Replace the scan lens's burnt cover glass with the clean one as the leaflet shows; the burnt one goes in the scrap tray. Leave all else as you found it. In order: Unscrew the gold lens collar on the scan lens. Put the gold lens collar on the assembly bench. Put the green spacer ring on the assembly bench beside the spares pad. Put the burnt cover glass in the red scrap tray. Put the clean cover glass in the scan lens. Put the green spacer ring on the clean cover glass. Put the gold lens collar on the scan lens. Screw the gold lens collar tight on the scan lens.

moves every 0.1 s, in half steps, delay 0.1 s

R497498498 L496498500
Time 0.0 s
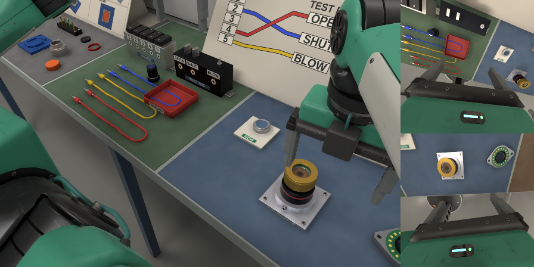C544 R540589317500600500582500442110e525535225 L484577421500600500582500443110e402562442

B499496500
B498485500
R499498497 L500498496 B496471500
B493459500
B492449500
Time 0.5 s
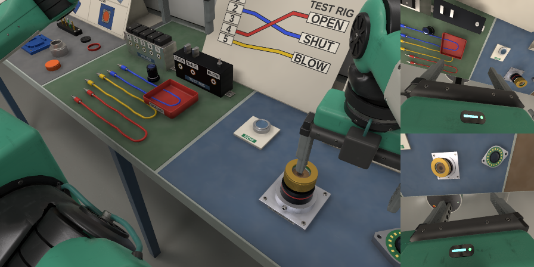C544 R544589313501600499582499442110e530535220 L487577418501600500582499443110e407562438

B491443500
B491443500
B491446501
B493452501
B494461500
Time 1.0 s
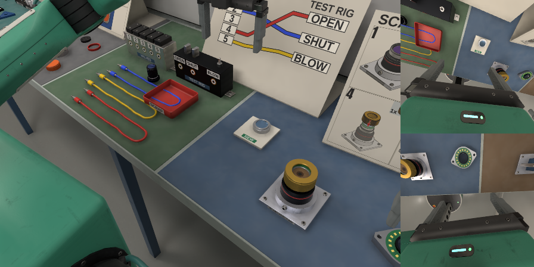C544 R569590290500600500582500442110e551535200 L512577394500600500582500443110e428562417

B496474499
B498488500
hold
hold
hold
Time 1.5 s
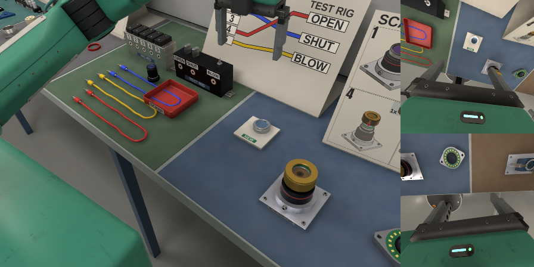C544 R575589284500600500582500442110e560534192 L518577389500600500582500443110e436562409

hold
hold
hold
hold
L499500494500520500468e497482498
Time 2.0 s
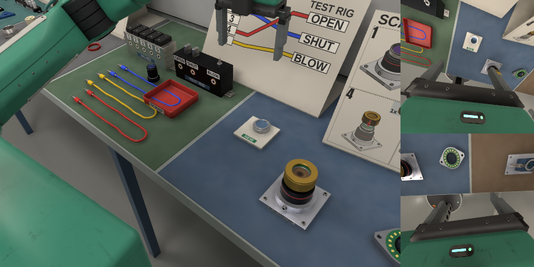C544 R575589283500600500582500442110e560535191 L519577388500600500582500443110e437562409

L504500483500542500500e494456494
L509498475500566500500e490434489
L510500469500584500500e490422482
L513502461498592499500e502436478
L517504454498594499500e515458476
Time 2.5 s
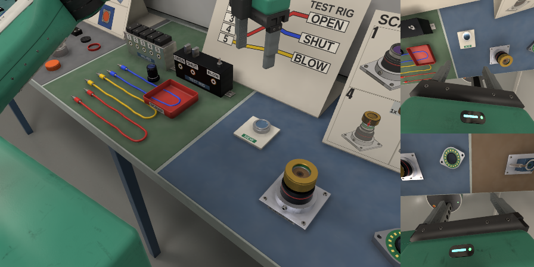C544 R575589283500600500582500442110e560535192 L521578382500600500540500408078e434549407

L521506452498592499500e527486479
L521506449500592500500e535508482
L520508446500594500500e540520482
L520510446501594498500e541520481
L522514447498592499500e539520480
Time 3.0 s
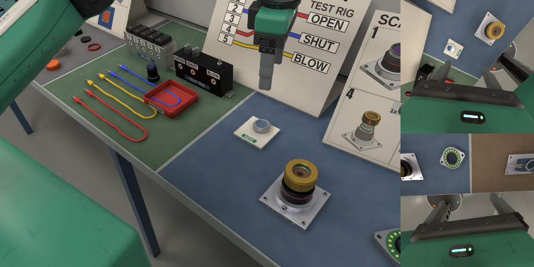C544 R575589284500600500582500442110e560535192 L527580370500600500462500408078e441545401

L522514447498594499500
L521516449500592500500
L519520451500592500500
L518524452501592498500e535522479
L517528454499594497500e531524482
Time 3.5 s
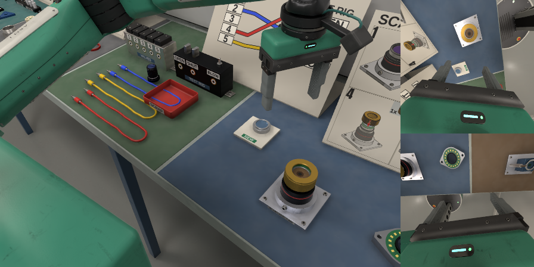C544 R575589284500600500582500442110e560535192 L534586354500600500402500479078e452552396

L516532456498594499500e532526480
L514538459500592500500e528532482
L513544465500592500500e528532482
L511546471500594500500e523536486
L506544480498594499500e513534494
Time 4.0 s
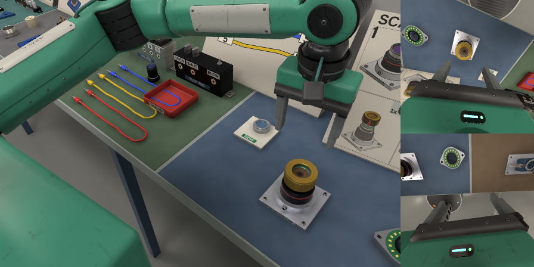C544 R575589284500600500582500442110e560535192 L539596344500600500422500562078e459559391

L501542487498594499500e509528496
L500534493501592498500
L499528494501588498500
L498520496500572500500
L498512499500552500500
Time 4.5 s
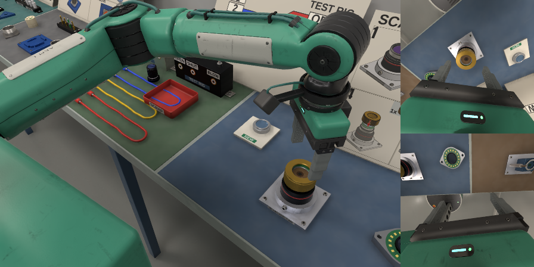C544 R575589284500600500582500442110e560535192 L540607341500600500496500600078e462566390

L497506501498528499500
L496500500498510499500
hold
hold
L498498499
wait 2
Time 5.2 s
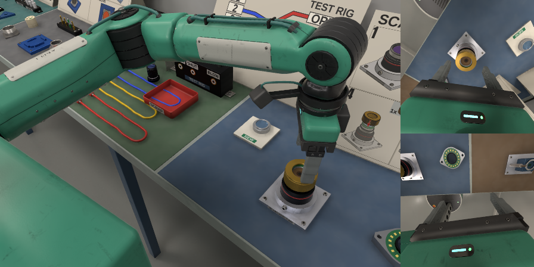C544 R575589284500600500582500442110e560535192 L540608341500600500514500599078e462569390

hold
hold
hold
L496496500
L494496498
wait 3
L497506498500504500500
L496514495500510500500
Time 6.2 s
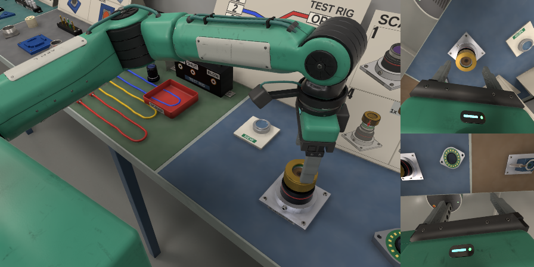C544 R575589284500600500582500442110e560535192 L539608341500600500514500599078e461569391

L494518494500512500500
L494520494500512500500
L495528497500510500500
L497534501500510500500
L497530501500512500500e499512502
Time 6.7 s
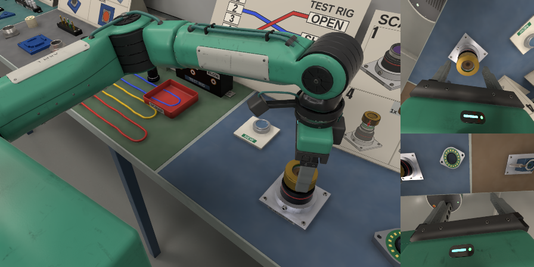C544 R575589284500600500582500442110e560535192 L539613340500600500524500597078e462572391

L498520499501512498500
L497510498
hold
L497498501
L497498501500500500471
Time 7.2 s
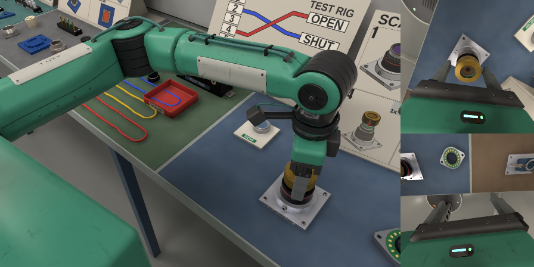C544 R575589284500600500582500442110e560534192 L539619340500600500531500595078e461574391

hold
hold
hold
hold
hold
L497496498500484500500
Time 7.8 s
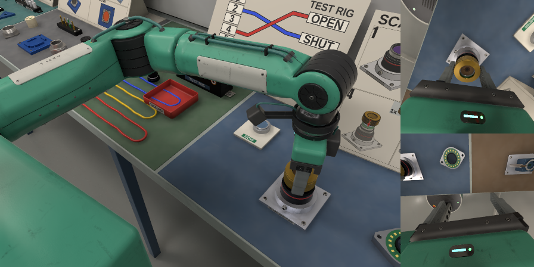C544 R575589284500600500582500442110e560534192 L539619340500600500531500595058e461574391

L497496498500468500500
L497496498500460500500
L497496498500454500500
L497496498500430500500
L497496498500406500500e501496498
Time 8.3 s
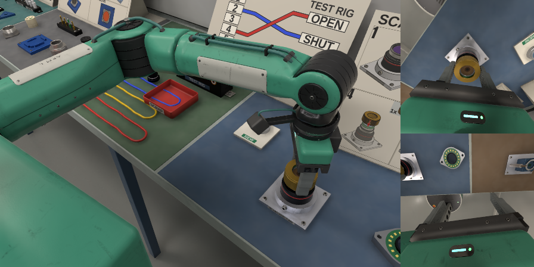C544 R575589284500600500582500442110e560534192 L539619340500600500509500600058e461574391

L497496498500396500500
L497496498500396500500
L497496498500396500500e501498498
L496496500500394500500
L496496500500396500500e501494498
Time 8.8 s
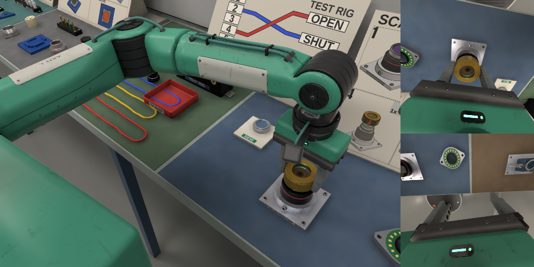C544 R575589284500600500582500442110e560534192 L539619340500600500422500562058e461574391

L496496500500396500500
L496496500500394500500
L496496500500394500500
L496496500500396500500e501494498
L496496500500396500500
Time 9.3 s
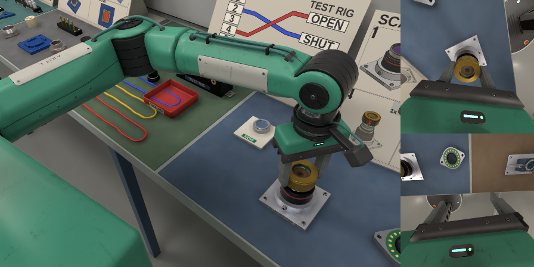C544 R575589284500600500582500442110e560535192 L539619340500600500402500478058e461574391

L494496498500396500500
L493496500502394501500
L493496500502394501500e501496498
L494496498500394500500
L494498498500396500500e501494498
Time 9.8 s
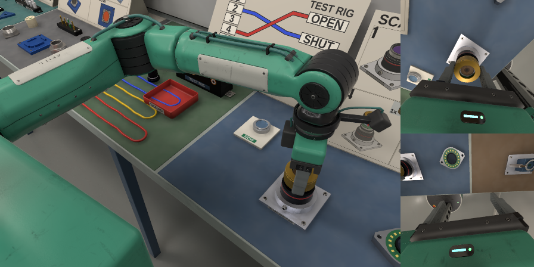C544 R575589284500600500582500442110e560535192 L539619340500600500475500403058e461573391

L494498498502396501500
L492498497500396500500
L492498497500396500500e501492498
L492498497499394502500
L492498497499396502500
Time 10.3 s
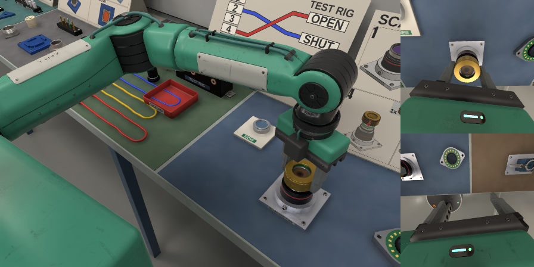C544 R575590284500600500582500442110e560535192 L539619340501600500567499426058e461571391

L493498496499396502500
L493498496499396502500e501496498
L495498497500396500500e502490497
L495498497500400500500
L495498497499422502500
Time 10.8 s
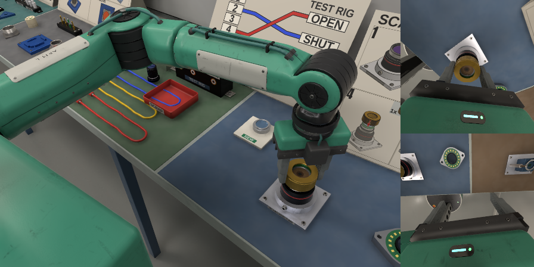C544 R575589284500600500582500442110e560535192 L539619340501600500599499515058e461569391

L495498497499450502500
L495498497500476500500
hold
hold
L497498498499516502515
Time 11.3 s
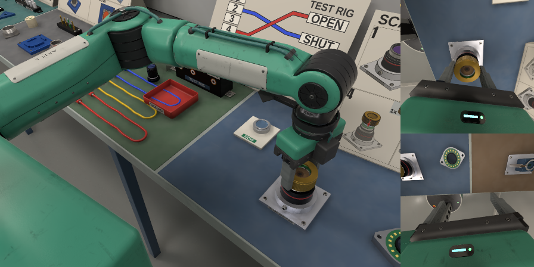C544 R575589284500600500582500442110e560535192 L539619340501600500584499554058e461569391

L498498499499538502509
L499498502500568500500
L499498502500592500500e501500498
L497500501500602500500
L498498499500606500500
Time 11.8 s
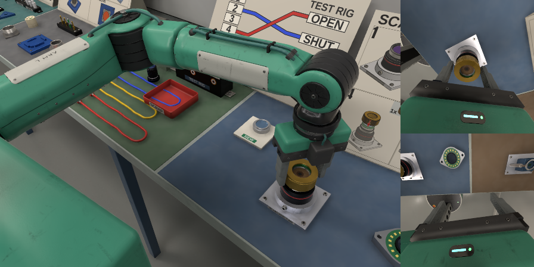C544 R575589284500600500582500442110e560535192 L539619340500600500599500510067e461570391

L498498499498604499500
L498498499498604499500e500504500
L497498501500604500500
L497498501500604500500
L496498500500604500500
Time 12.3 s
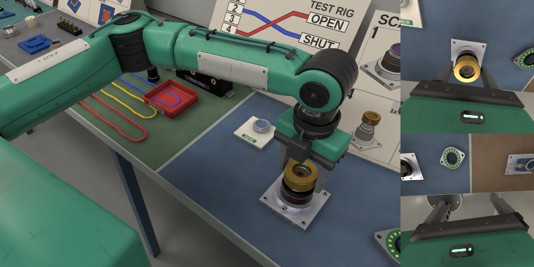C544 R575589284500600500582500442110e560535192 L539619340500600500563500422067e461571391

L497498501500604500500e501500498
L498498499500606500500
L497498498501604498500
L496498500501604498500
L497498501500604500500e505502496
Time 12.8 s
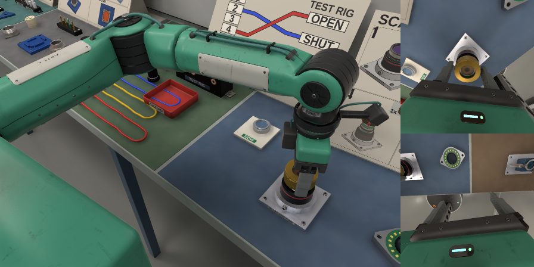C544 R575589284500600500582500442110e560535192 L539619340500600500470500405067e461572391

L498498499500606500500
L498498499500604500500
L496500500500604500500e505502496
L496498500500604500500
L497498501500604500500
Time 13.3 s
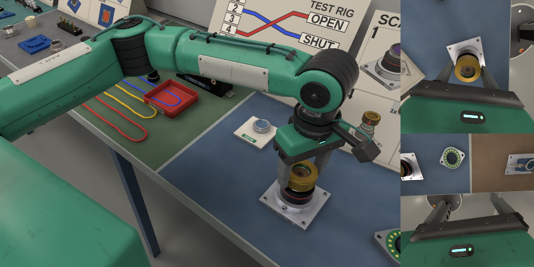C544 R575589284500600500582500442110e560535192 L539619340500600500407500464067e461573391

L498498499500604500500
L498498499498604499500e501498498
L498498499498604499500
L497496501501604498500
L496498500500600500500
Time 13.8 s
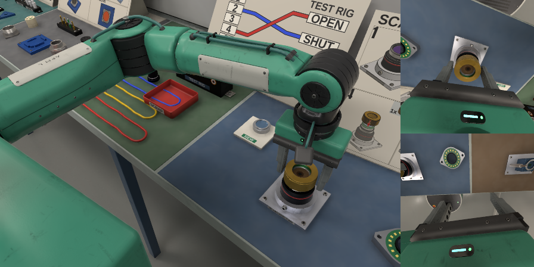C544 R575589284500600500582500442110e560535192 L540619340500600500425500566067e461574391

L496498500500576500500
L498498499500548500482e501498498
L498498499500524500500
L497498501500504500500
L497498501500484500500
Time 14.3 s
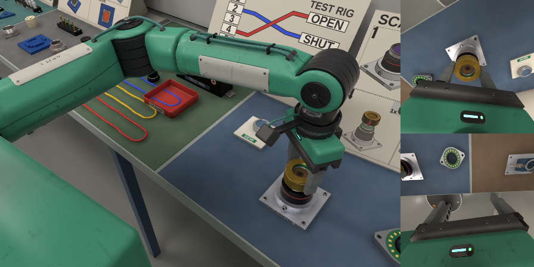C544 R575589284500600500582500442110e560535192 L539619340500600500476500597058e462574391

L497498501501464498500
L497498501501434498500
L497498501500408500500e501494498
L496498500500396500500
L496498500500394500500
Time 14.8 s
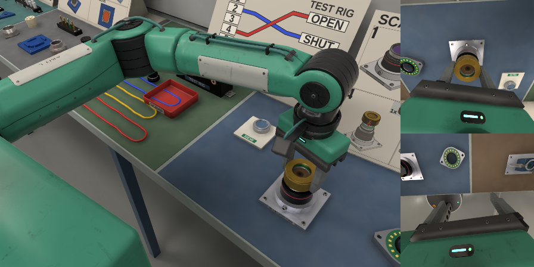C544 R575589284500600500582500442110e560535192 L539619340500600500435500576058e461573391

L498498499500396500500
L498498499500396500500e501498498
L498498499500396500500
L498498499500396500500
L498498499500396500500e501498498
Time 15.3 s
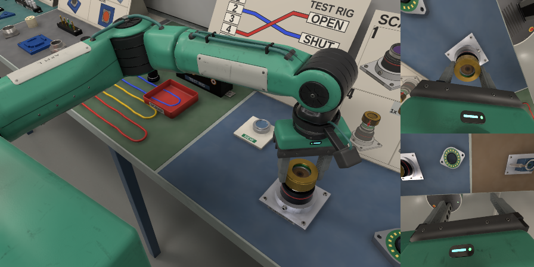C544 R575589284500600500582500442110e560534192 L539618340500600500401500487058e461573391

L498498499500394500500
L498498499500394500500
R498498499 L500498500500396500500e502492497
L500498500500396500500
L500498500500396500500
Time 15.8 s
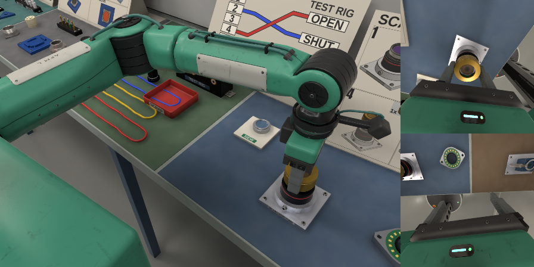C544 R575589284500600500582500442110e560535192 L539618340500600500448500415058e461572391

L500498500500394500500
L500498500500396500500e501494498
L500498500500396500500
L499498502500394500500
L499498502500394500500
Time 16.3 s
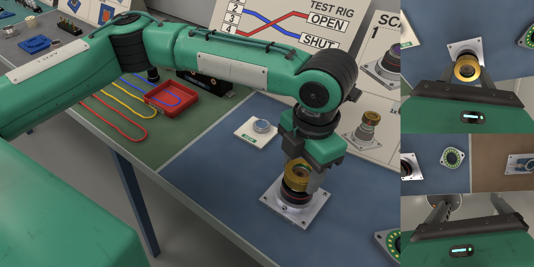C544 R575589283500600500582500442110e560535192 L539618340500600500551500414058e461571391

L499500502501396498500e501490498
L499500502503396499500
L499500502502396501500
L499500502500396500500
L499500502500400500500
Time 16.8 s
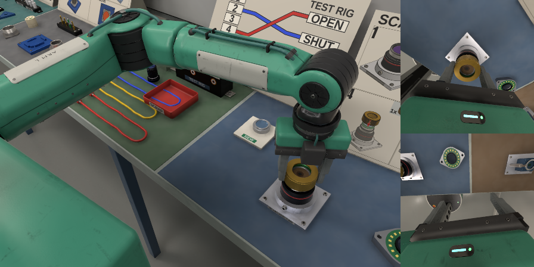C544 R575589283500600500582500442110e560535192 L539618340500600500600500496057e461570391

L498500503500422500500e501492498
L498500503500450500500
L498500503502476501500
L498500503502492501500
hold
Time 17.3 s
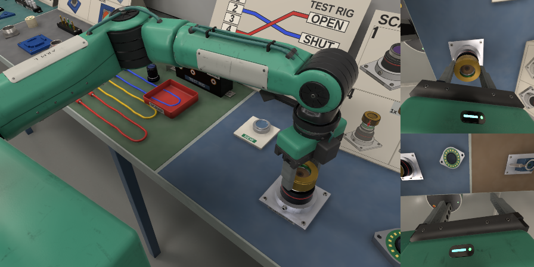C544 R575589283500600500582500442110e560535192 L539618340500600500584500554057e461569391

hold
L497498501500500500500
hold
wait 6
L497498501500518500514
L497498501500538500510
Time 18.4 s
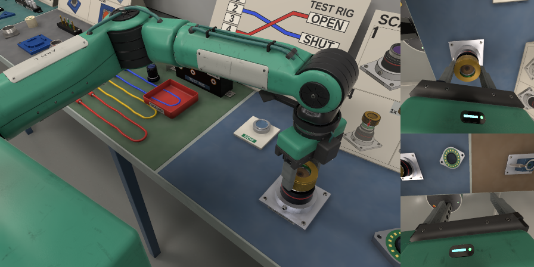C544 R575589283500600500582500442110e560535192 L539618340500600500584500554057e461569391

L497498501500566500500
L498498499500592500500
L498498499500602500500e501504498
L497498498500604500500
L497498498500606500500
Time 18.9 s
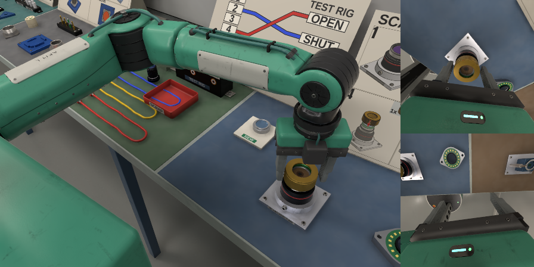C544 R575590284500600500582500442110e560535192 L540618340500600500598500481067e461570391

L497500498500604500500e505504496
L497500501500604500500
L497498501500604500500
L497498501500604500500
L497498501500606500500e501498498
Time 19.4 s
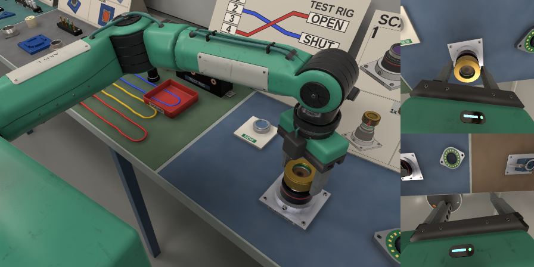C544 R575589284500600500582500442110e560535192 L539619340500600500538500408067e461572391

L497498498500604500500
L498496499500604500500
L498498499500604500500
L497498501500606500500
L496498500500606500500e501498498
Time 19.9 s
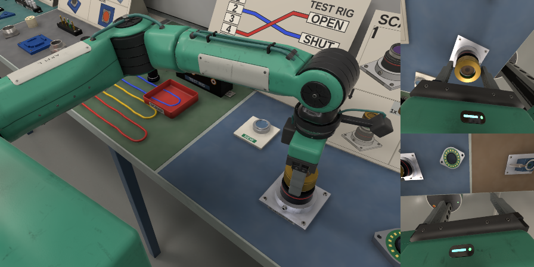C544 R575589283500600500582500442110e560535192 L540618340500600500452500412067e461573391

L497498498500604500500
L498498499500602500500
L498498499498606499500
L497498501498606499500e500500500
L496498500500604500500
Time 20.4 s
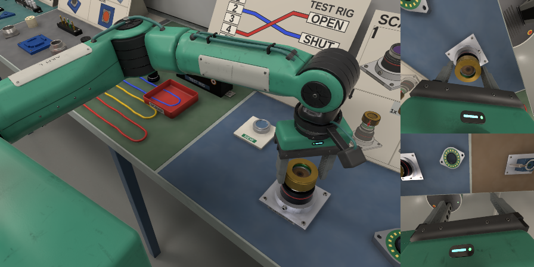C544 R575589283500600500582500442110e560535192 L540618340500600499400500502067e462574391

L496498500501604498500
L497500498501604498500
L497498501500604500500e501498498
L497498501500598500500
L497498501500576500500
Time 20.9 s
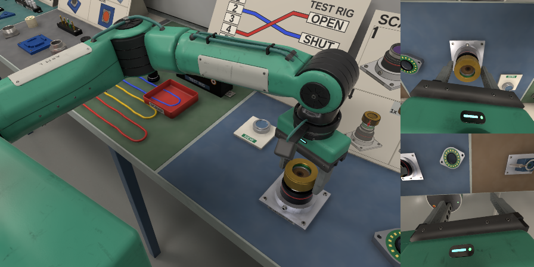C544 R575589284500600500582500442110e560535192 L539618340500600500447500585067e462573391

L498498499500550500481
L498498499500524500500
L498498499500504500500
L496498500500484500500
L496498500500462500500
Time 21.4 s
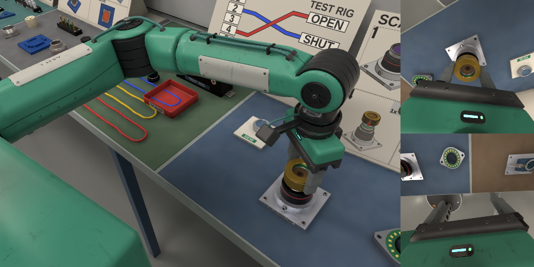C544 R575589284500600500582500442110e560535192 L540618340500600500474500597057e462574391

L496498500500434500500
L496498500500408500500e501496498
L497498498500396500500
L497498498500394500500
L497498498500396500500
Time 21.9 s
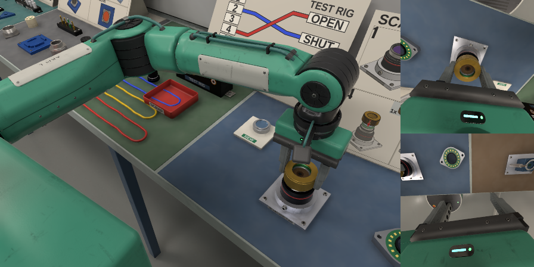C544 R575589284500600500582500442110e560535192 L539618340500600500415500552057e461573391

L498498499500396500500e501492498
L498498499500396500500
L498498499501396498500
L499498497502396501500
L499498497502396501500
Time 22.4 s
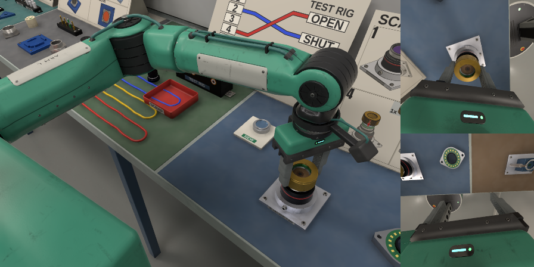C544 R575589284500600500582500442110e560535192 L539618340500600500409500458057e461573391

L499498497500396500500e501494498
L501498498501394498500
L501498498501394498500
L500498500501396498500
L500498500501396498500e505494496
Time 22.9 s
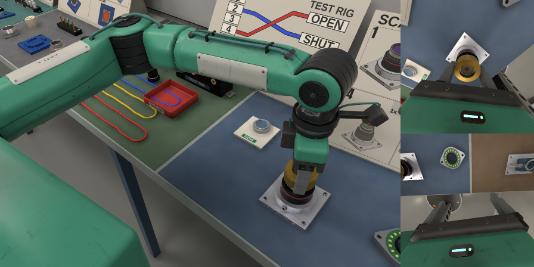C544 R575589284500600500582500442110e560535192 L539618340500600500485500401057e461572391

L500498500500396500500
L502498501502396501500
L502498501502394501500e503490495
L502498501503394499500
L501498503503396499500
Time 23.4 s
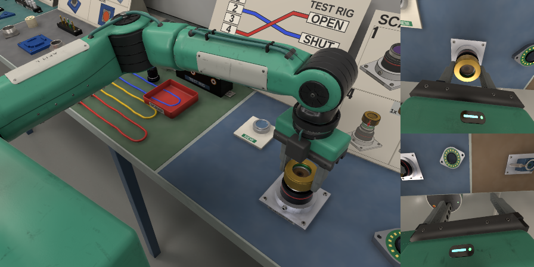C544 R575589283500600500582500442110e560535192 L539618340500600499568499427057e461571391

L501498503502396501500
L501498503502396501500e502492497
L499498502502396501500
L499498502502398501500
L499498502502422501500
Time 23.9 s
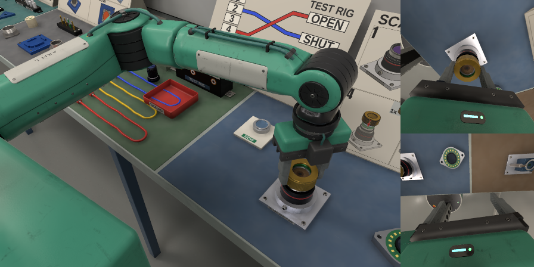C544 R575589283500600500582500442110e560535192 L539618340501600499597499525057e461570391

L499498502502450501500e502494497
L498498503502474501500
hold
hold
hold
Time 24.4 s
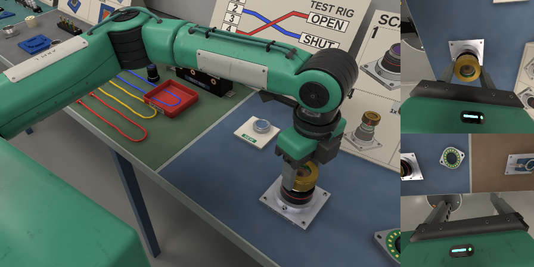C544 R575589283500600500582500442110e560535192 L539618340501600500583500555057e461569391

L498498503502518501514
L496498502502538501510
L497498501500568500500
L498498499500592500500e501502498
L498498499500604500500
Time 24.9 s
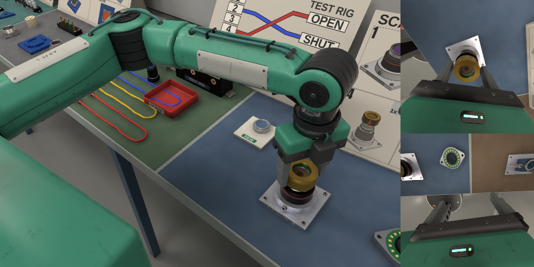C544 R575589284500600500582500442110e560535192 L539618340501600500598499521067e461570391

L497498498500604500500
L496498500500604500500
L497498501500606500500e501500498
L497498501500606500500
L498498499500606500500
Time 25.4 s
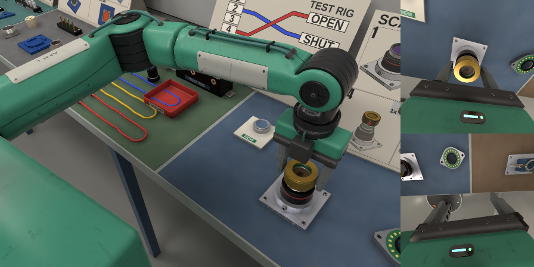C544 R575589284500600500582500442110e560535192 L539618340500600500571499430067e461571391

L498498499500604500500
L497498501500604500500
L496498500500606500500e501498498
L497498498500606500500
L498498499501604498500
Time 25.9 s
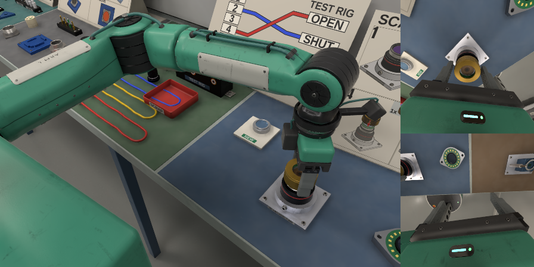C544 R575589284500600500582500442110e560535192 L539618340500600499489499401067e461572391

L497498501501604498500
L497498501500604500500e501500498
L497498498500604500500
L497498498500604500500
L497498501500606500500
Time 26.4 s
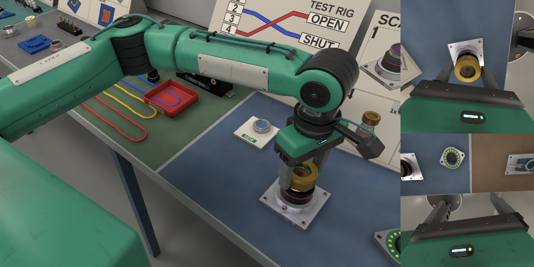C544 R575589284500600500582500442110e560535192 L539618340500600500411500454067e461573391

L497498501500606500500e501498498
L498498499500606500500
L497498498500604500500
L496498500500604500500
L497498501498604499500e500498500
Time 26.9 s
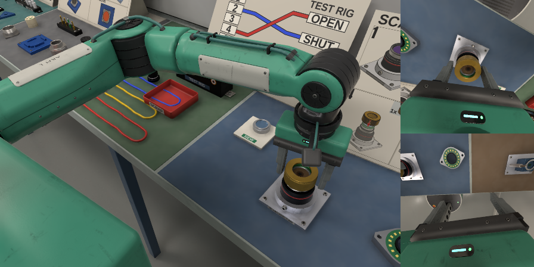C544 R575589283500600500582500442110e560535192 L539618340500600500413500550067e462573391

L497498501498600499500
L497498501500576500500
L497498498500550500481
L498498499501524498500
L497498501501504498500
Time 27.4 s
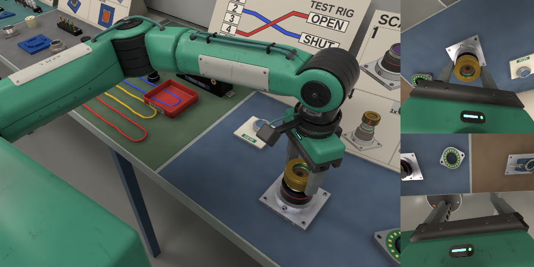C544 R575589284500600500582500442110e560535192 L539618340500600500475500597059e462574391

L497498501500484500500
L497498501500464500500
L497498501500434500500
L498498499500408500500e501496498
L498498499500396500500
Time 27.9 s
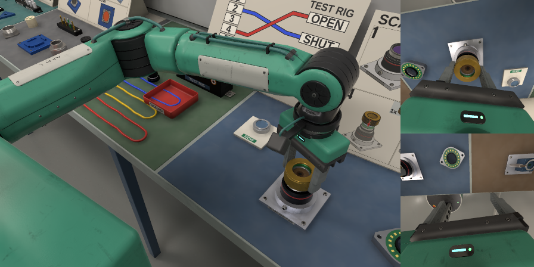C544 R575589283500600500582500442110e560535192 L539618340500600500442500582058e462574391

L498498499500396500500
L498498499500396500500
L498498499500396500500e501496498
L498498499502396501500
L498498499502394501500
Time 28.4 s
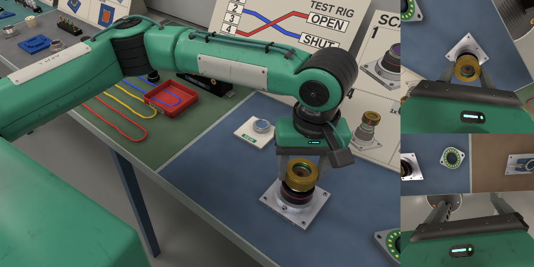C544 R575589284500600500582500442110e560535192 L539618340500600499400500498058e461573391

L498498499500394500500e501494498
L498498499500396500500
L498498499500394500500
L500498500500396500500
L500498500500396500500e506494494
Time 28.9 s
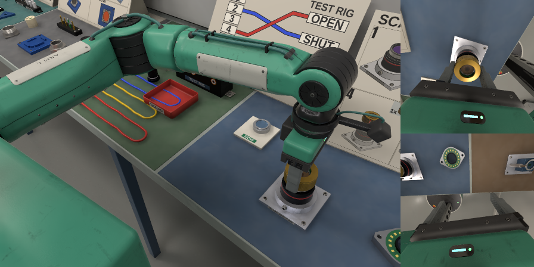C544 R575589283500600500582500442110e560535192 L539618340500600500448500415058e461572391

L500498500500394500500
L500498500500396500500
L500498500500396500500
L500498500500394500500e501494498
L500498500500396500500
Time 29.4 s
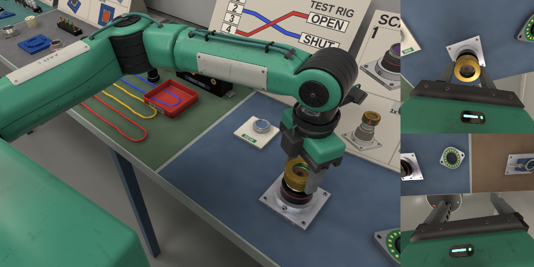C544 R575589283500600500582500442110e560535192 L539618340500600500543500410058e461572391

L500498500500396500500
L499498502500394500500e501496498
L499498502500394500500
L499498502500394500500
L499498502500394500500e501494498
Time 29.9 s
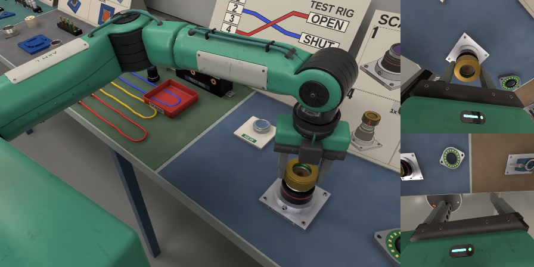C544 R575589283500600500582500442110e560535192 L539618340501600500599499486058e461570391

L499498502500400500500
L499498502500424500500
L499498502500450500500
L499498502500474500500
Le502492497
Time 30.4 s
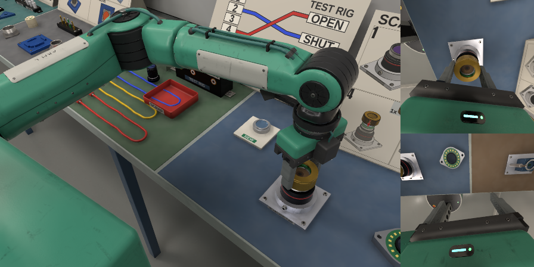C544 R575589283500600500582500442110e560535192 L539618340501600500585500553058e461570391

hold
hold
L499498502500518500514
L497498501500538500509
L497498501500568500500
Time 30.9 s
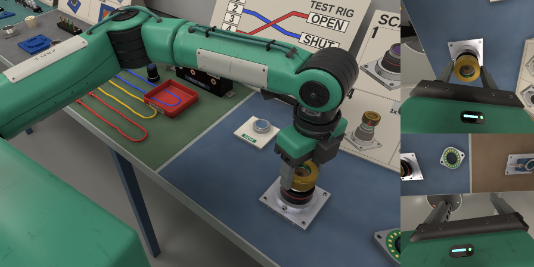C544 R575589284500600500582500442110e560535192 L539618340501600500588499547072e461569391

L496498500500592500500
L497498498500602500500e505504496
L498498499500604500500
L498498499500604500500
L496498500500604500500
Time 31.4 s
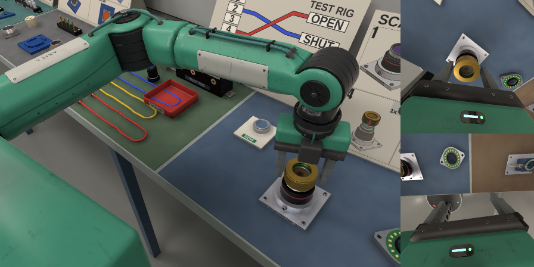C544 R575589283500600500582500442110e560535192 L540618340500600500596500471067e461570391

L496498500500606500500e505502496
L497498501500604500500
L498498499500604500500
L498498499500604500500e501502498
L497498501500604500500
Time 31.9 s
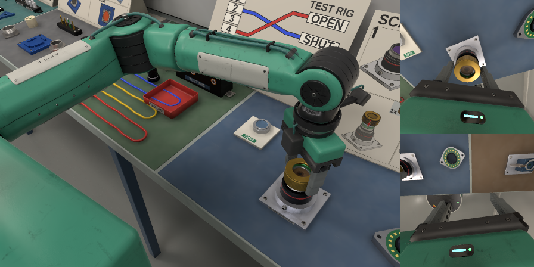C544 R575589284500600500582500442110e560535192 L539618340500600500519500402067e461572391

L497498501500606500500
L497500498500606500500
L497498498500604500500e501502498
L498498499500604500500
L497498501500604500500
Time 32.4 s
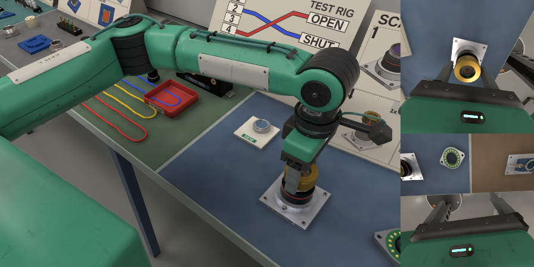C544 R575589284500600500582500442110e560534192 L539618340500600500428500430067e462573391

L496498500500604500500e501500498
L497498501498606499500
L498498499498606499500
L498498499501604498500
L496498500501604498500e500500500
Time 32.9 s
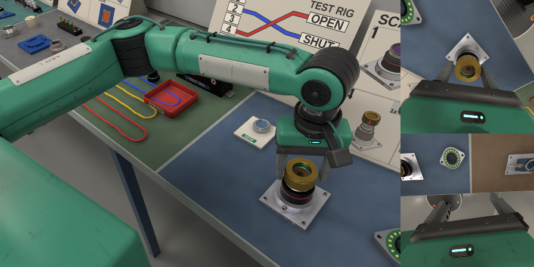C544 R575589284500600500582500442110e560535192 L540618340500600500402500522067e462573391

L496498500500604500500
L497498501500604500500
L498498499500600500500e501502498
L498498499500578500500
L497498498500550500482
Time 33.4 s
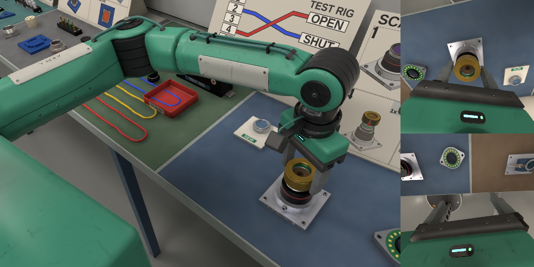C544 R575589284500600500582500442110e560534192 L540618340500600500461500592067e462574391

L496498500500524500500
L497498501498504499500
L498498499498484499500
L498496499500464500500
L498496499500434500500e502492497
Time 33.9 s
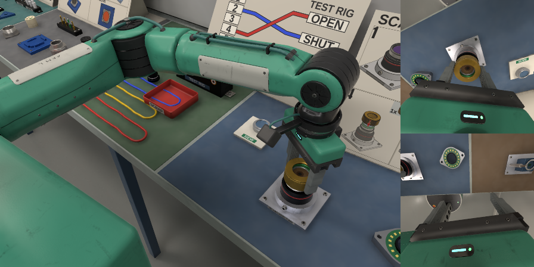C544 R575589283500600500582500442110e560534192 L539618340500600500468500595058e462574391

L498496499501408498500
L498496499501396498500
L498496499501394498500
L498496499501396498500e501494498
L498496499501396498500
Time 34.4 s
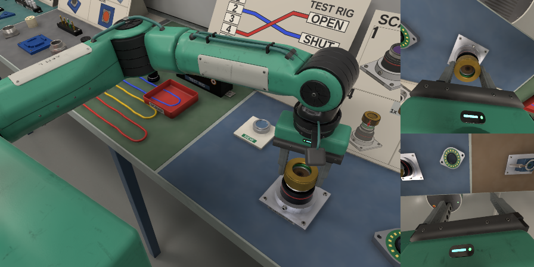C544 R575589284500600500582500442110e560535192 L539618340500600500407500536058e462574391

L498496499500394500500
L498498499500394500500
L498498499500396500500e501492498
L498498499502396501500
L498498499502396501500
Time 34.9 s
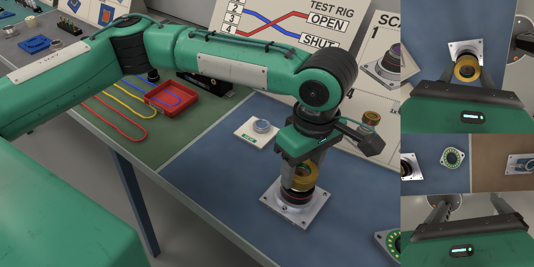C544 R575589284500600500582500442110e560535192 L539618340500600499419500442058e461572391

L500498500500394500500
L500498500500394500500
L500498500500396500500e501496498
L500498500501394498500
L500498500500394500500
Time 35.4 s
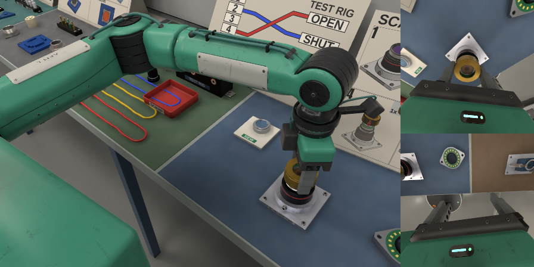C544 R575589283500600500582500442110e560535192 L539618340500600500504500400058e461572391

L500498500500396500500e502492497
L500498500503394499500
L500498500503394499500
L499498502502396501500
L499498502502394501500
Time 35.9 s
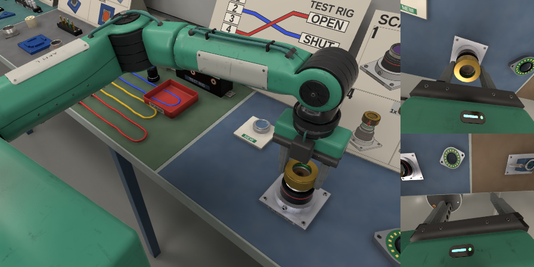C544 R575589284500600500582500442110e560535192 L539618340500600499586500449058e461571391

L499498502502394501500e502488497
L499498502502396501500
L499498502502400501500
L498494499502422501500
L498490499501450498500
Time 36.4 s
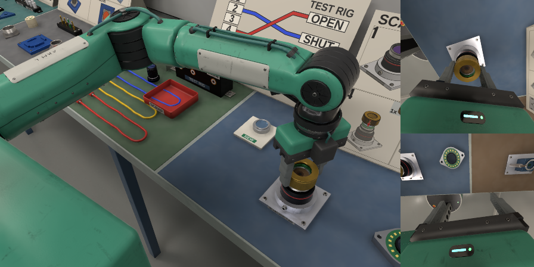C544 R575589283500600500582500442110e560535192 L539618340500600500594500534058e461569391

L498490499501476498500
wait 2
L497498498
L497496498
L498488499
L497480501
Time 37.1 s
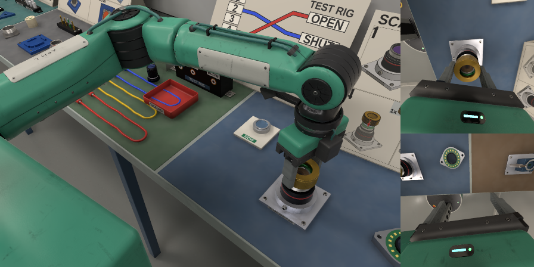C544 R575589284500600500582500442110e560535192 L540617340500600500584500555058e461568391

L496470500
L493466500
L472470506500508500500
L449480513500516500500e465492532
L422494522500526500500e448498548
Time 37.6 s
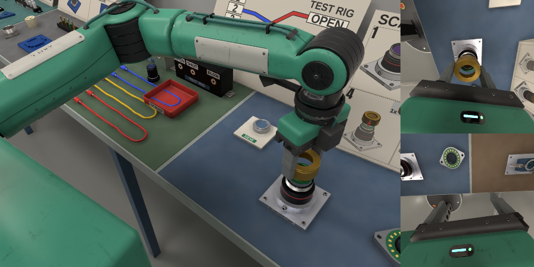C544 R575590283500600500582500442110e560535192 L537610340500600500585500553058e460565392

L403512526499534502500e436512556
L400532527499536502500e430528558
L407548524499538502500e432534551
L422568519499538502500
L439580514499536502500
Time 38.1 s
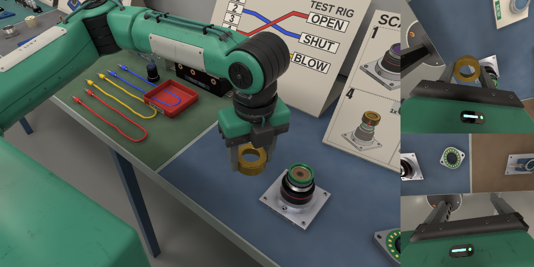C544 R575589284500600500582500442110e560535192 L514615347501600500597499525058e442569406

L464576508500530500500
L483560504500522500500
L493540500
L496522500
L497510501
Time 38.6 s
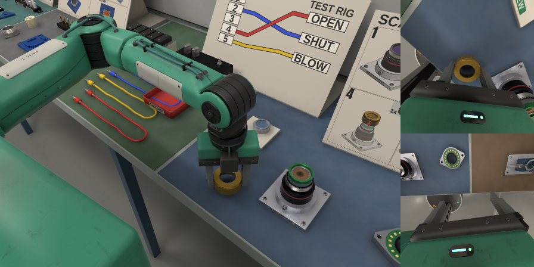C544 R575589284500600500582500442110e560535192 L506633349500600500600500501058e435580411

L497506501
hold
L498502499
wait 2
L498498499
hold
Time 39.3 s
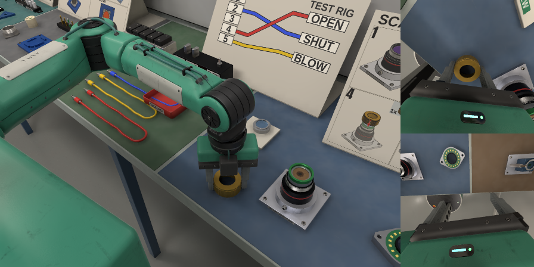C544 R575589284500600500582500442110e560535192 L506635349500600499600500501058e435581411

hold
hold
L497498501500500500520
hold
hold
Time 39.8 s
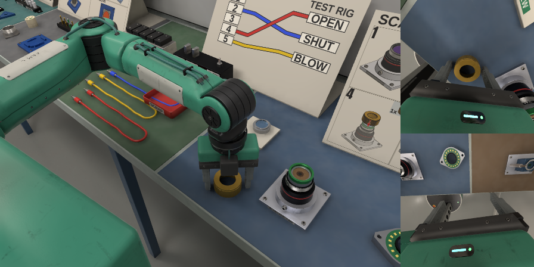C544 R575589284500600500582500442110e560535192 L506635349500600500600500501078e435581411

hold
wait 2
L497490498
L497478498
L498466499
L498456499500502500487
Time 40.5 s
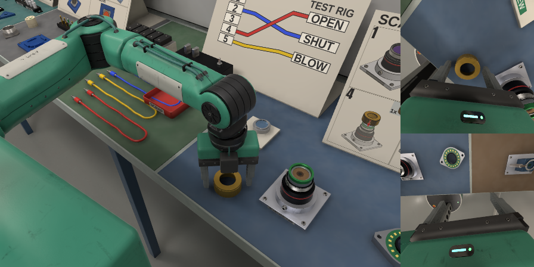C544 R575589284500600500582500442110e560535192 L506632349500600500600500501078e435580411

L504444498500510500500
L517434496501518498500
L541430488500526500500
L567432481500534500500
L586448476500536500500
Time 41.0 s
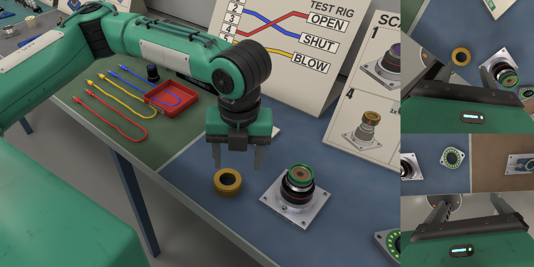C544 R575589284500600500582500442110e560535192 L512616348500600500599500485065e440572408

L593466474500538500500
L590482474501538498500
L581494478501536498500e561490444
L557506484501530498500
L533510490501520498500
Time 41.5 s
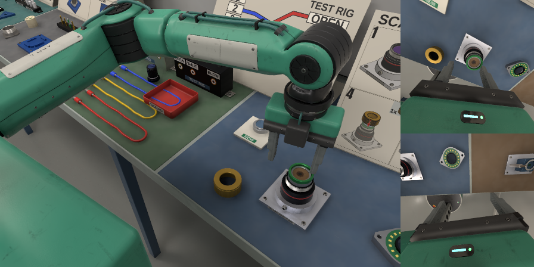C544 R575589283500600500582500442110e560535192 L536609341499600500588501453065e458567394

L512508496499510497500
L503502499
hold
hold
hold
L496508500
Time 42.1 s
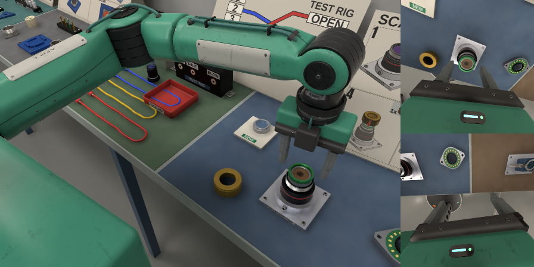C544 R575589284500600500582500442110e560535192 L540611340500600500585500447065e461568391

L496516500
L497520501
L498518499
hold
hold
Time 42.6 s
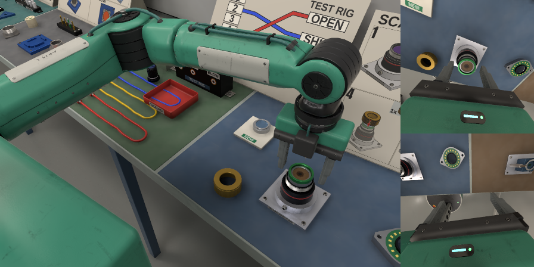C544 R575589284500600500582500442110e560535192 L539615340500600500585500447065e461570391

L496498500500500500475
hold
hold
L498498499
hold
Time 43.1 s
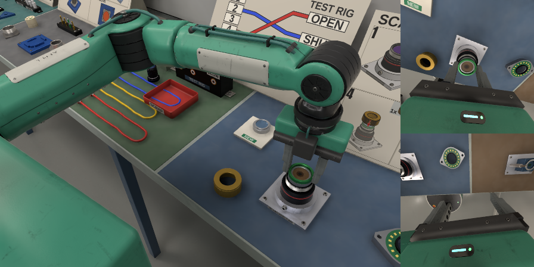C544 R575589284500600500582500442110e560535192 L539616340500600500585500447044e461570391

L498498499500500500495
hold
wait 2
L497488501
L493478503
L483476515
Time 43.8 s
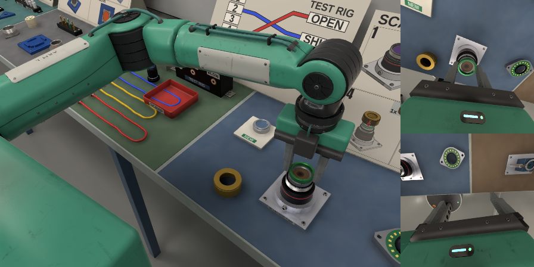C544 R575589284500600500582500442110e560535192 L540614340500600500585500447044e461570391

L470482533
L455494556
L441508571e437504555
L437526576
L439542573
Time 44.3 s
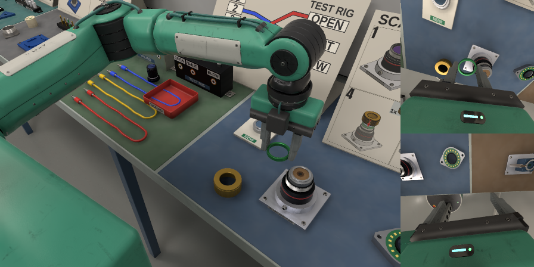C544 R575589284500600500582500442110e560535192 L529613354501600500585499447044e451569400

L449560558
L462572545
L477570525
L488558511
L493540503
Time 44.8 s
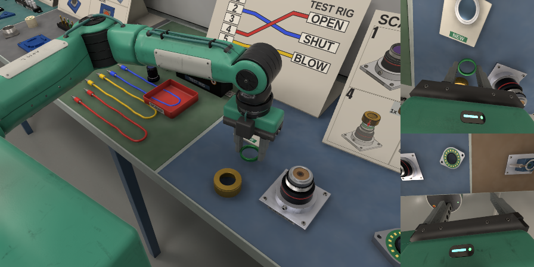C544 R575589284500600500582500442110e560535192 L519631366500600499585500447044e437579410

L496522500
L498510499
L498506499
hold
hold
L497498501
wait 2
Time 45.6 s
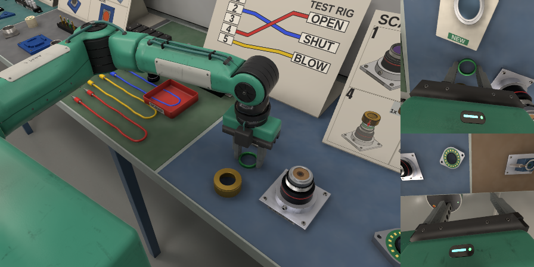C544 R575589284500600500582500442110e560535192 L519635367500600500585500447044e436583410

hold
L498498499500500500521
hold
hold
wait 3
L497486498
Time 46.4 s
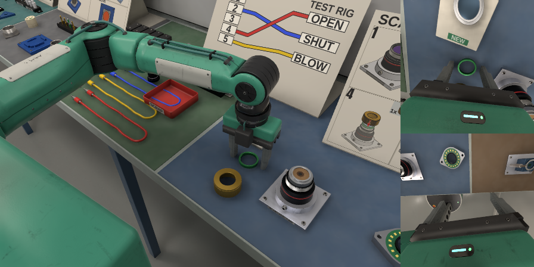C544 R575589284500600500582500442110e560535192 L519635367500600500585500447065e436583410

L497472498
L500454496
L506440490
L520426472
L533420455
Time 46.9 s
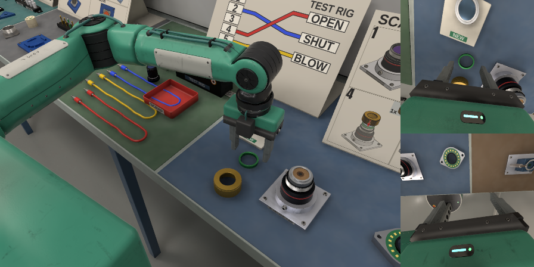C544 R575589284500600500582500442110e560535192 L520626365500600500585500447065e438579410

L548430436e563458457
L555450424e573462445
L558472421
L553488427
L539500446
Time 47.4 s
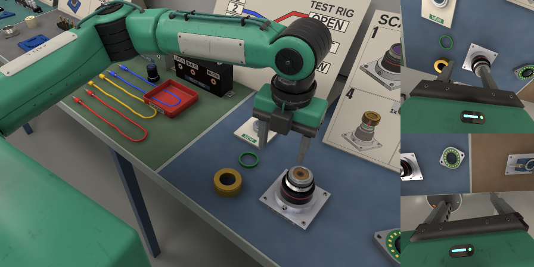C544 R575590283500600500582500442110e560535192 L533611348499600500585500447065e455569397

L522508469
L509506486
hold
hold
hold
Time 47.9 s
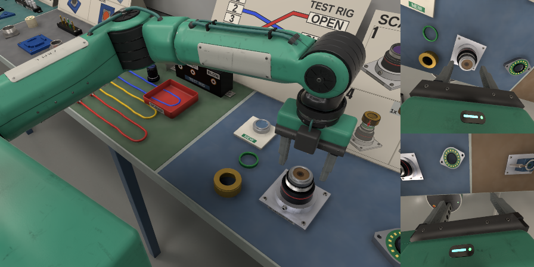C544 R575589284500600500582500442110e560535192 L539612340500600500585500447065e462569390

hold
L497508498
L497516498
L497522498
L497522501
L497514501
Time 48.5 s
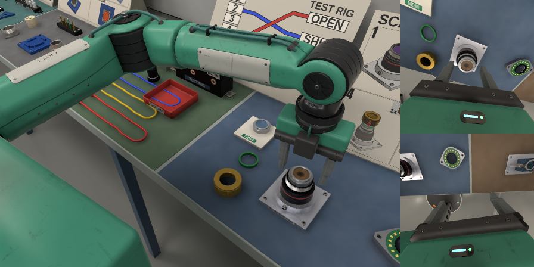C544 R575589284500600500582500442110e560535192 L539615340500600500585500447065e462571391

hold
hold
L497498498501500498474
hold
hold
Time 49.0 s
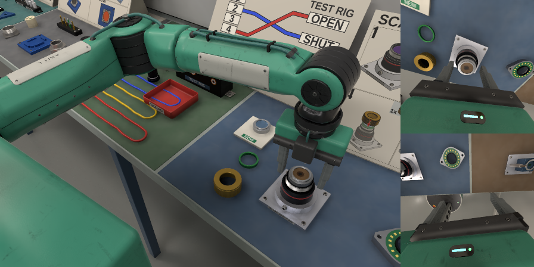C544 R575589283500600500582500442110e560535192 L539618340500600500585500447061e462572391

hold
hold
L498498499500502500496
hold
hold
L498488499
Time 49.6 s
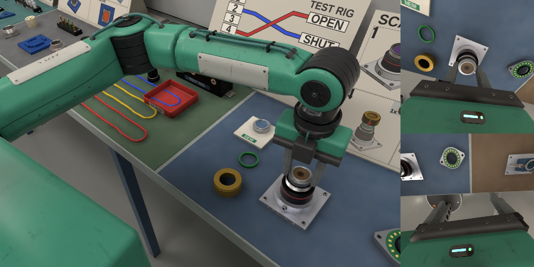C544 R575589284500600500582500442110e560535192 L539618340500600500584500446043e462572391

L496478502
L485474516
L469478535
L450482556e453494544
L437486574e433496557
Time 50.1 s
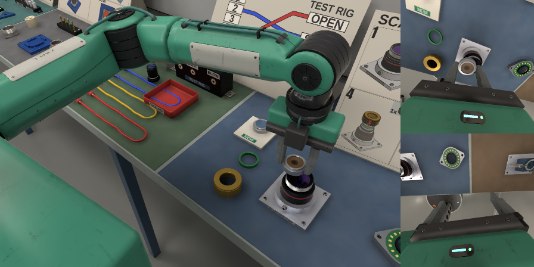C544 R575589283500600500582500442110e560535192 L535613345500600500584500446043e458570394

L430490584e425498559
L427494584e423502553
L429496583e418504550
L429498583
L427498584
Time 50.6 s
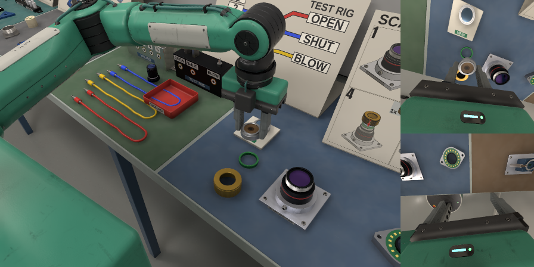C544 R575589284500600500582500442110e560535192 L517611368501600500584499446043e437570410

L428500584
L429502583
L429504583
L427506584e413504521
L427508584
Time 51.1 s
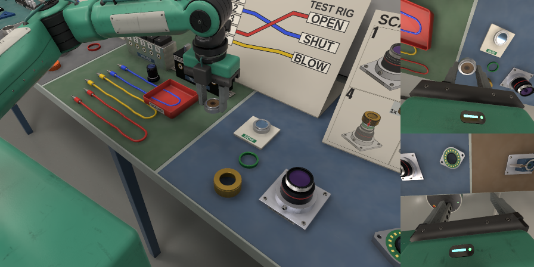C544 R575589284500600500582500442110e560535192 L498612391501600500584499446043e413573419

L429510583
L430514581499498502500
L430518581
L432522580
L437528574e435510499
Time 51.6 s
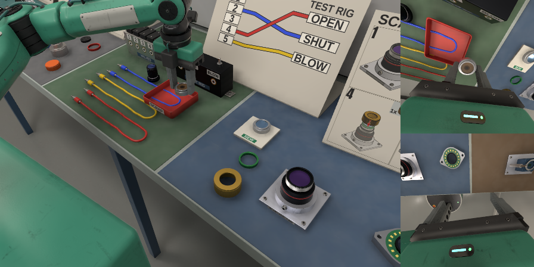C544 R575589284500600500582500442110e560535192 L480616414500600499585500447043e390576422

L446534563
L464532541
L480528520
L492516505
L497504501
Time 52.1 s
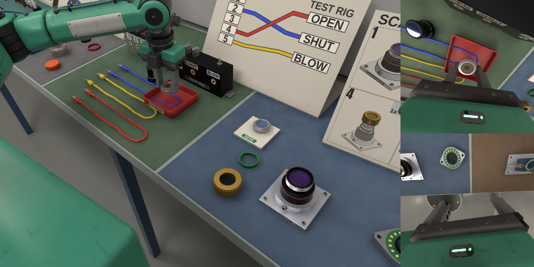C544 R575589284500600500582500442110e560535191 L470624426500600499585500447043e377580422

hold
hold
L499506497
L502516497
L503526495
L502530497
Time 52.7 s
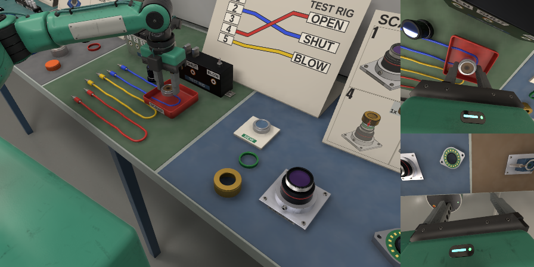C544 R575589284500600500582500442110e560535192 L470627426500600500585500447043e377581422

L499526497
L498518499
L497512498
L498506499
L498502499
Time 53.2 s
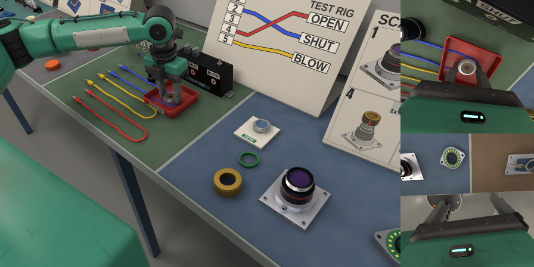C544 R575589284500600500582500442110e560535192 L471633426500600500585500447043e377584422

hold
hold
L498498499
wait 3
L498498499500500500514
L498498499500500500512
hold
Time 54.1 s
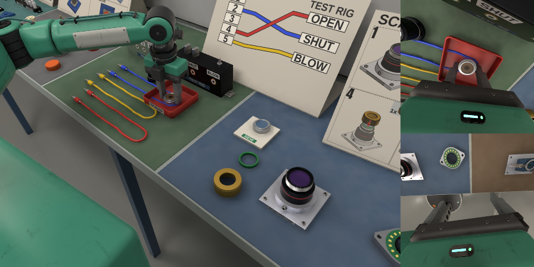C544 R575589284500600500582500442110e560535192 L471634426500600500585500447044e378584422

hold
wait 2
L498492499
L498484499
L498474499
L499466497500500500510
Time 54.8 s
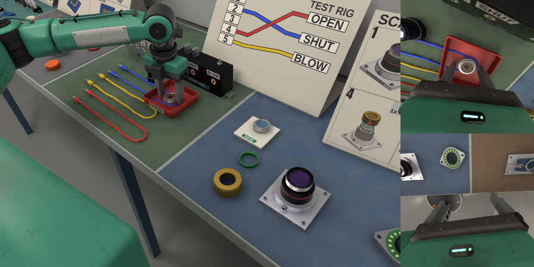C544 R575589284500600500582500442110e560535192 L471632426500600500585500447055e378584422

L513464491
L531468482
L554474468
L569480459
L579484453e585486500
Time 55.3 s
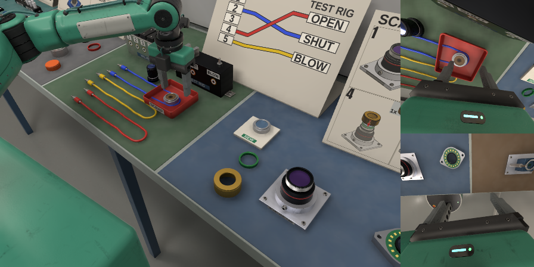C544 R575589284500600500582500442110e560535192 L476624423500600500585500447065e385581422

L583488451501500498500
L583492451
L583496451
L583500451
L583502451
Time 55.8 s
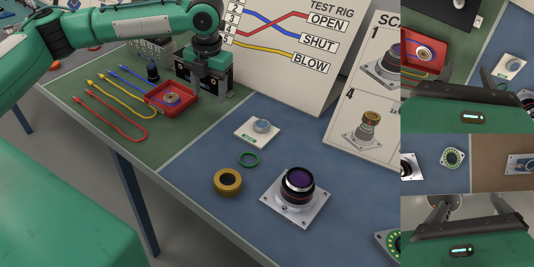C544 R575589284500600500582500442110e560535192 L500621409500600500585500447065e409579420

L581504452e588496473
L581506452e586494469
L573510456
L560514465
L539516475
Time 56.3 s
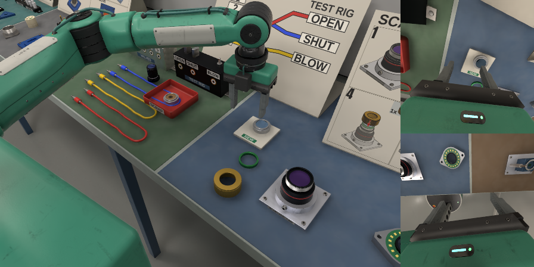C544 R575590283500600500582500442110e560535192 L523624395500600500585500447065e432578413

L521516485
L506510494
hold
L497498501
hold
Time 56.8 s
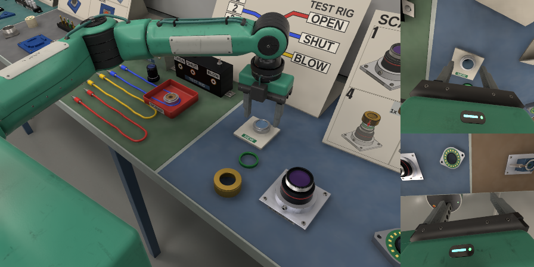C544 R575589284500600500582500442110e560535192 L529627392500600500585500447065e438580410

L498498499
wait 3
L498506499
L501516498
L499524497
L498524499
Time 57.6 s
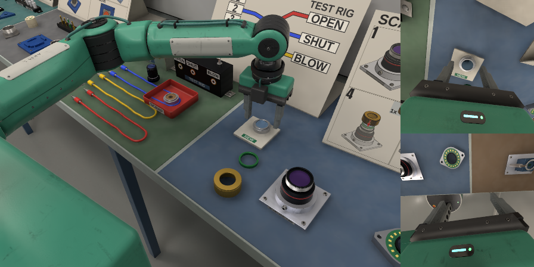C544 R575589284500600500582500442110e560535192 L530629392500600500585500447065e438581409

L496514500
hold
hold
L498498499500500500474
hold
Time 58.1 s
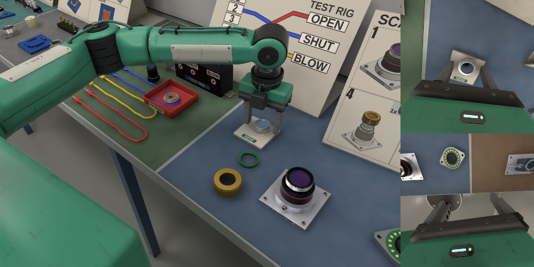C544 R575589284500600500582500442110e560535192 L530632391500600500585500447065e438583409

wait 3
L497498501500500500496
hold
hold
L498488499
L497476498
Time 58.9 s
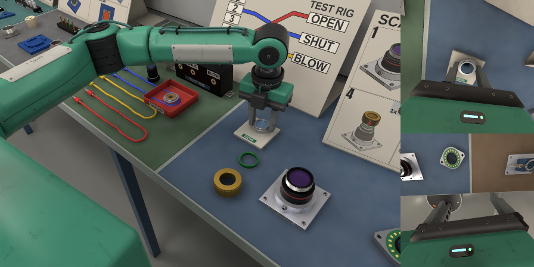C544 R575589284500600500582500442110e560535192 L530632392500600500585500447043e438583409

L497464493
L500456486
L506446464e518468490
L510442440
L513448420
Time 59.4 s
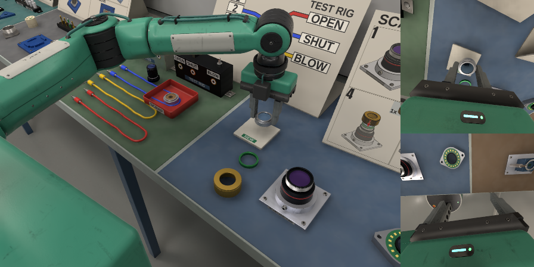C544 R575589284500600500582500442110e560535192 L531623388500600500585500447043e440578408

L515462410
L517472406
L516478404
L516484404e548490462
L516492404e547486459
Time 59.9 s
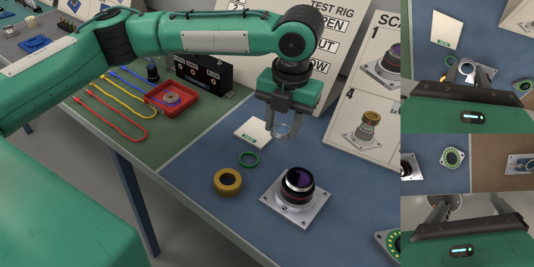C544 R575589284500600500582500442110e560535192 L535613364500600500585500447043e451573401

L515498410e545494460
L511502424
L507504445
L505508465
L501506484
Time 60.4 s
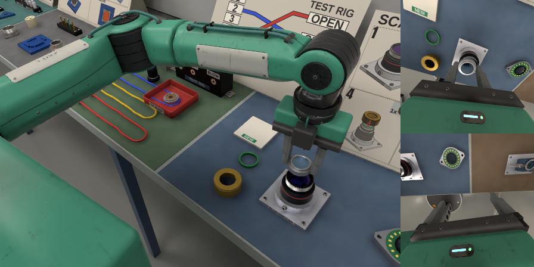C544 R575589283500600500582500442110e560535192 L539613342500600500585500447043e461572391

hold
hold
hold
hold
L496500500
L493504500
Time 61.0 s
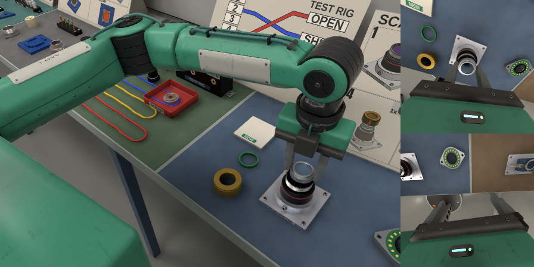C544 R575589284500600500582500442110e560535192 L540614340500600500585500447043e462572390

L494508501
L497508501
L498508499
L497508498
L497506498
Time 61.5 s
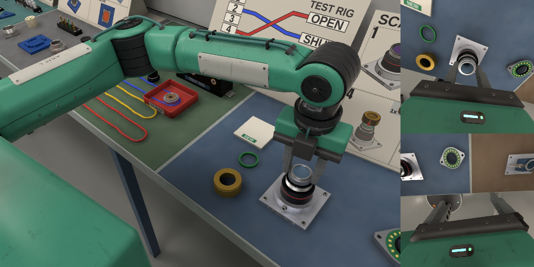C544 R575589284500600500582500442110e560535192 L539616340500600500585500447043e462574391

L497504501
hold
hold
L497498501
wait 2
L497498498
L497498498500500500522
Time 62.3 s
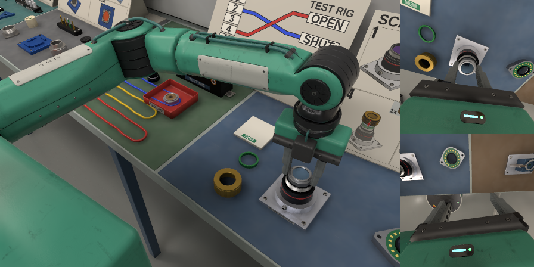C544 R575589284500600500582500442110e560535192 L539618340500600500585500447043e462575391

hold
hold
hold
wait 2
L497484501
L495470504501500498500
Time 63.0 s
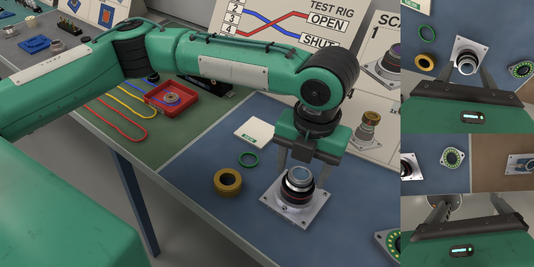C544 R575589284500600500582500442110e560535192 L539618340500600500585500447065e462575391

L484470518
L466480538
L450496560
L438508575
L436526578
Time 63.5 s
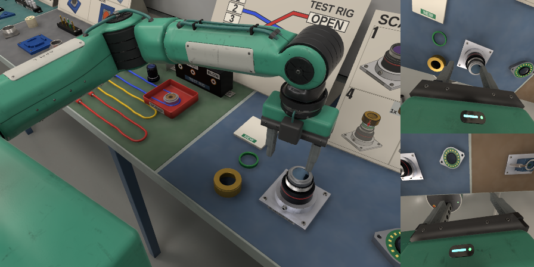C544 R575589283500600500582500442110e560535192 L533612348500600500585500447065e455573397

L439542573e430526550
L452558557e440530538
L465566540
L482556521
L490538508
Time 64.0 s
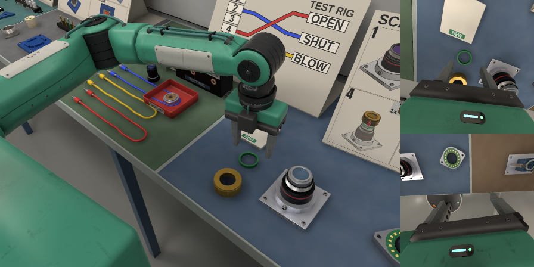C544 R575589284500600500582500442110e560535192 L520625365501600500585499447065e438581410

L496518500
hold
L498498499
hold
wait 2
L497506501
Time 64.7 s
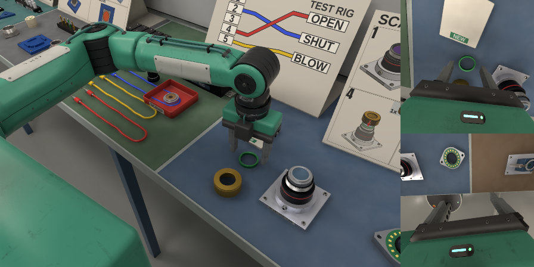C544 R575589284500600500582500442110e560535192 L519631366500600500585500447065e437584410

L497514501
L497520501
L497518501
L498510499
L498502499
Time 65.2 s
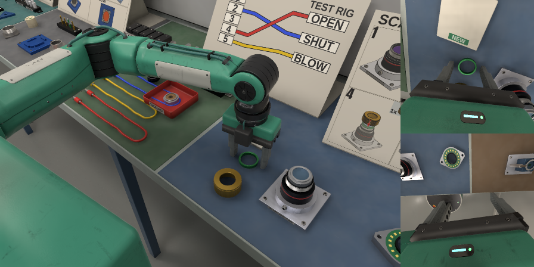C544 R575589284500600500582500442110e560535192 L519635367500600500585500447065e436586410

hold
L498498499500500500475
hold
hold
hold
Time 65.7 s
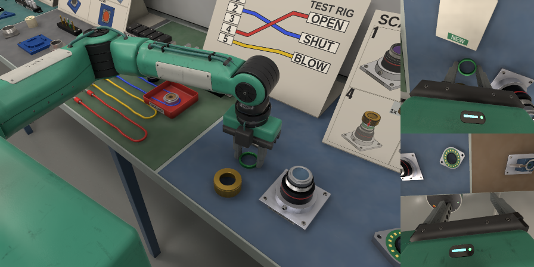C544 R575589284500600500582500442110e560535192 L519635367500600500585500447044e437586410

hold
L497498501500500500495
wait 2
L497488498
L497478498
L498466499
L500456496
L510440485
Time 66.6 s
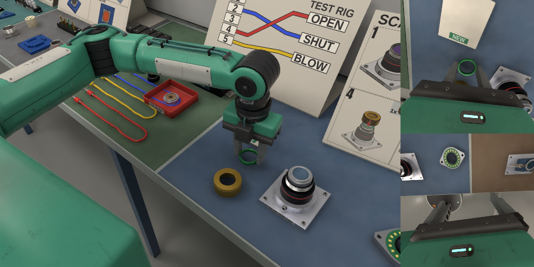C544 R575589284500600500582500442110e560535192 L519631367500600500585500447044e437584410

L520430472e531456484
L532432457
L541440443
L547456433
L551472431
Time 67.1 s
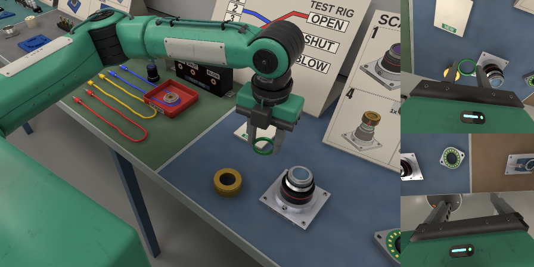C544 R575589283500600500582500442110e560535192 L526615357500600500585500447044e447574404

L546486435
L540496445
L527504461
L515508476
L505506489
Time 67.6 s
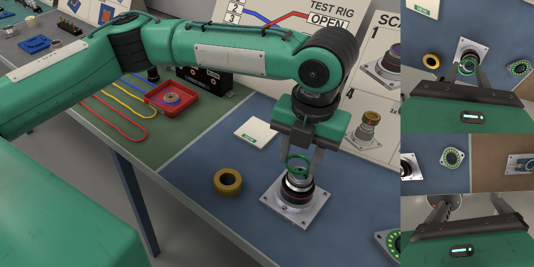C544 R575589283500600500582500442110e560535192 L538612341499600500585501447044e461572391

hold
hold
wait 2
L497500501
L497504501
L497506501
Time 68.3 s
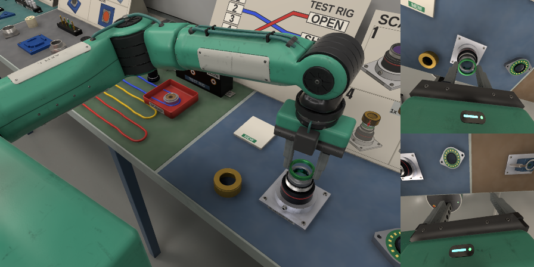C544 R575589283500600500582500442110e560535192 L539613340500600500585500447044e462573390

L498506499
L497506498
L497506498
L497506501
L497504501
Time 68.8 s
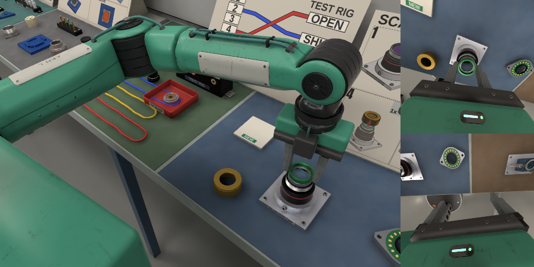C544 R575589283500600500582500442110e560535192 L539615340500600500585500447044e462574391

hold
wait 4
L498500499500500500521
Le500496500
hold
L496498500
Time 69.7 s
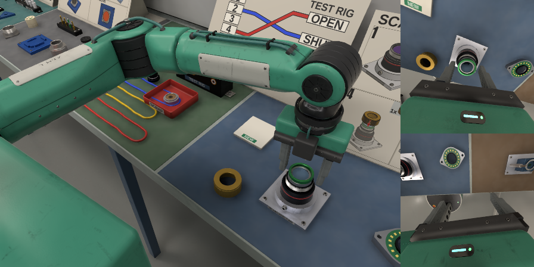C544 R575589284500600500582500442110e560535192 L539616340500600500585500447065e462574391

hold
hold
hold
L497486501
L494474501500500500513
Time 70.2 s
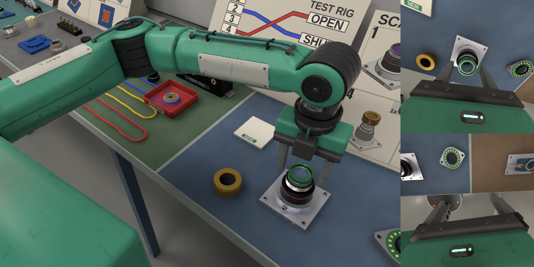C544 R575589284500600500582500442110e560535192 L539616340500600500585500447065e462574391

L476472504501496498500
L453480510501492498500
L426490519500486500500e448498548
L406502525497482501500e436506556
L397518527499480502500e427518558
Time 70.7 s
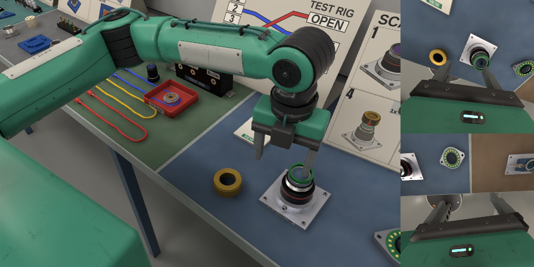C544 R575589284500600500582500442110e560535192 L528611343500600500589500454078e455572397

L402532523500480500500e430526550
L419546520500480500500e438532541
L438554515499480502500
L461552509499484502500
L482538503500488500500
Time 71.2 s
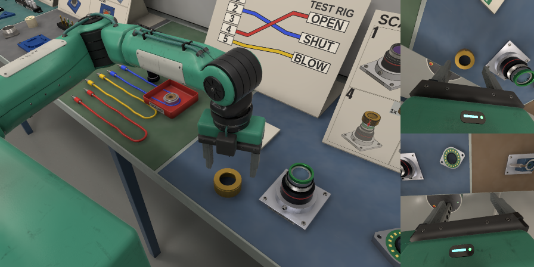C544 R575589284500600500582500442110e560535192 L507622349500600500596499471078e438579410

L494518498
hold
hold
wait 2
L499508502
L500518500
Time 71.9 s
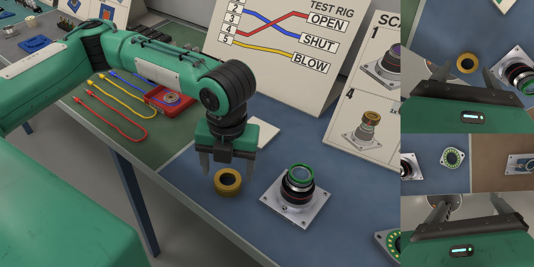C544 R575589284500600500582500442110e560535192 L506626349501600500597499474078e436582411

L498528499
L498532499
L497530501
L497522501
hold
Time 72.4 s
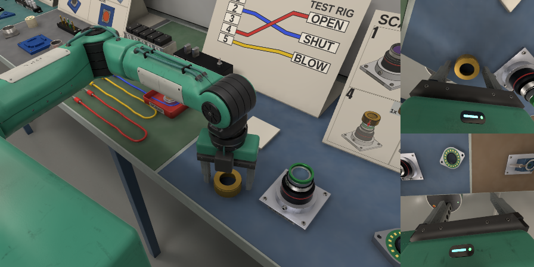C544 R575589284500600500582500442110e560535192 L506633350500600500597499474078e435586410

L498502499
L498498499500500500471
hold
hold
hold
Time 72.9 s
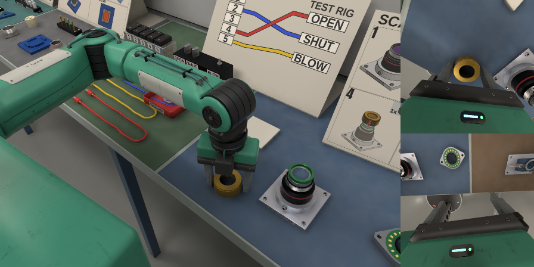C544 R575589284500600500582500442110e560535192 L506635349500600500597500474058e435587410

hold
hold
L496488500
L497478501500498500500
L498470499500492500500
L501462498500486500500
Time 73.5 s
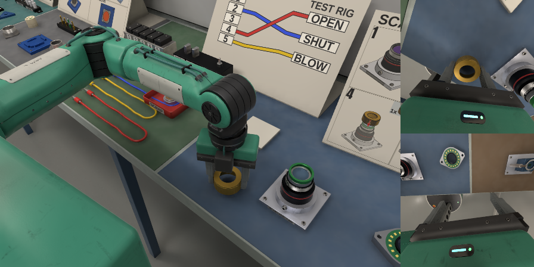C544 R575589284500600500582500442110e560535192 L506632350500600500597500476057e435586410

L509448496500478500500
L520436494500472500500
L536434488500468500500e539456480
L550440484500468500500
L561450482501468498500
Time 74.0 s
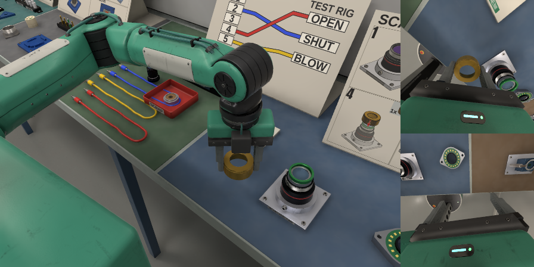C544 R575589284500600500582500442110e560535192 L513617348500600500600500500057e441578408

L567460481501468498500
L572470480501468498500
L571482478501468498500
L562492480501468498500
L552500486501470498500
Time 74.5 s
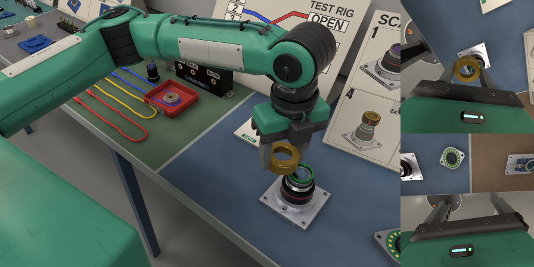C544 R575589283500600500582500442110e560534192 L532609342500600500595500530057e455571397

L534506491501476498500
L520508494500482500500
L507504497498490499500
hold
hold
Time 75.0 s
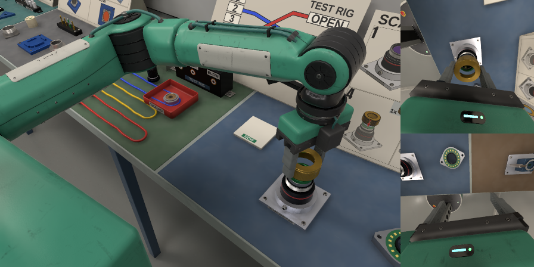C544 R575589284500600500582500442110e560534192 L539611340500600500589500546057e462571390

L498498499
hold
hold
hold
L497500498500492500500
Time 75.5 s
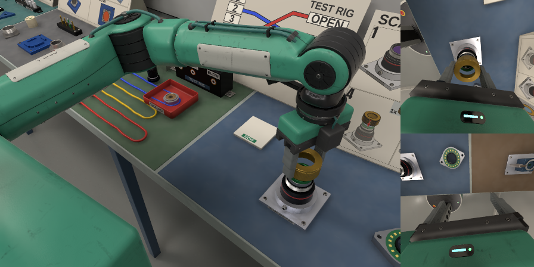C544 R575589283500600500582500442110e560534192 L539611340500600500589500546057e462571391

L497506498500484500500
L498514499500482500500e501500498
L497520501501482498500e499504502
L496520500
L497518498500496500500
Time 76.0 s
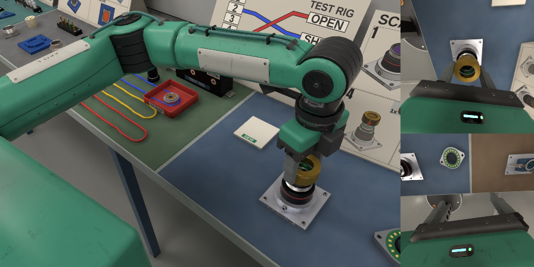C544 R575589283500600500582500442110e560535192 L539615340500600500582500558057e462571391

L498512499
L498508499
L497506501
L497506501
hold
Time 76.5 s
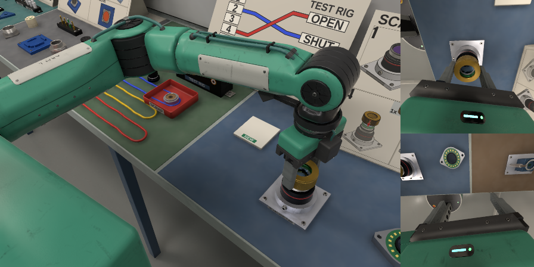C544 R575589284500600500582500442110e560534192 L539618340500600500581500558057e462574391

hold
L498502499500516500500
L498502499500534500500
L498502499500540500500
L498502499500544500500
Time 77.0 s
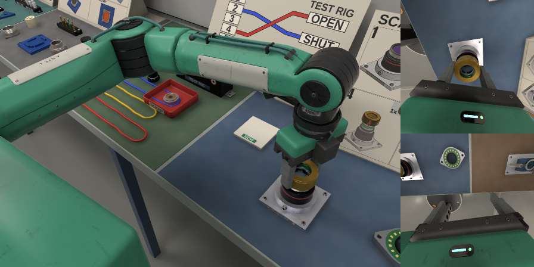C544 R575589284500600500582500442110e560534192 L539618340500600500589500545057e462574391

L498502499500568500500
L498502499500592500500e501500498
L498502499500604500500
L498502499500606500500
L498502499500608500500
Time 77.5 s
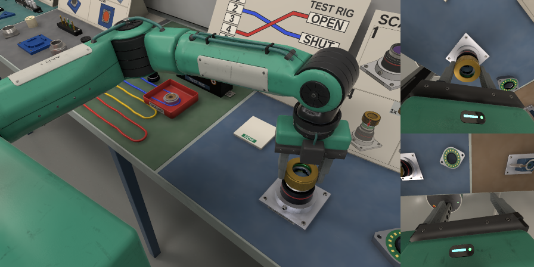C544 R575589284500600500582500442110e560535192 L539618340500600500596500472057e462574391

L498502499500608500500e501498498
L498502499500606500500
L498502499500606500500
L498500499500606500500
L498500499499608502500e501502498
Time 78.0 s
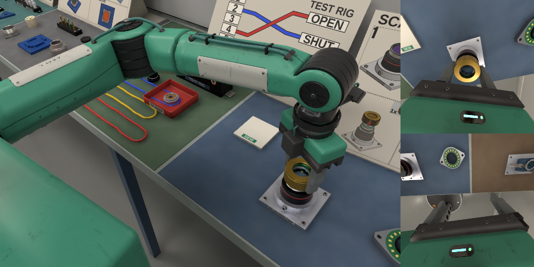C544 R575589284500600500582500442110e560535192 L539618340500600500528500404057e462575391

L498500499499608502500
L498500499500606500500
L498500499500608500500e501498498
L498500499499608502500
L498500499499606502500
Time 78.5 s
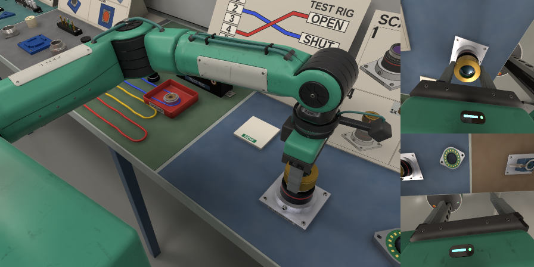C544 R575589284500600500582500442110e560535192 L539618340501600500434500425057e462575391

L498500499500606500500
L498500499500608500500e505500496
L498500499499608502500
L498500499499606502500
L498500499500606500500
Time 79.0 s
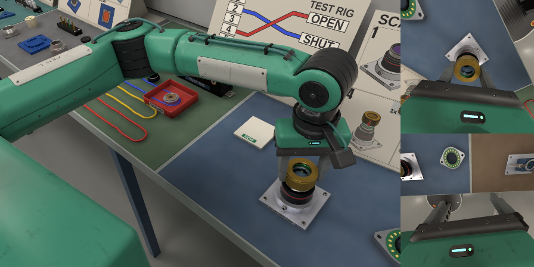C544 R575589283500600500582500442110e560535192 L539618340501600500401501514057e462575391

L498500499500606500500e501498498
L498500499500606500500
L498500499500606500500
L498500499500606500500
L498500499500606500500e501498498
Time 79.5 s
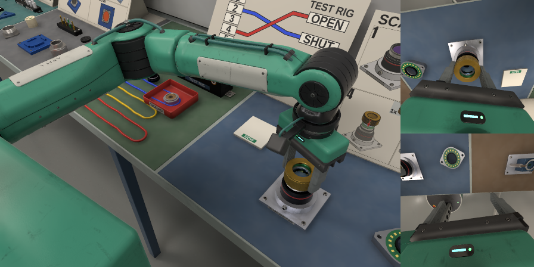C544 R575589284500600500582500442110e560535192 L539618340500600500458500591057e462575391

L498500499500602500500
L498500499500578500500
L498500499500550500500
L498500499500526500500
hold
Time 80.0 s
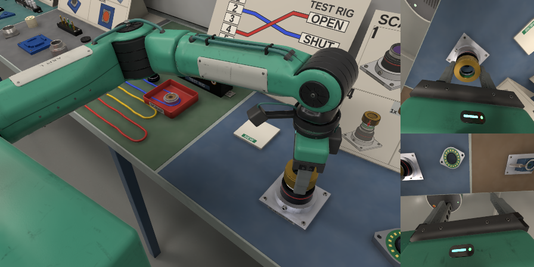C544 R575589284500600500582500442110e560535192 L539618340500600500528500596057e462575391

hold
L498498499500482500515
L498498499500462500510
L498498499500434500500e501492498
L498496499500408500500
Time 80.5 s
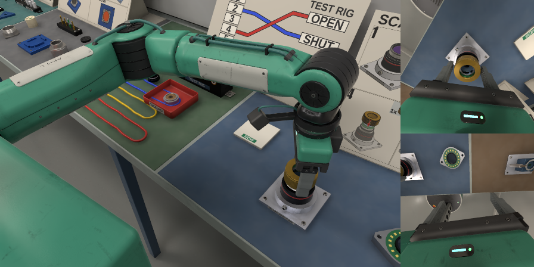C544 R575590284500600500582500442110e560535192 L539618340500600500510500599067e462576391

L497496501500396500500
L496498500502394501500
L496498500502394501500
L498498499500394500500e501496498
L497498501500394500500
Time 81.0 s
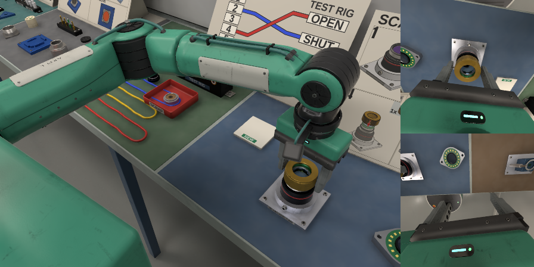C544 R575589284500600500582500442110e560535192 L539618340500600500423500564067e462575391

L497498501501394498500
L498498499501394498500
L497498498500394500500
L496498500500396500500e505496496
L497498501500396500500
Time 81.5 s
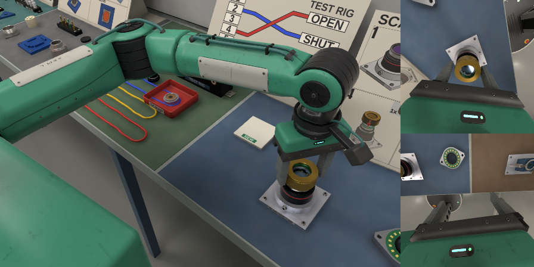C544 R575589284500600500582500442110e560535192 L539618340500600500405500470067e462575391

L497498501500394500500
L497500498500394500500e501500498
L497498498500394500500
L497498501500396500500
L497498501500394500500e501496498
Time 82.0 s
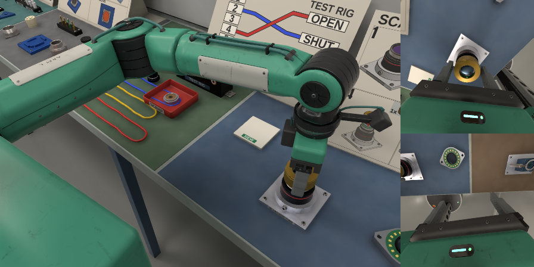C544 R575589283500600500582500442110e560535192 L539618340500600500474500403067e462574391

L498498499500394500500
L498496499500394500500
L496498500500396500500
L496500500500394500500
L497498501501394498500e500498500
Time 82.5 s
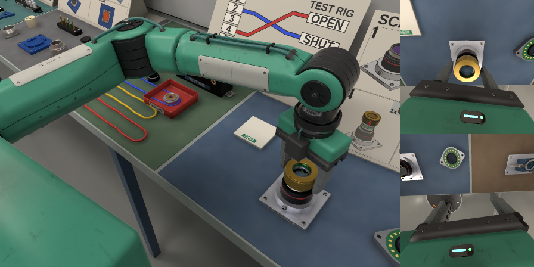C544 R575589283500600500582500442110e560535192 L539618340500600500567500426067e462574391

L498498499501394498500
L498498499500400500500
L497498498500424500500e501500498
L497498501500450500481
L497498501500476500500
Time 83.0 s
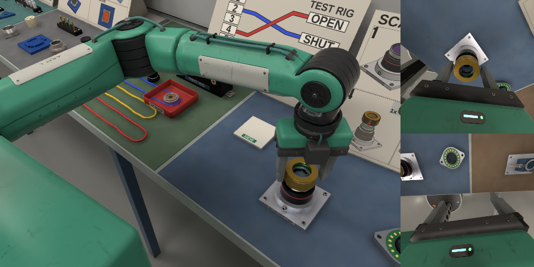C544 R575589284500600500582500442110e560534192 L540618340500600500600500502067e462574391

L498498499500496500500
L498498499501516498500
L498498499499538497500
L498498499498568499500
L498498499500592500500e501500498
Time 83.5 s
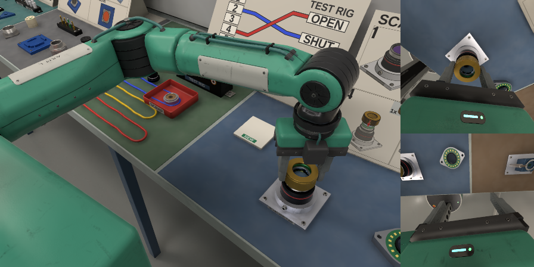C544 R575589284500600500582500442110e560534192 L539618340500600500599500489058e462574391

L498498499500604500500
L498498499498606499500
L498498499498606499500e501498498
L498498499500606500500
L498498499500604500500
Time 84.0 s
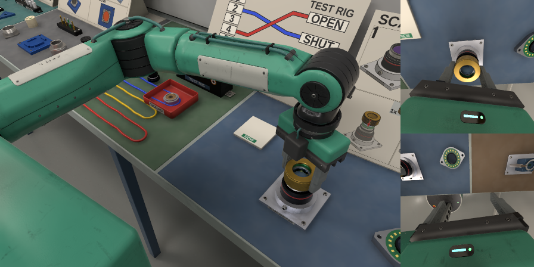C544 R575590284500600500582500442110e560535192 L539618340500600500546500411058e462574391

L498498499498604499500
L498498499498606499500e504500498
L498498499499606502500
L498498499499604502500
L498498499497604501500
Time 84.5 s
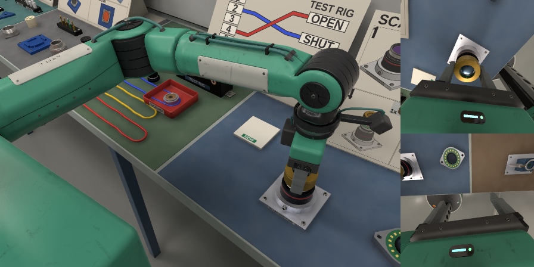C544 R575589283500600500582500442110e560534192 L539618340500600501450501413058e462574391

L498498499497606501500e501500498
L498498499497606501500
L498498499499606502500
L498498499499606502500
L498498499499604502500e501500498
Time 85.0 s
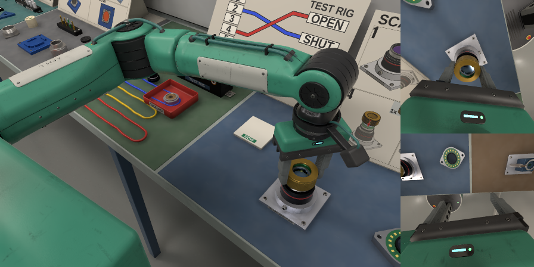C544 R575589284500600500582500442110e560535192 L539618340501600500400501494058e462575391

L498498499499606502500
L498498499500606500500
L498498499500606500500e501498498
L498498499500604500500
L498498499500604500500
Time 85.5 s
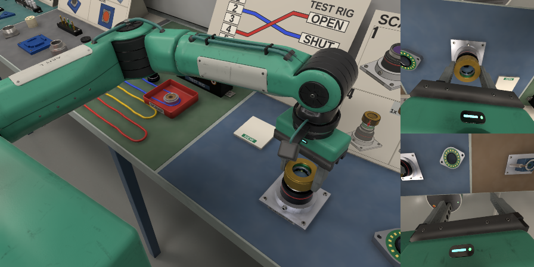C544 R575589284500600500582500442110e560535192 L539618340501600500441500581058e461575391

L498498499500604500500
L498498499500602500500
L498498499500578500500e501496498
L498498499500550500500
L498498499500524500500
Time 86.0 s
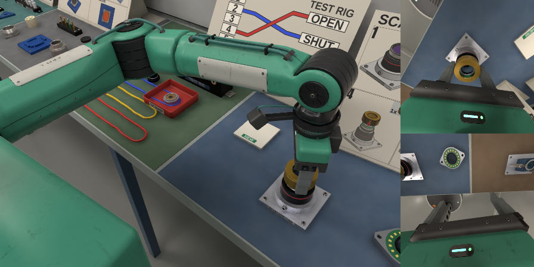C544 R575589284500600500582500442110e560535192 L539618340500600500522500598058e462575391

L498498499500508500500
hold
hold
L498498499500482500514
L498498499500462500510
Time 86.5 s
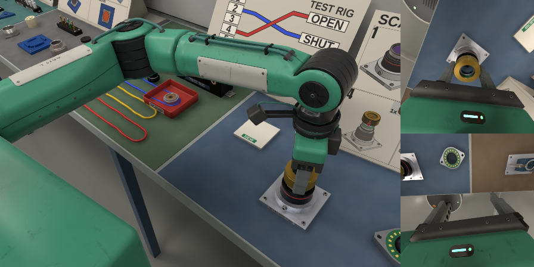C544 R575589284500600500582500442110e560535192 L539618340500600500528500596058e461575391

L498498499500432500500
L498498499500406500500e501498498
L497498501500396500500
L496498500500396500500
L496498500500394500500
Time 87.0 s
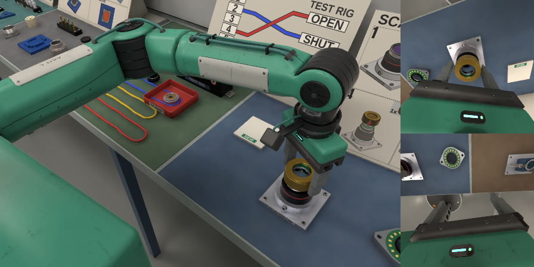C544 R575589283500600500582500442110e560535192 L539618340500600500453501588068e462575391

L497498501502394501500e502494497
L498498499502394501500
L498498499500396500500
L497498501500394500500
L496498500500394500500e500500500
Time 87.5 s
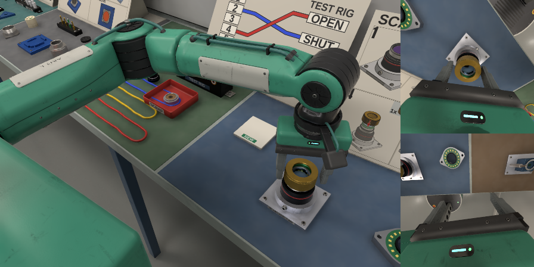C544 R575589283500600500582500442110e560535192 L540618340500600500400500509068e462575391

L497498498500394500500
L498498499500394500500
L498500499500394500500e501498498
L497498501500396500500
L496498500500394500500
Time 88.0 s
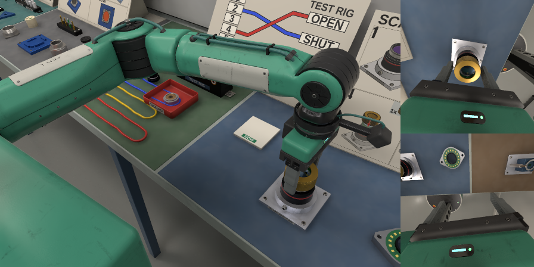C544 R575590284500600500582500442110e560535192 L540618340500600500431500427068e462575391

L496498500500396500500
L497498501502394501500e502494497
L498498499502396501500
L498496499500394500500
L496496500501396498500
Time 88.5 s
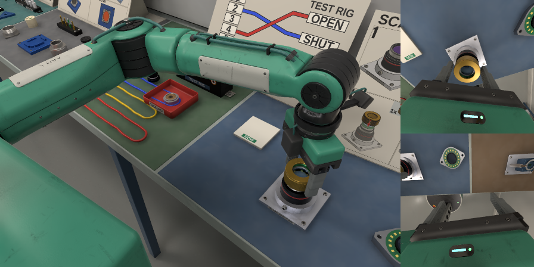C544 R575589283500600500582500442110e560535192 L540618340500600500533500406068e462574391

L496498500501394498500
L498500499500394500500e501496498
L498500499500396500500
L497498501500400500500
L496498500500422500500
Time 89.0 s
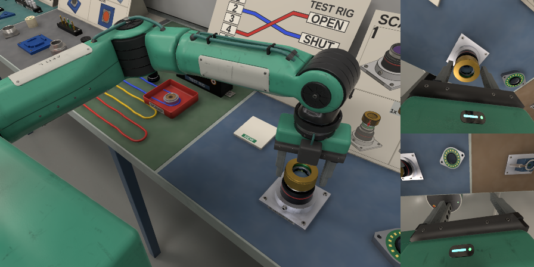C544 R575589283500600500582500442110e560535192 L539618340500600500597500476068e462574391

L497496501501450498481
L498498499501476498500
L498498499500496500500
L498498499498516499500
L498498499498536499500
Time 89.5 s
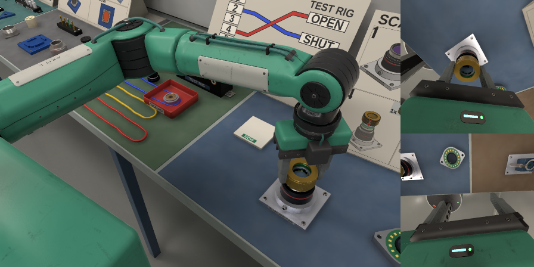C544 R575589284500600500582500442110e560535192 L539618340500600500600500506058e462574391

L498498499500566500500e501496498
L498498499500594500500
L498498499500604500500
L498498499500606500500
L498498499500606500500e501500498
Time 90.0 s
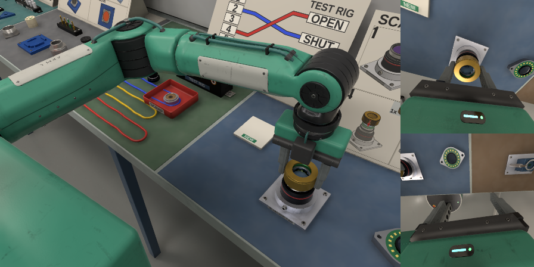C544 R575589284500600500582500442110e560535192 L539618340500600500577500437058e462574391

L498498499500606500500
L498498499500606500500
L498498499500606500500e501498498
L498498499500606500500
L498498499499606502500
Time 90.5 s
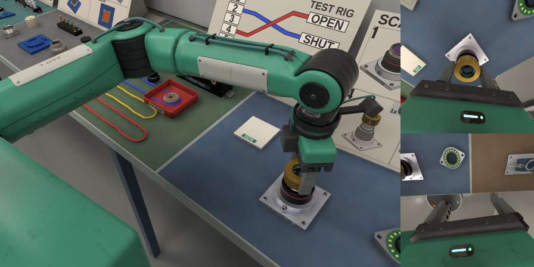C544 R575589284500600500582500442110e560535192 L539618340500600500488500401058e462574391

L498498499499606502500
L498498499500604500500e501496498
L498498499498604499500
L498498499499606502500
L498498499499606502500
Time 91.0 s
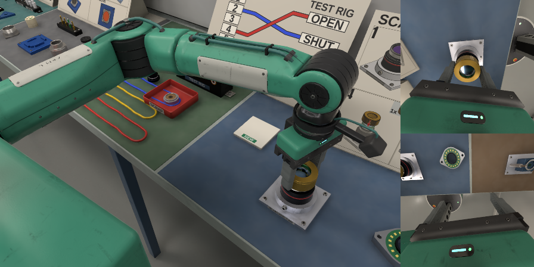C544 R575589283500600500582500442110e560535192 L539618340500600500410501456058e462574391

L498498499499606502500e501500498
L498498499499606502500
L498498499499606502500
L498498499499606502500
L498498499499606502500e501498498
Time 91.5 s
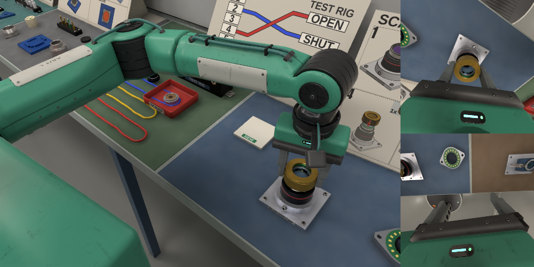C544 R575589284500600500582500442110e560535192 L539618340501600500414500551058e462575391

L498498499500606500500
L498498499500606500500
L498498499500604500500
L498498499500600500500
L498498499500578500500
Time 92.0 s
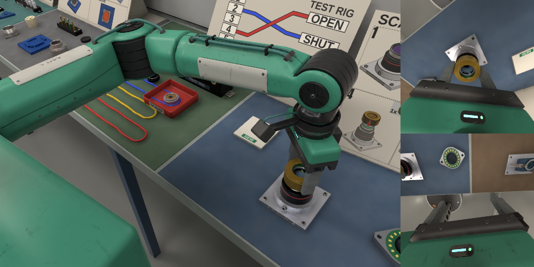C544 R575589284500600500582500442110e560534192 L539618340500600500496500600058e462575391

Re502500504 L498498499500550500500e502494497
L498498499500526500500
hold
hold
L498498499500484500514
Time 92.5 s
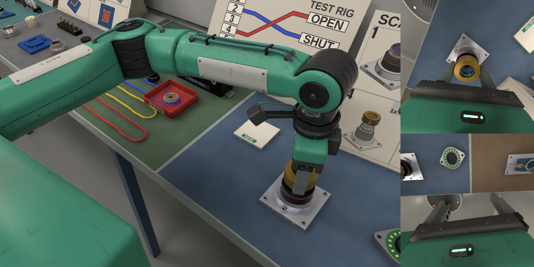C544 R575589284500600500582500442110e560534192 L539618340500600500529500596058e462575391

L498498499500462500509
L498498499500432500500
L498498499500408500500
L497498501500396500500e501496498
L497498501500394500500
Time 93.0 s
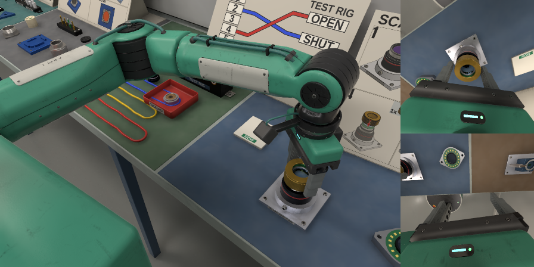C544 R575589283500600500582500442110e560534192 L540619340500600500472500596067e462576391

L496498500500396500500
L497498498500396500500
L497498501502396501500e502496497
L497498501502394501500
L498498499500394500500
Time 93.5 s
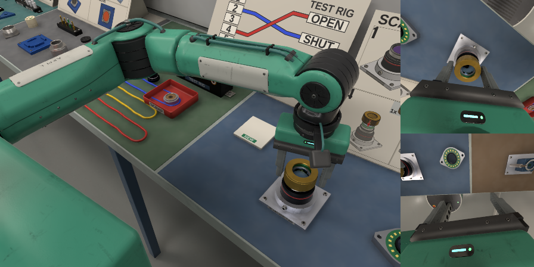C544 R575590284500600500582500442110e560535192 L539619340500600500404500529067e462575391

L498496499501396498500
L496498500500396500500e500496500
L496498500500396500500
L497500501500394500500
L497500498500394500500
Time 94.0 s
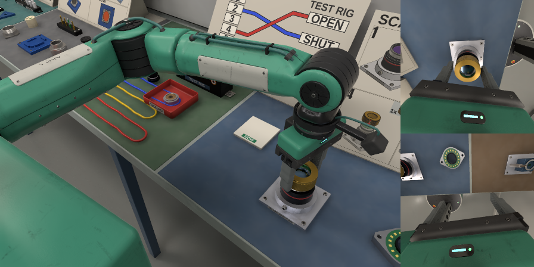C544 R575589283500600500582500442110e560535192 L539618340500600500424500435067e461574391

L498498499500394500500e501500498
L498498499500394500500
L496496500500394500500
L496498500500396500500e501500498
L497498501500396500500
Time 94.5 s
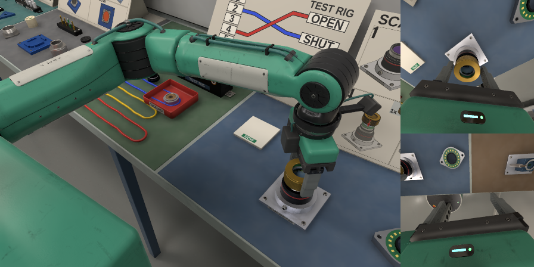C544 R575589283500600500582500442110e560535192 L539618340500600500514500401067e462575391

L498498499500396500500
L498496499500394500500e505496496
L497498501500394500500
L497498501501394498500
L496500500500400500500e501498498
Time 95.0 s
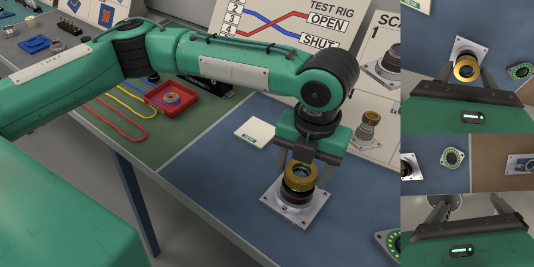C544 R575589283500600500582500442110e560534192 L539618340500600500591500458067e462574391

L497498498500424500500
L498498499500450500481
L498496499500476500500
L497498501501496498500
L498498499501516498500
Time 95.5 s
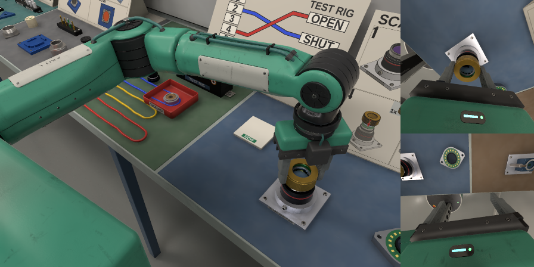C544 R575589284500600500582500442110e560535192 L539618340500600500600500508058e462574391

L498498499500536500500
L498498499498566499500
L498498499498594499500
L498498499500604500500e501498498
L500498500500606500500
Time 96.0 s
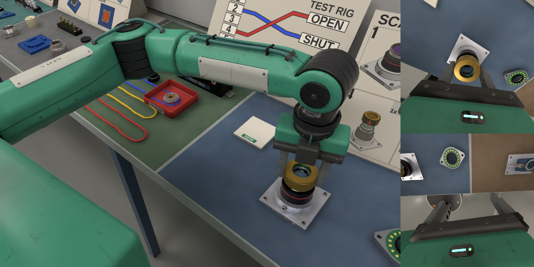C544 R575589284500600500582500442110e560535192 L539619340500600500593500462058e462575391

L500498500498606499500
L500498500498606499500
L500498500498606499500e500500500
L500498500498608499500
L500498500498606499500
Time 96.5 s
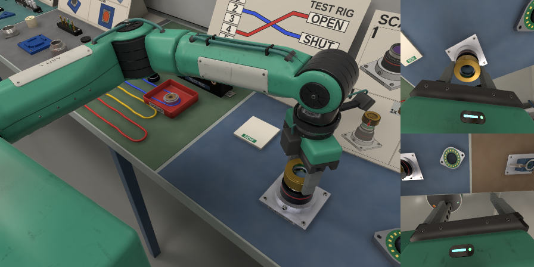C544 R575589284500600500582500442110e560535192 L539619340500600500508500400058e462575391

L498498499498606499500e500502500
L498498499498606499500
L498498499498606499500
L498498499497606501500
L498498499499606502500e502496497
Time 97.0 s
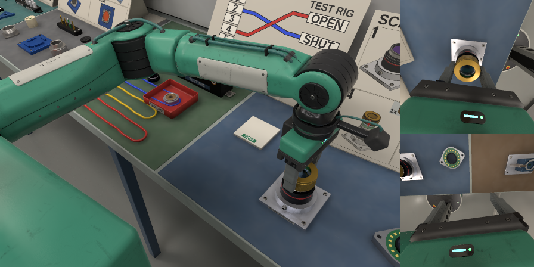C544 R575589283500600500582500442110e560534192 L539619340500600500427501432058e462575391

L498498499499608502500
L498498499499606502500
L498498499499604502500
L498498499499604502500e501496498
L498498499499604502500
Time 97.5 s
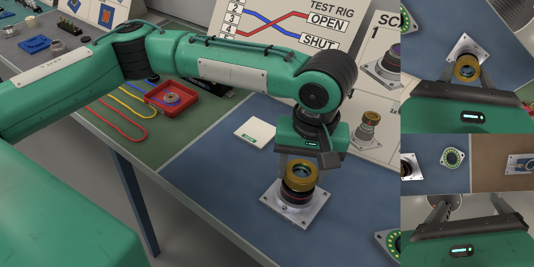C544 R575589284500600500582500442110e560535192 L539619340501600500406501534058e462576391

L498498499500606500500
L498498499500606500500
L498498499500606500500
L498498499500604500500e501496498
L498498499500602500500
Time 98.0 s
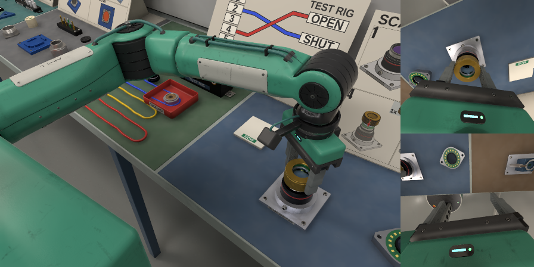C544 R575589284500600500582500442110e560535192 L539619340500600500477500597058e462576391

L498498499500578500500
L498498499500550500500
L498498499500526500500
hold
hold
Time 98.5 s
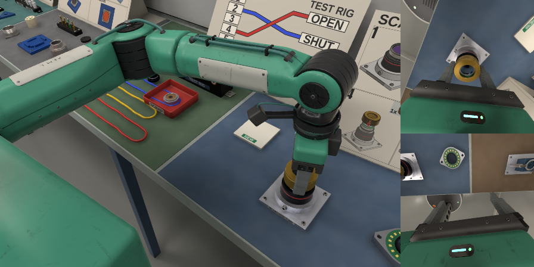C544 R575589284500600500582500442110e560535192 L539619340500600500529500596058e462575391

L498498499500482500514
L498498499500462500510
L497498501500432500500
L497498501500408500500e501496498
L496498500500396500500
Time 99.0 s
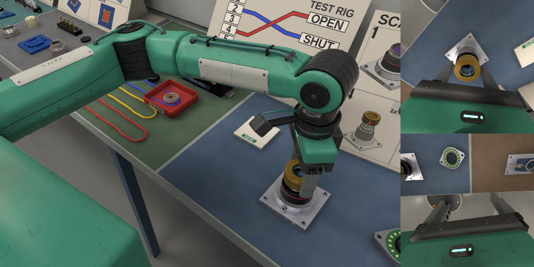C544 R575589283500600500582500442110e560534192 L540619340500600500492500600068e462576391

L496498500500394500500
L498498499500396500500
L498498499502396501500e502494497
L497498498502394501500
L496498500500394500500
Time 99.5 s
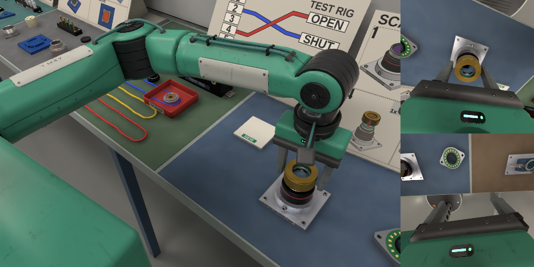C544 R575589284500600500582500442110e560535192 L540619340500600500412500547068e462575391

L497498501500394500500
L497498501500394500500e501496498
L497498498500394500500
L498498499500394500500
L498498499500394500500
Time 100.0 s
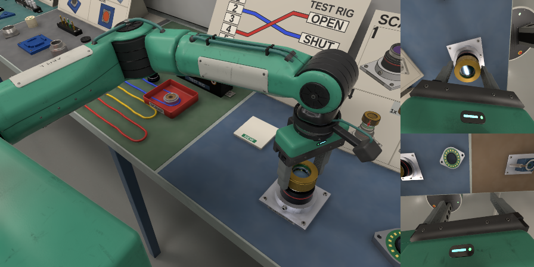C544 R575589284500600500582500442110e560535192 L539619340500600500413500451068e462575391

L497498501500396500500
L496498500502394501500e501496498
L496498500502394501500
L498498499500396500500
L498498499500394500500e501500498
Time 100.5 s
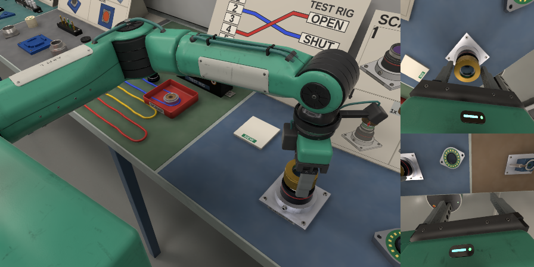C544 R575589283500600500582500442110e560535192 L539619340500600500494500400068e462575391

L497498501501394498500
L496498500501396498500
L496498500500396500500e501498498
L498498499500394500500
L498498499500394500500
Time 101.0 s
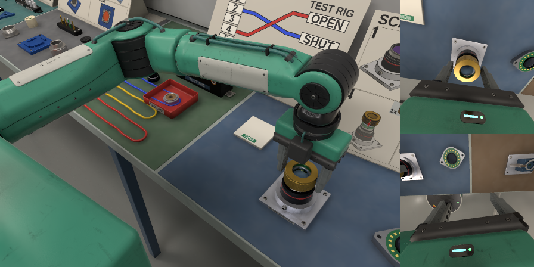C544 R575590284500600500582500442110e560535192 L539619340500600500581500441068e462575391

L497498501500400500500
L497498501500422500500
L498498499501450498481
L497498498501476498500
L496498500500496500500e500496500
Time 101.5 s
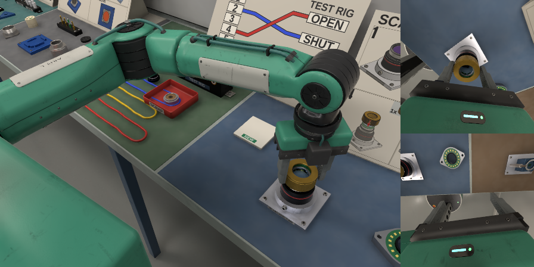C544 R575589284500600500582500442110e560535192 L539619340500600500600500508058e462575391

L498498499500518500500e501492498
L498498499498538499500
L498498499498566499500
L498498499500592500500
L498498499500602500500
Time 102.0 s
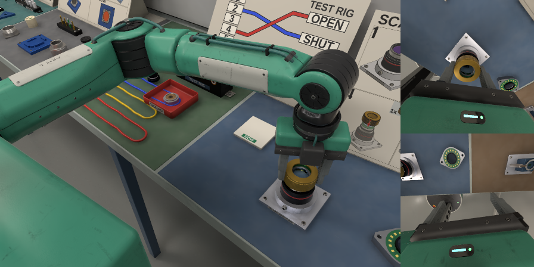C544 R575589284500600500582500442110e560535192 L539619340500600500596500472057e462575391

L498498499498604499500e500500500
L498498499498604499500
L498498499500604500500
L498498499500604500500
L498498499500604500500e501498498
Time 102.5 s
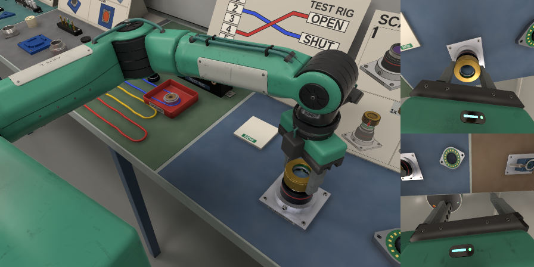C544 R575589284500600500582500442110e560535192 L539619340500600500531500405057e462575391

L498498499500604500500
L498498499499604502500
L498498499499604502500
L498498499500604500500e501496498
L498498499500604500500
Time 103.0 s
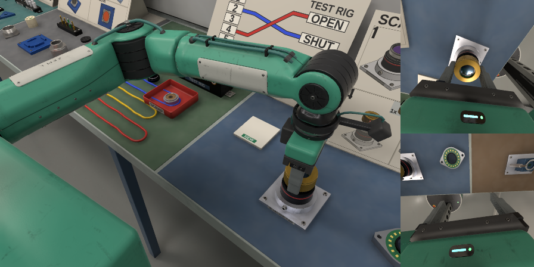C544 R575589284500600500582500442110e560535192 L539619340500600500438501421057e462575391

L498498499499602502500
L498498499499602502500
L498498499499604502500e501502498
L498498499499604502500
L498498499499604502500
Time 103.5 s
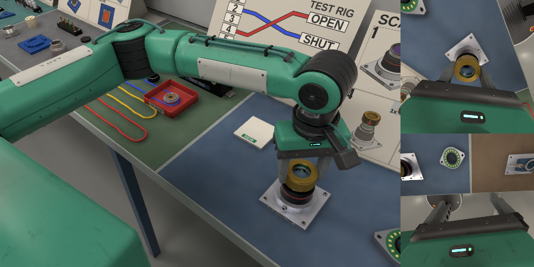C544 R575589284500600500582500442110e560535192 L539619340501600500400501507057e461575391

L498498499499602502500e502496497
L498498499499598502500
L498498499500578500500
L498498499500552500500
L498498499500540500500
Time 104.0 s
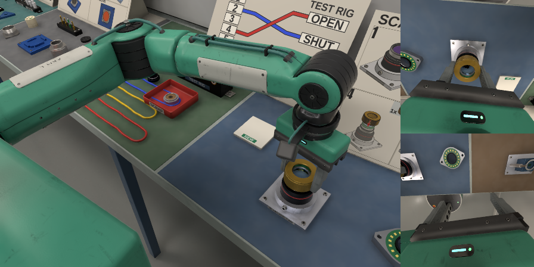C544 R575589284500600500582500442110e560536192 L539619340501600500435501576057e461575391

L498498499500540500500
L498498499500540500500
L498498499500540500500
L498498499500540500500
L498498499500540500500e505494496
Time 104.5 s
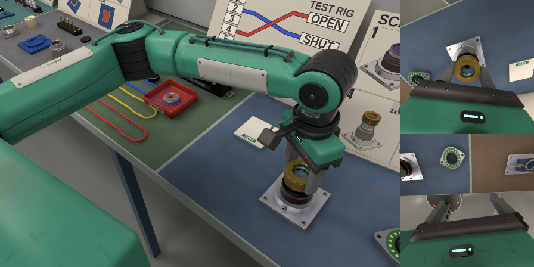C544 R575589284500600500582500442110e560535192 L539619340501600500470501595057e461576391

L498498499500530500500
L496498500500496500500
hold
hold
hold
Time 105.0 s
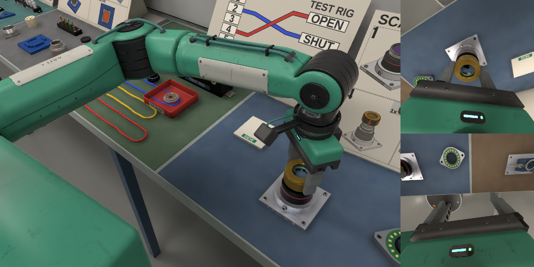C544 R575589283500600500582500442110e560535192 L540619340500600500478500598057e462575391

hold
L497498501500508500500
L497498501500520500500
L496498500500524500500
L496498500500524500500
L497498501500518500500
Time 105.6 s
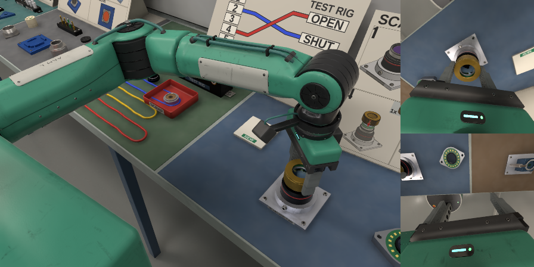C544 R575589283500600500582500442110e560534192 L539619340500600500488500599058e462575391

hold
hold
L496498500501504498527
hold
hold
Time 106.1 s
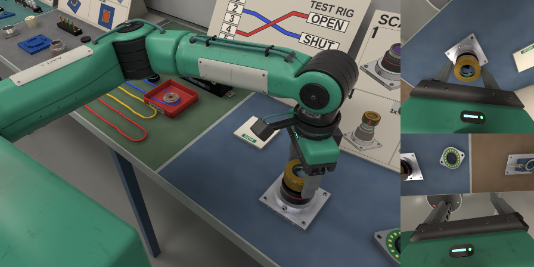C544 R575589284500600500582500442110e560534192 L539619340500600500492500600081e462575391

L498498499
L498496499
L498486499
L496474500
L496462500
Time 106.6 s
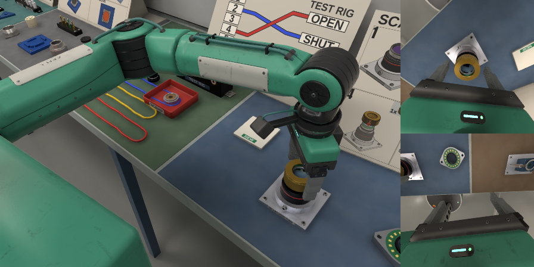C544 R575589284500600500582500442110e560535192 L539617340501600500493500600085e462575391

L497452501
L497436498499500502500e503454492
L492424495e498430492
L482414491e492428495
L474418486e486430496
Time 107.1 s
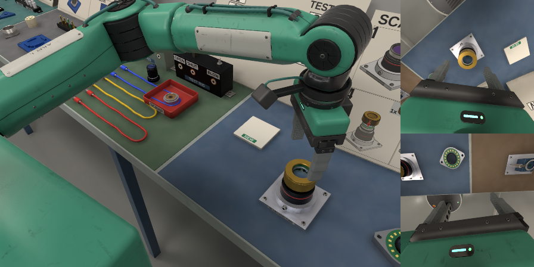C544 R575590284500600500582500442110e560535192 L538601339500600500493500600085e461564390

L470442483e485440498
L472470485e488464500
L484488492
hold
L498498499
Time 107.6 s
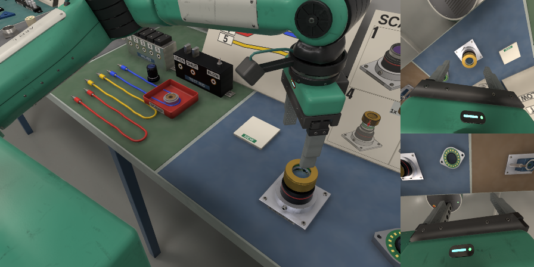C544 R575589283500600500582500442110e560535192 L533591336500600500493500600085e458551390

L497498498
hold
hold
hold
hold
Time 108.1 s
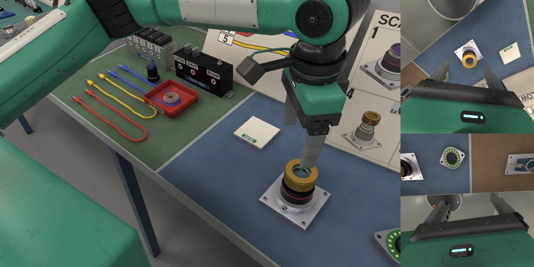C544 R575589283500600500582500442110e560535192 L533591336500600500493500600085e458551390

hold
hold
hold
hold
hold
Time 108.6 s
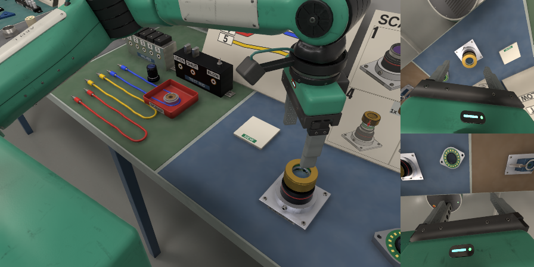C544 R575589284500600500582500442110e560535192 L533591336500600500493500600085e458551390

done
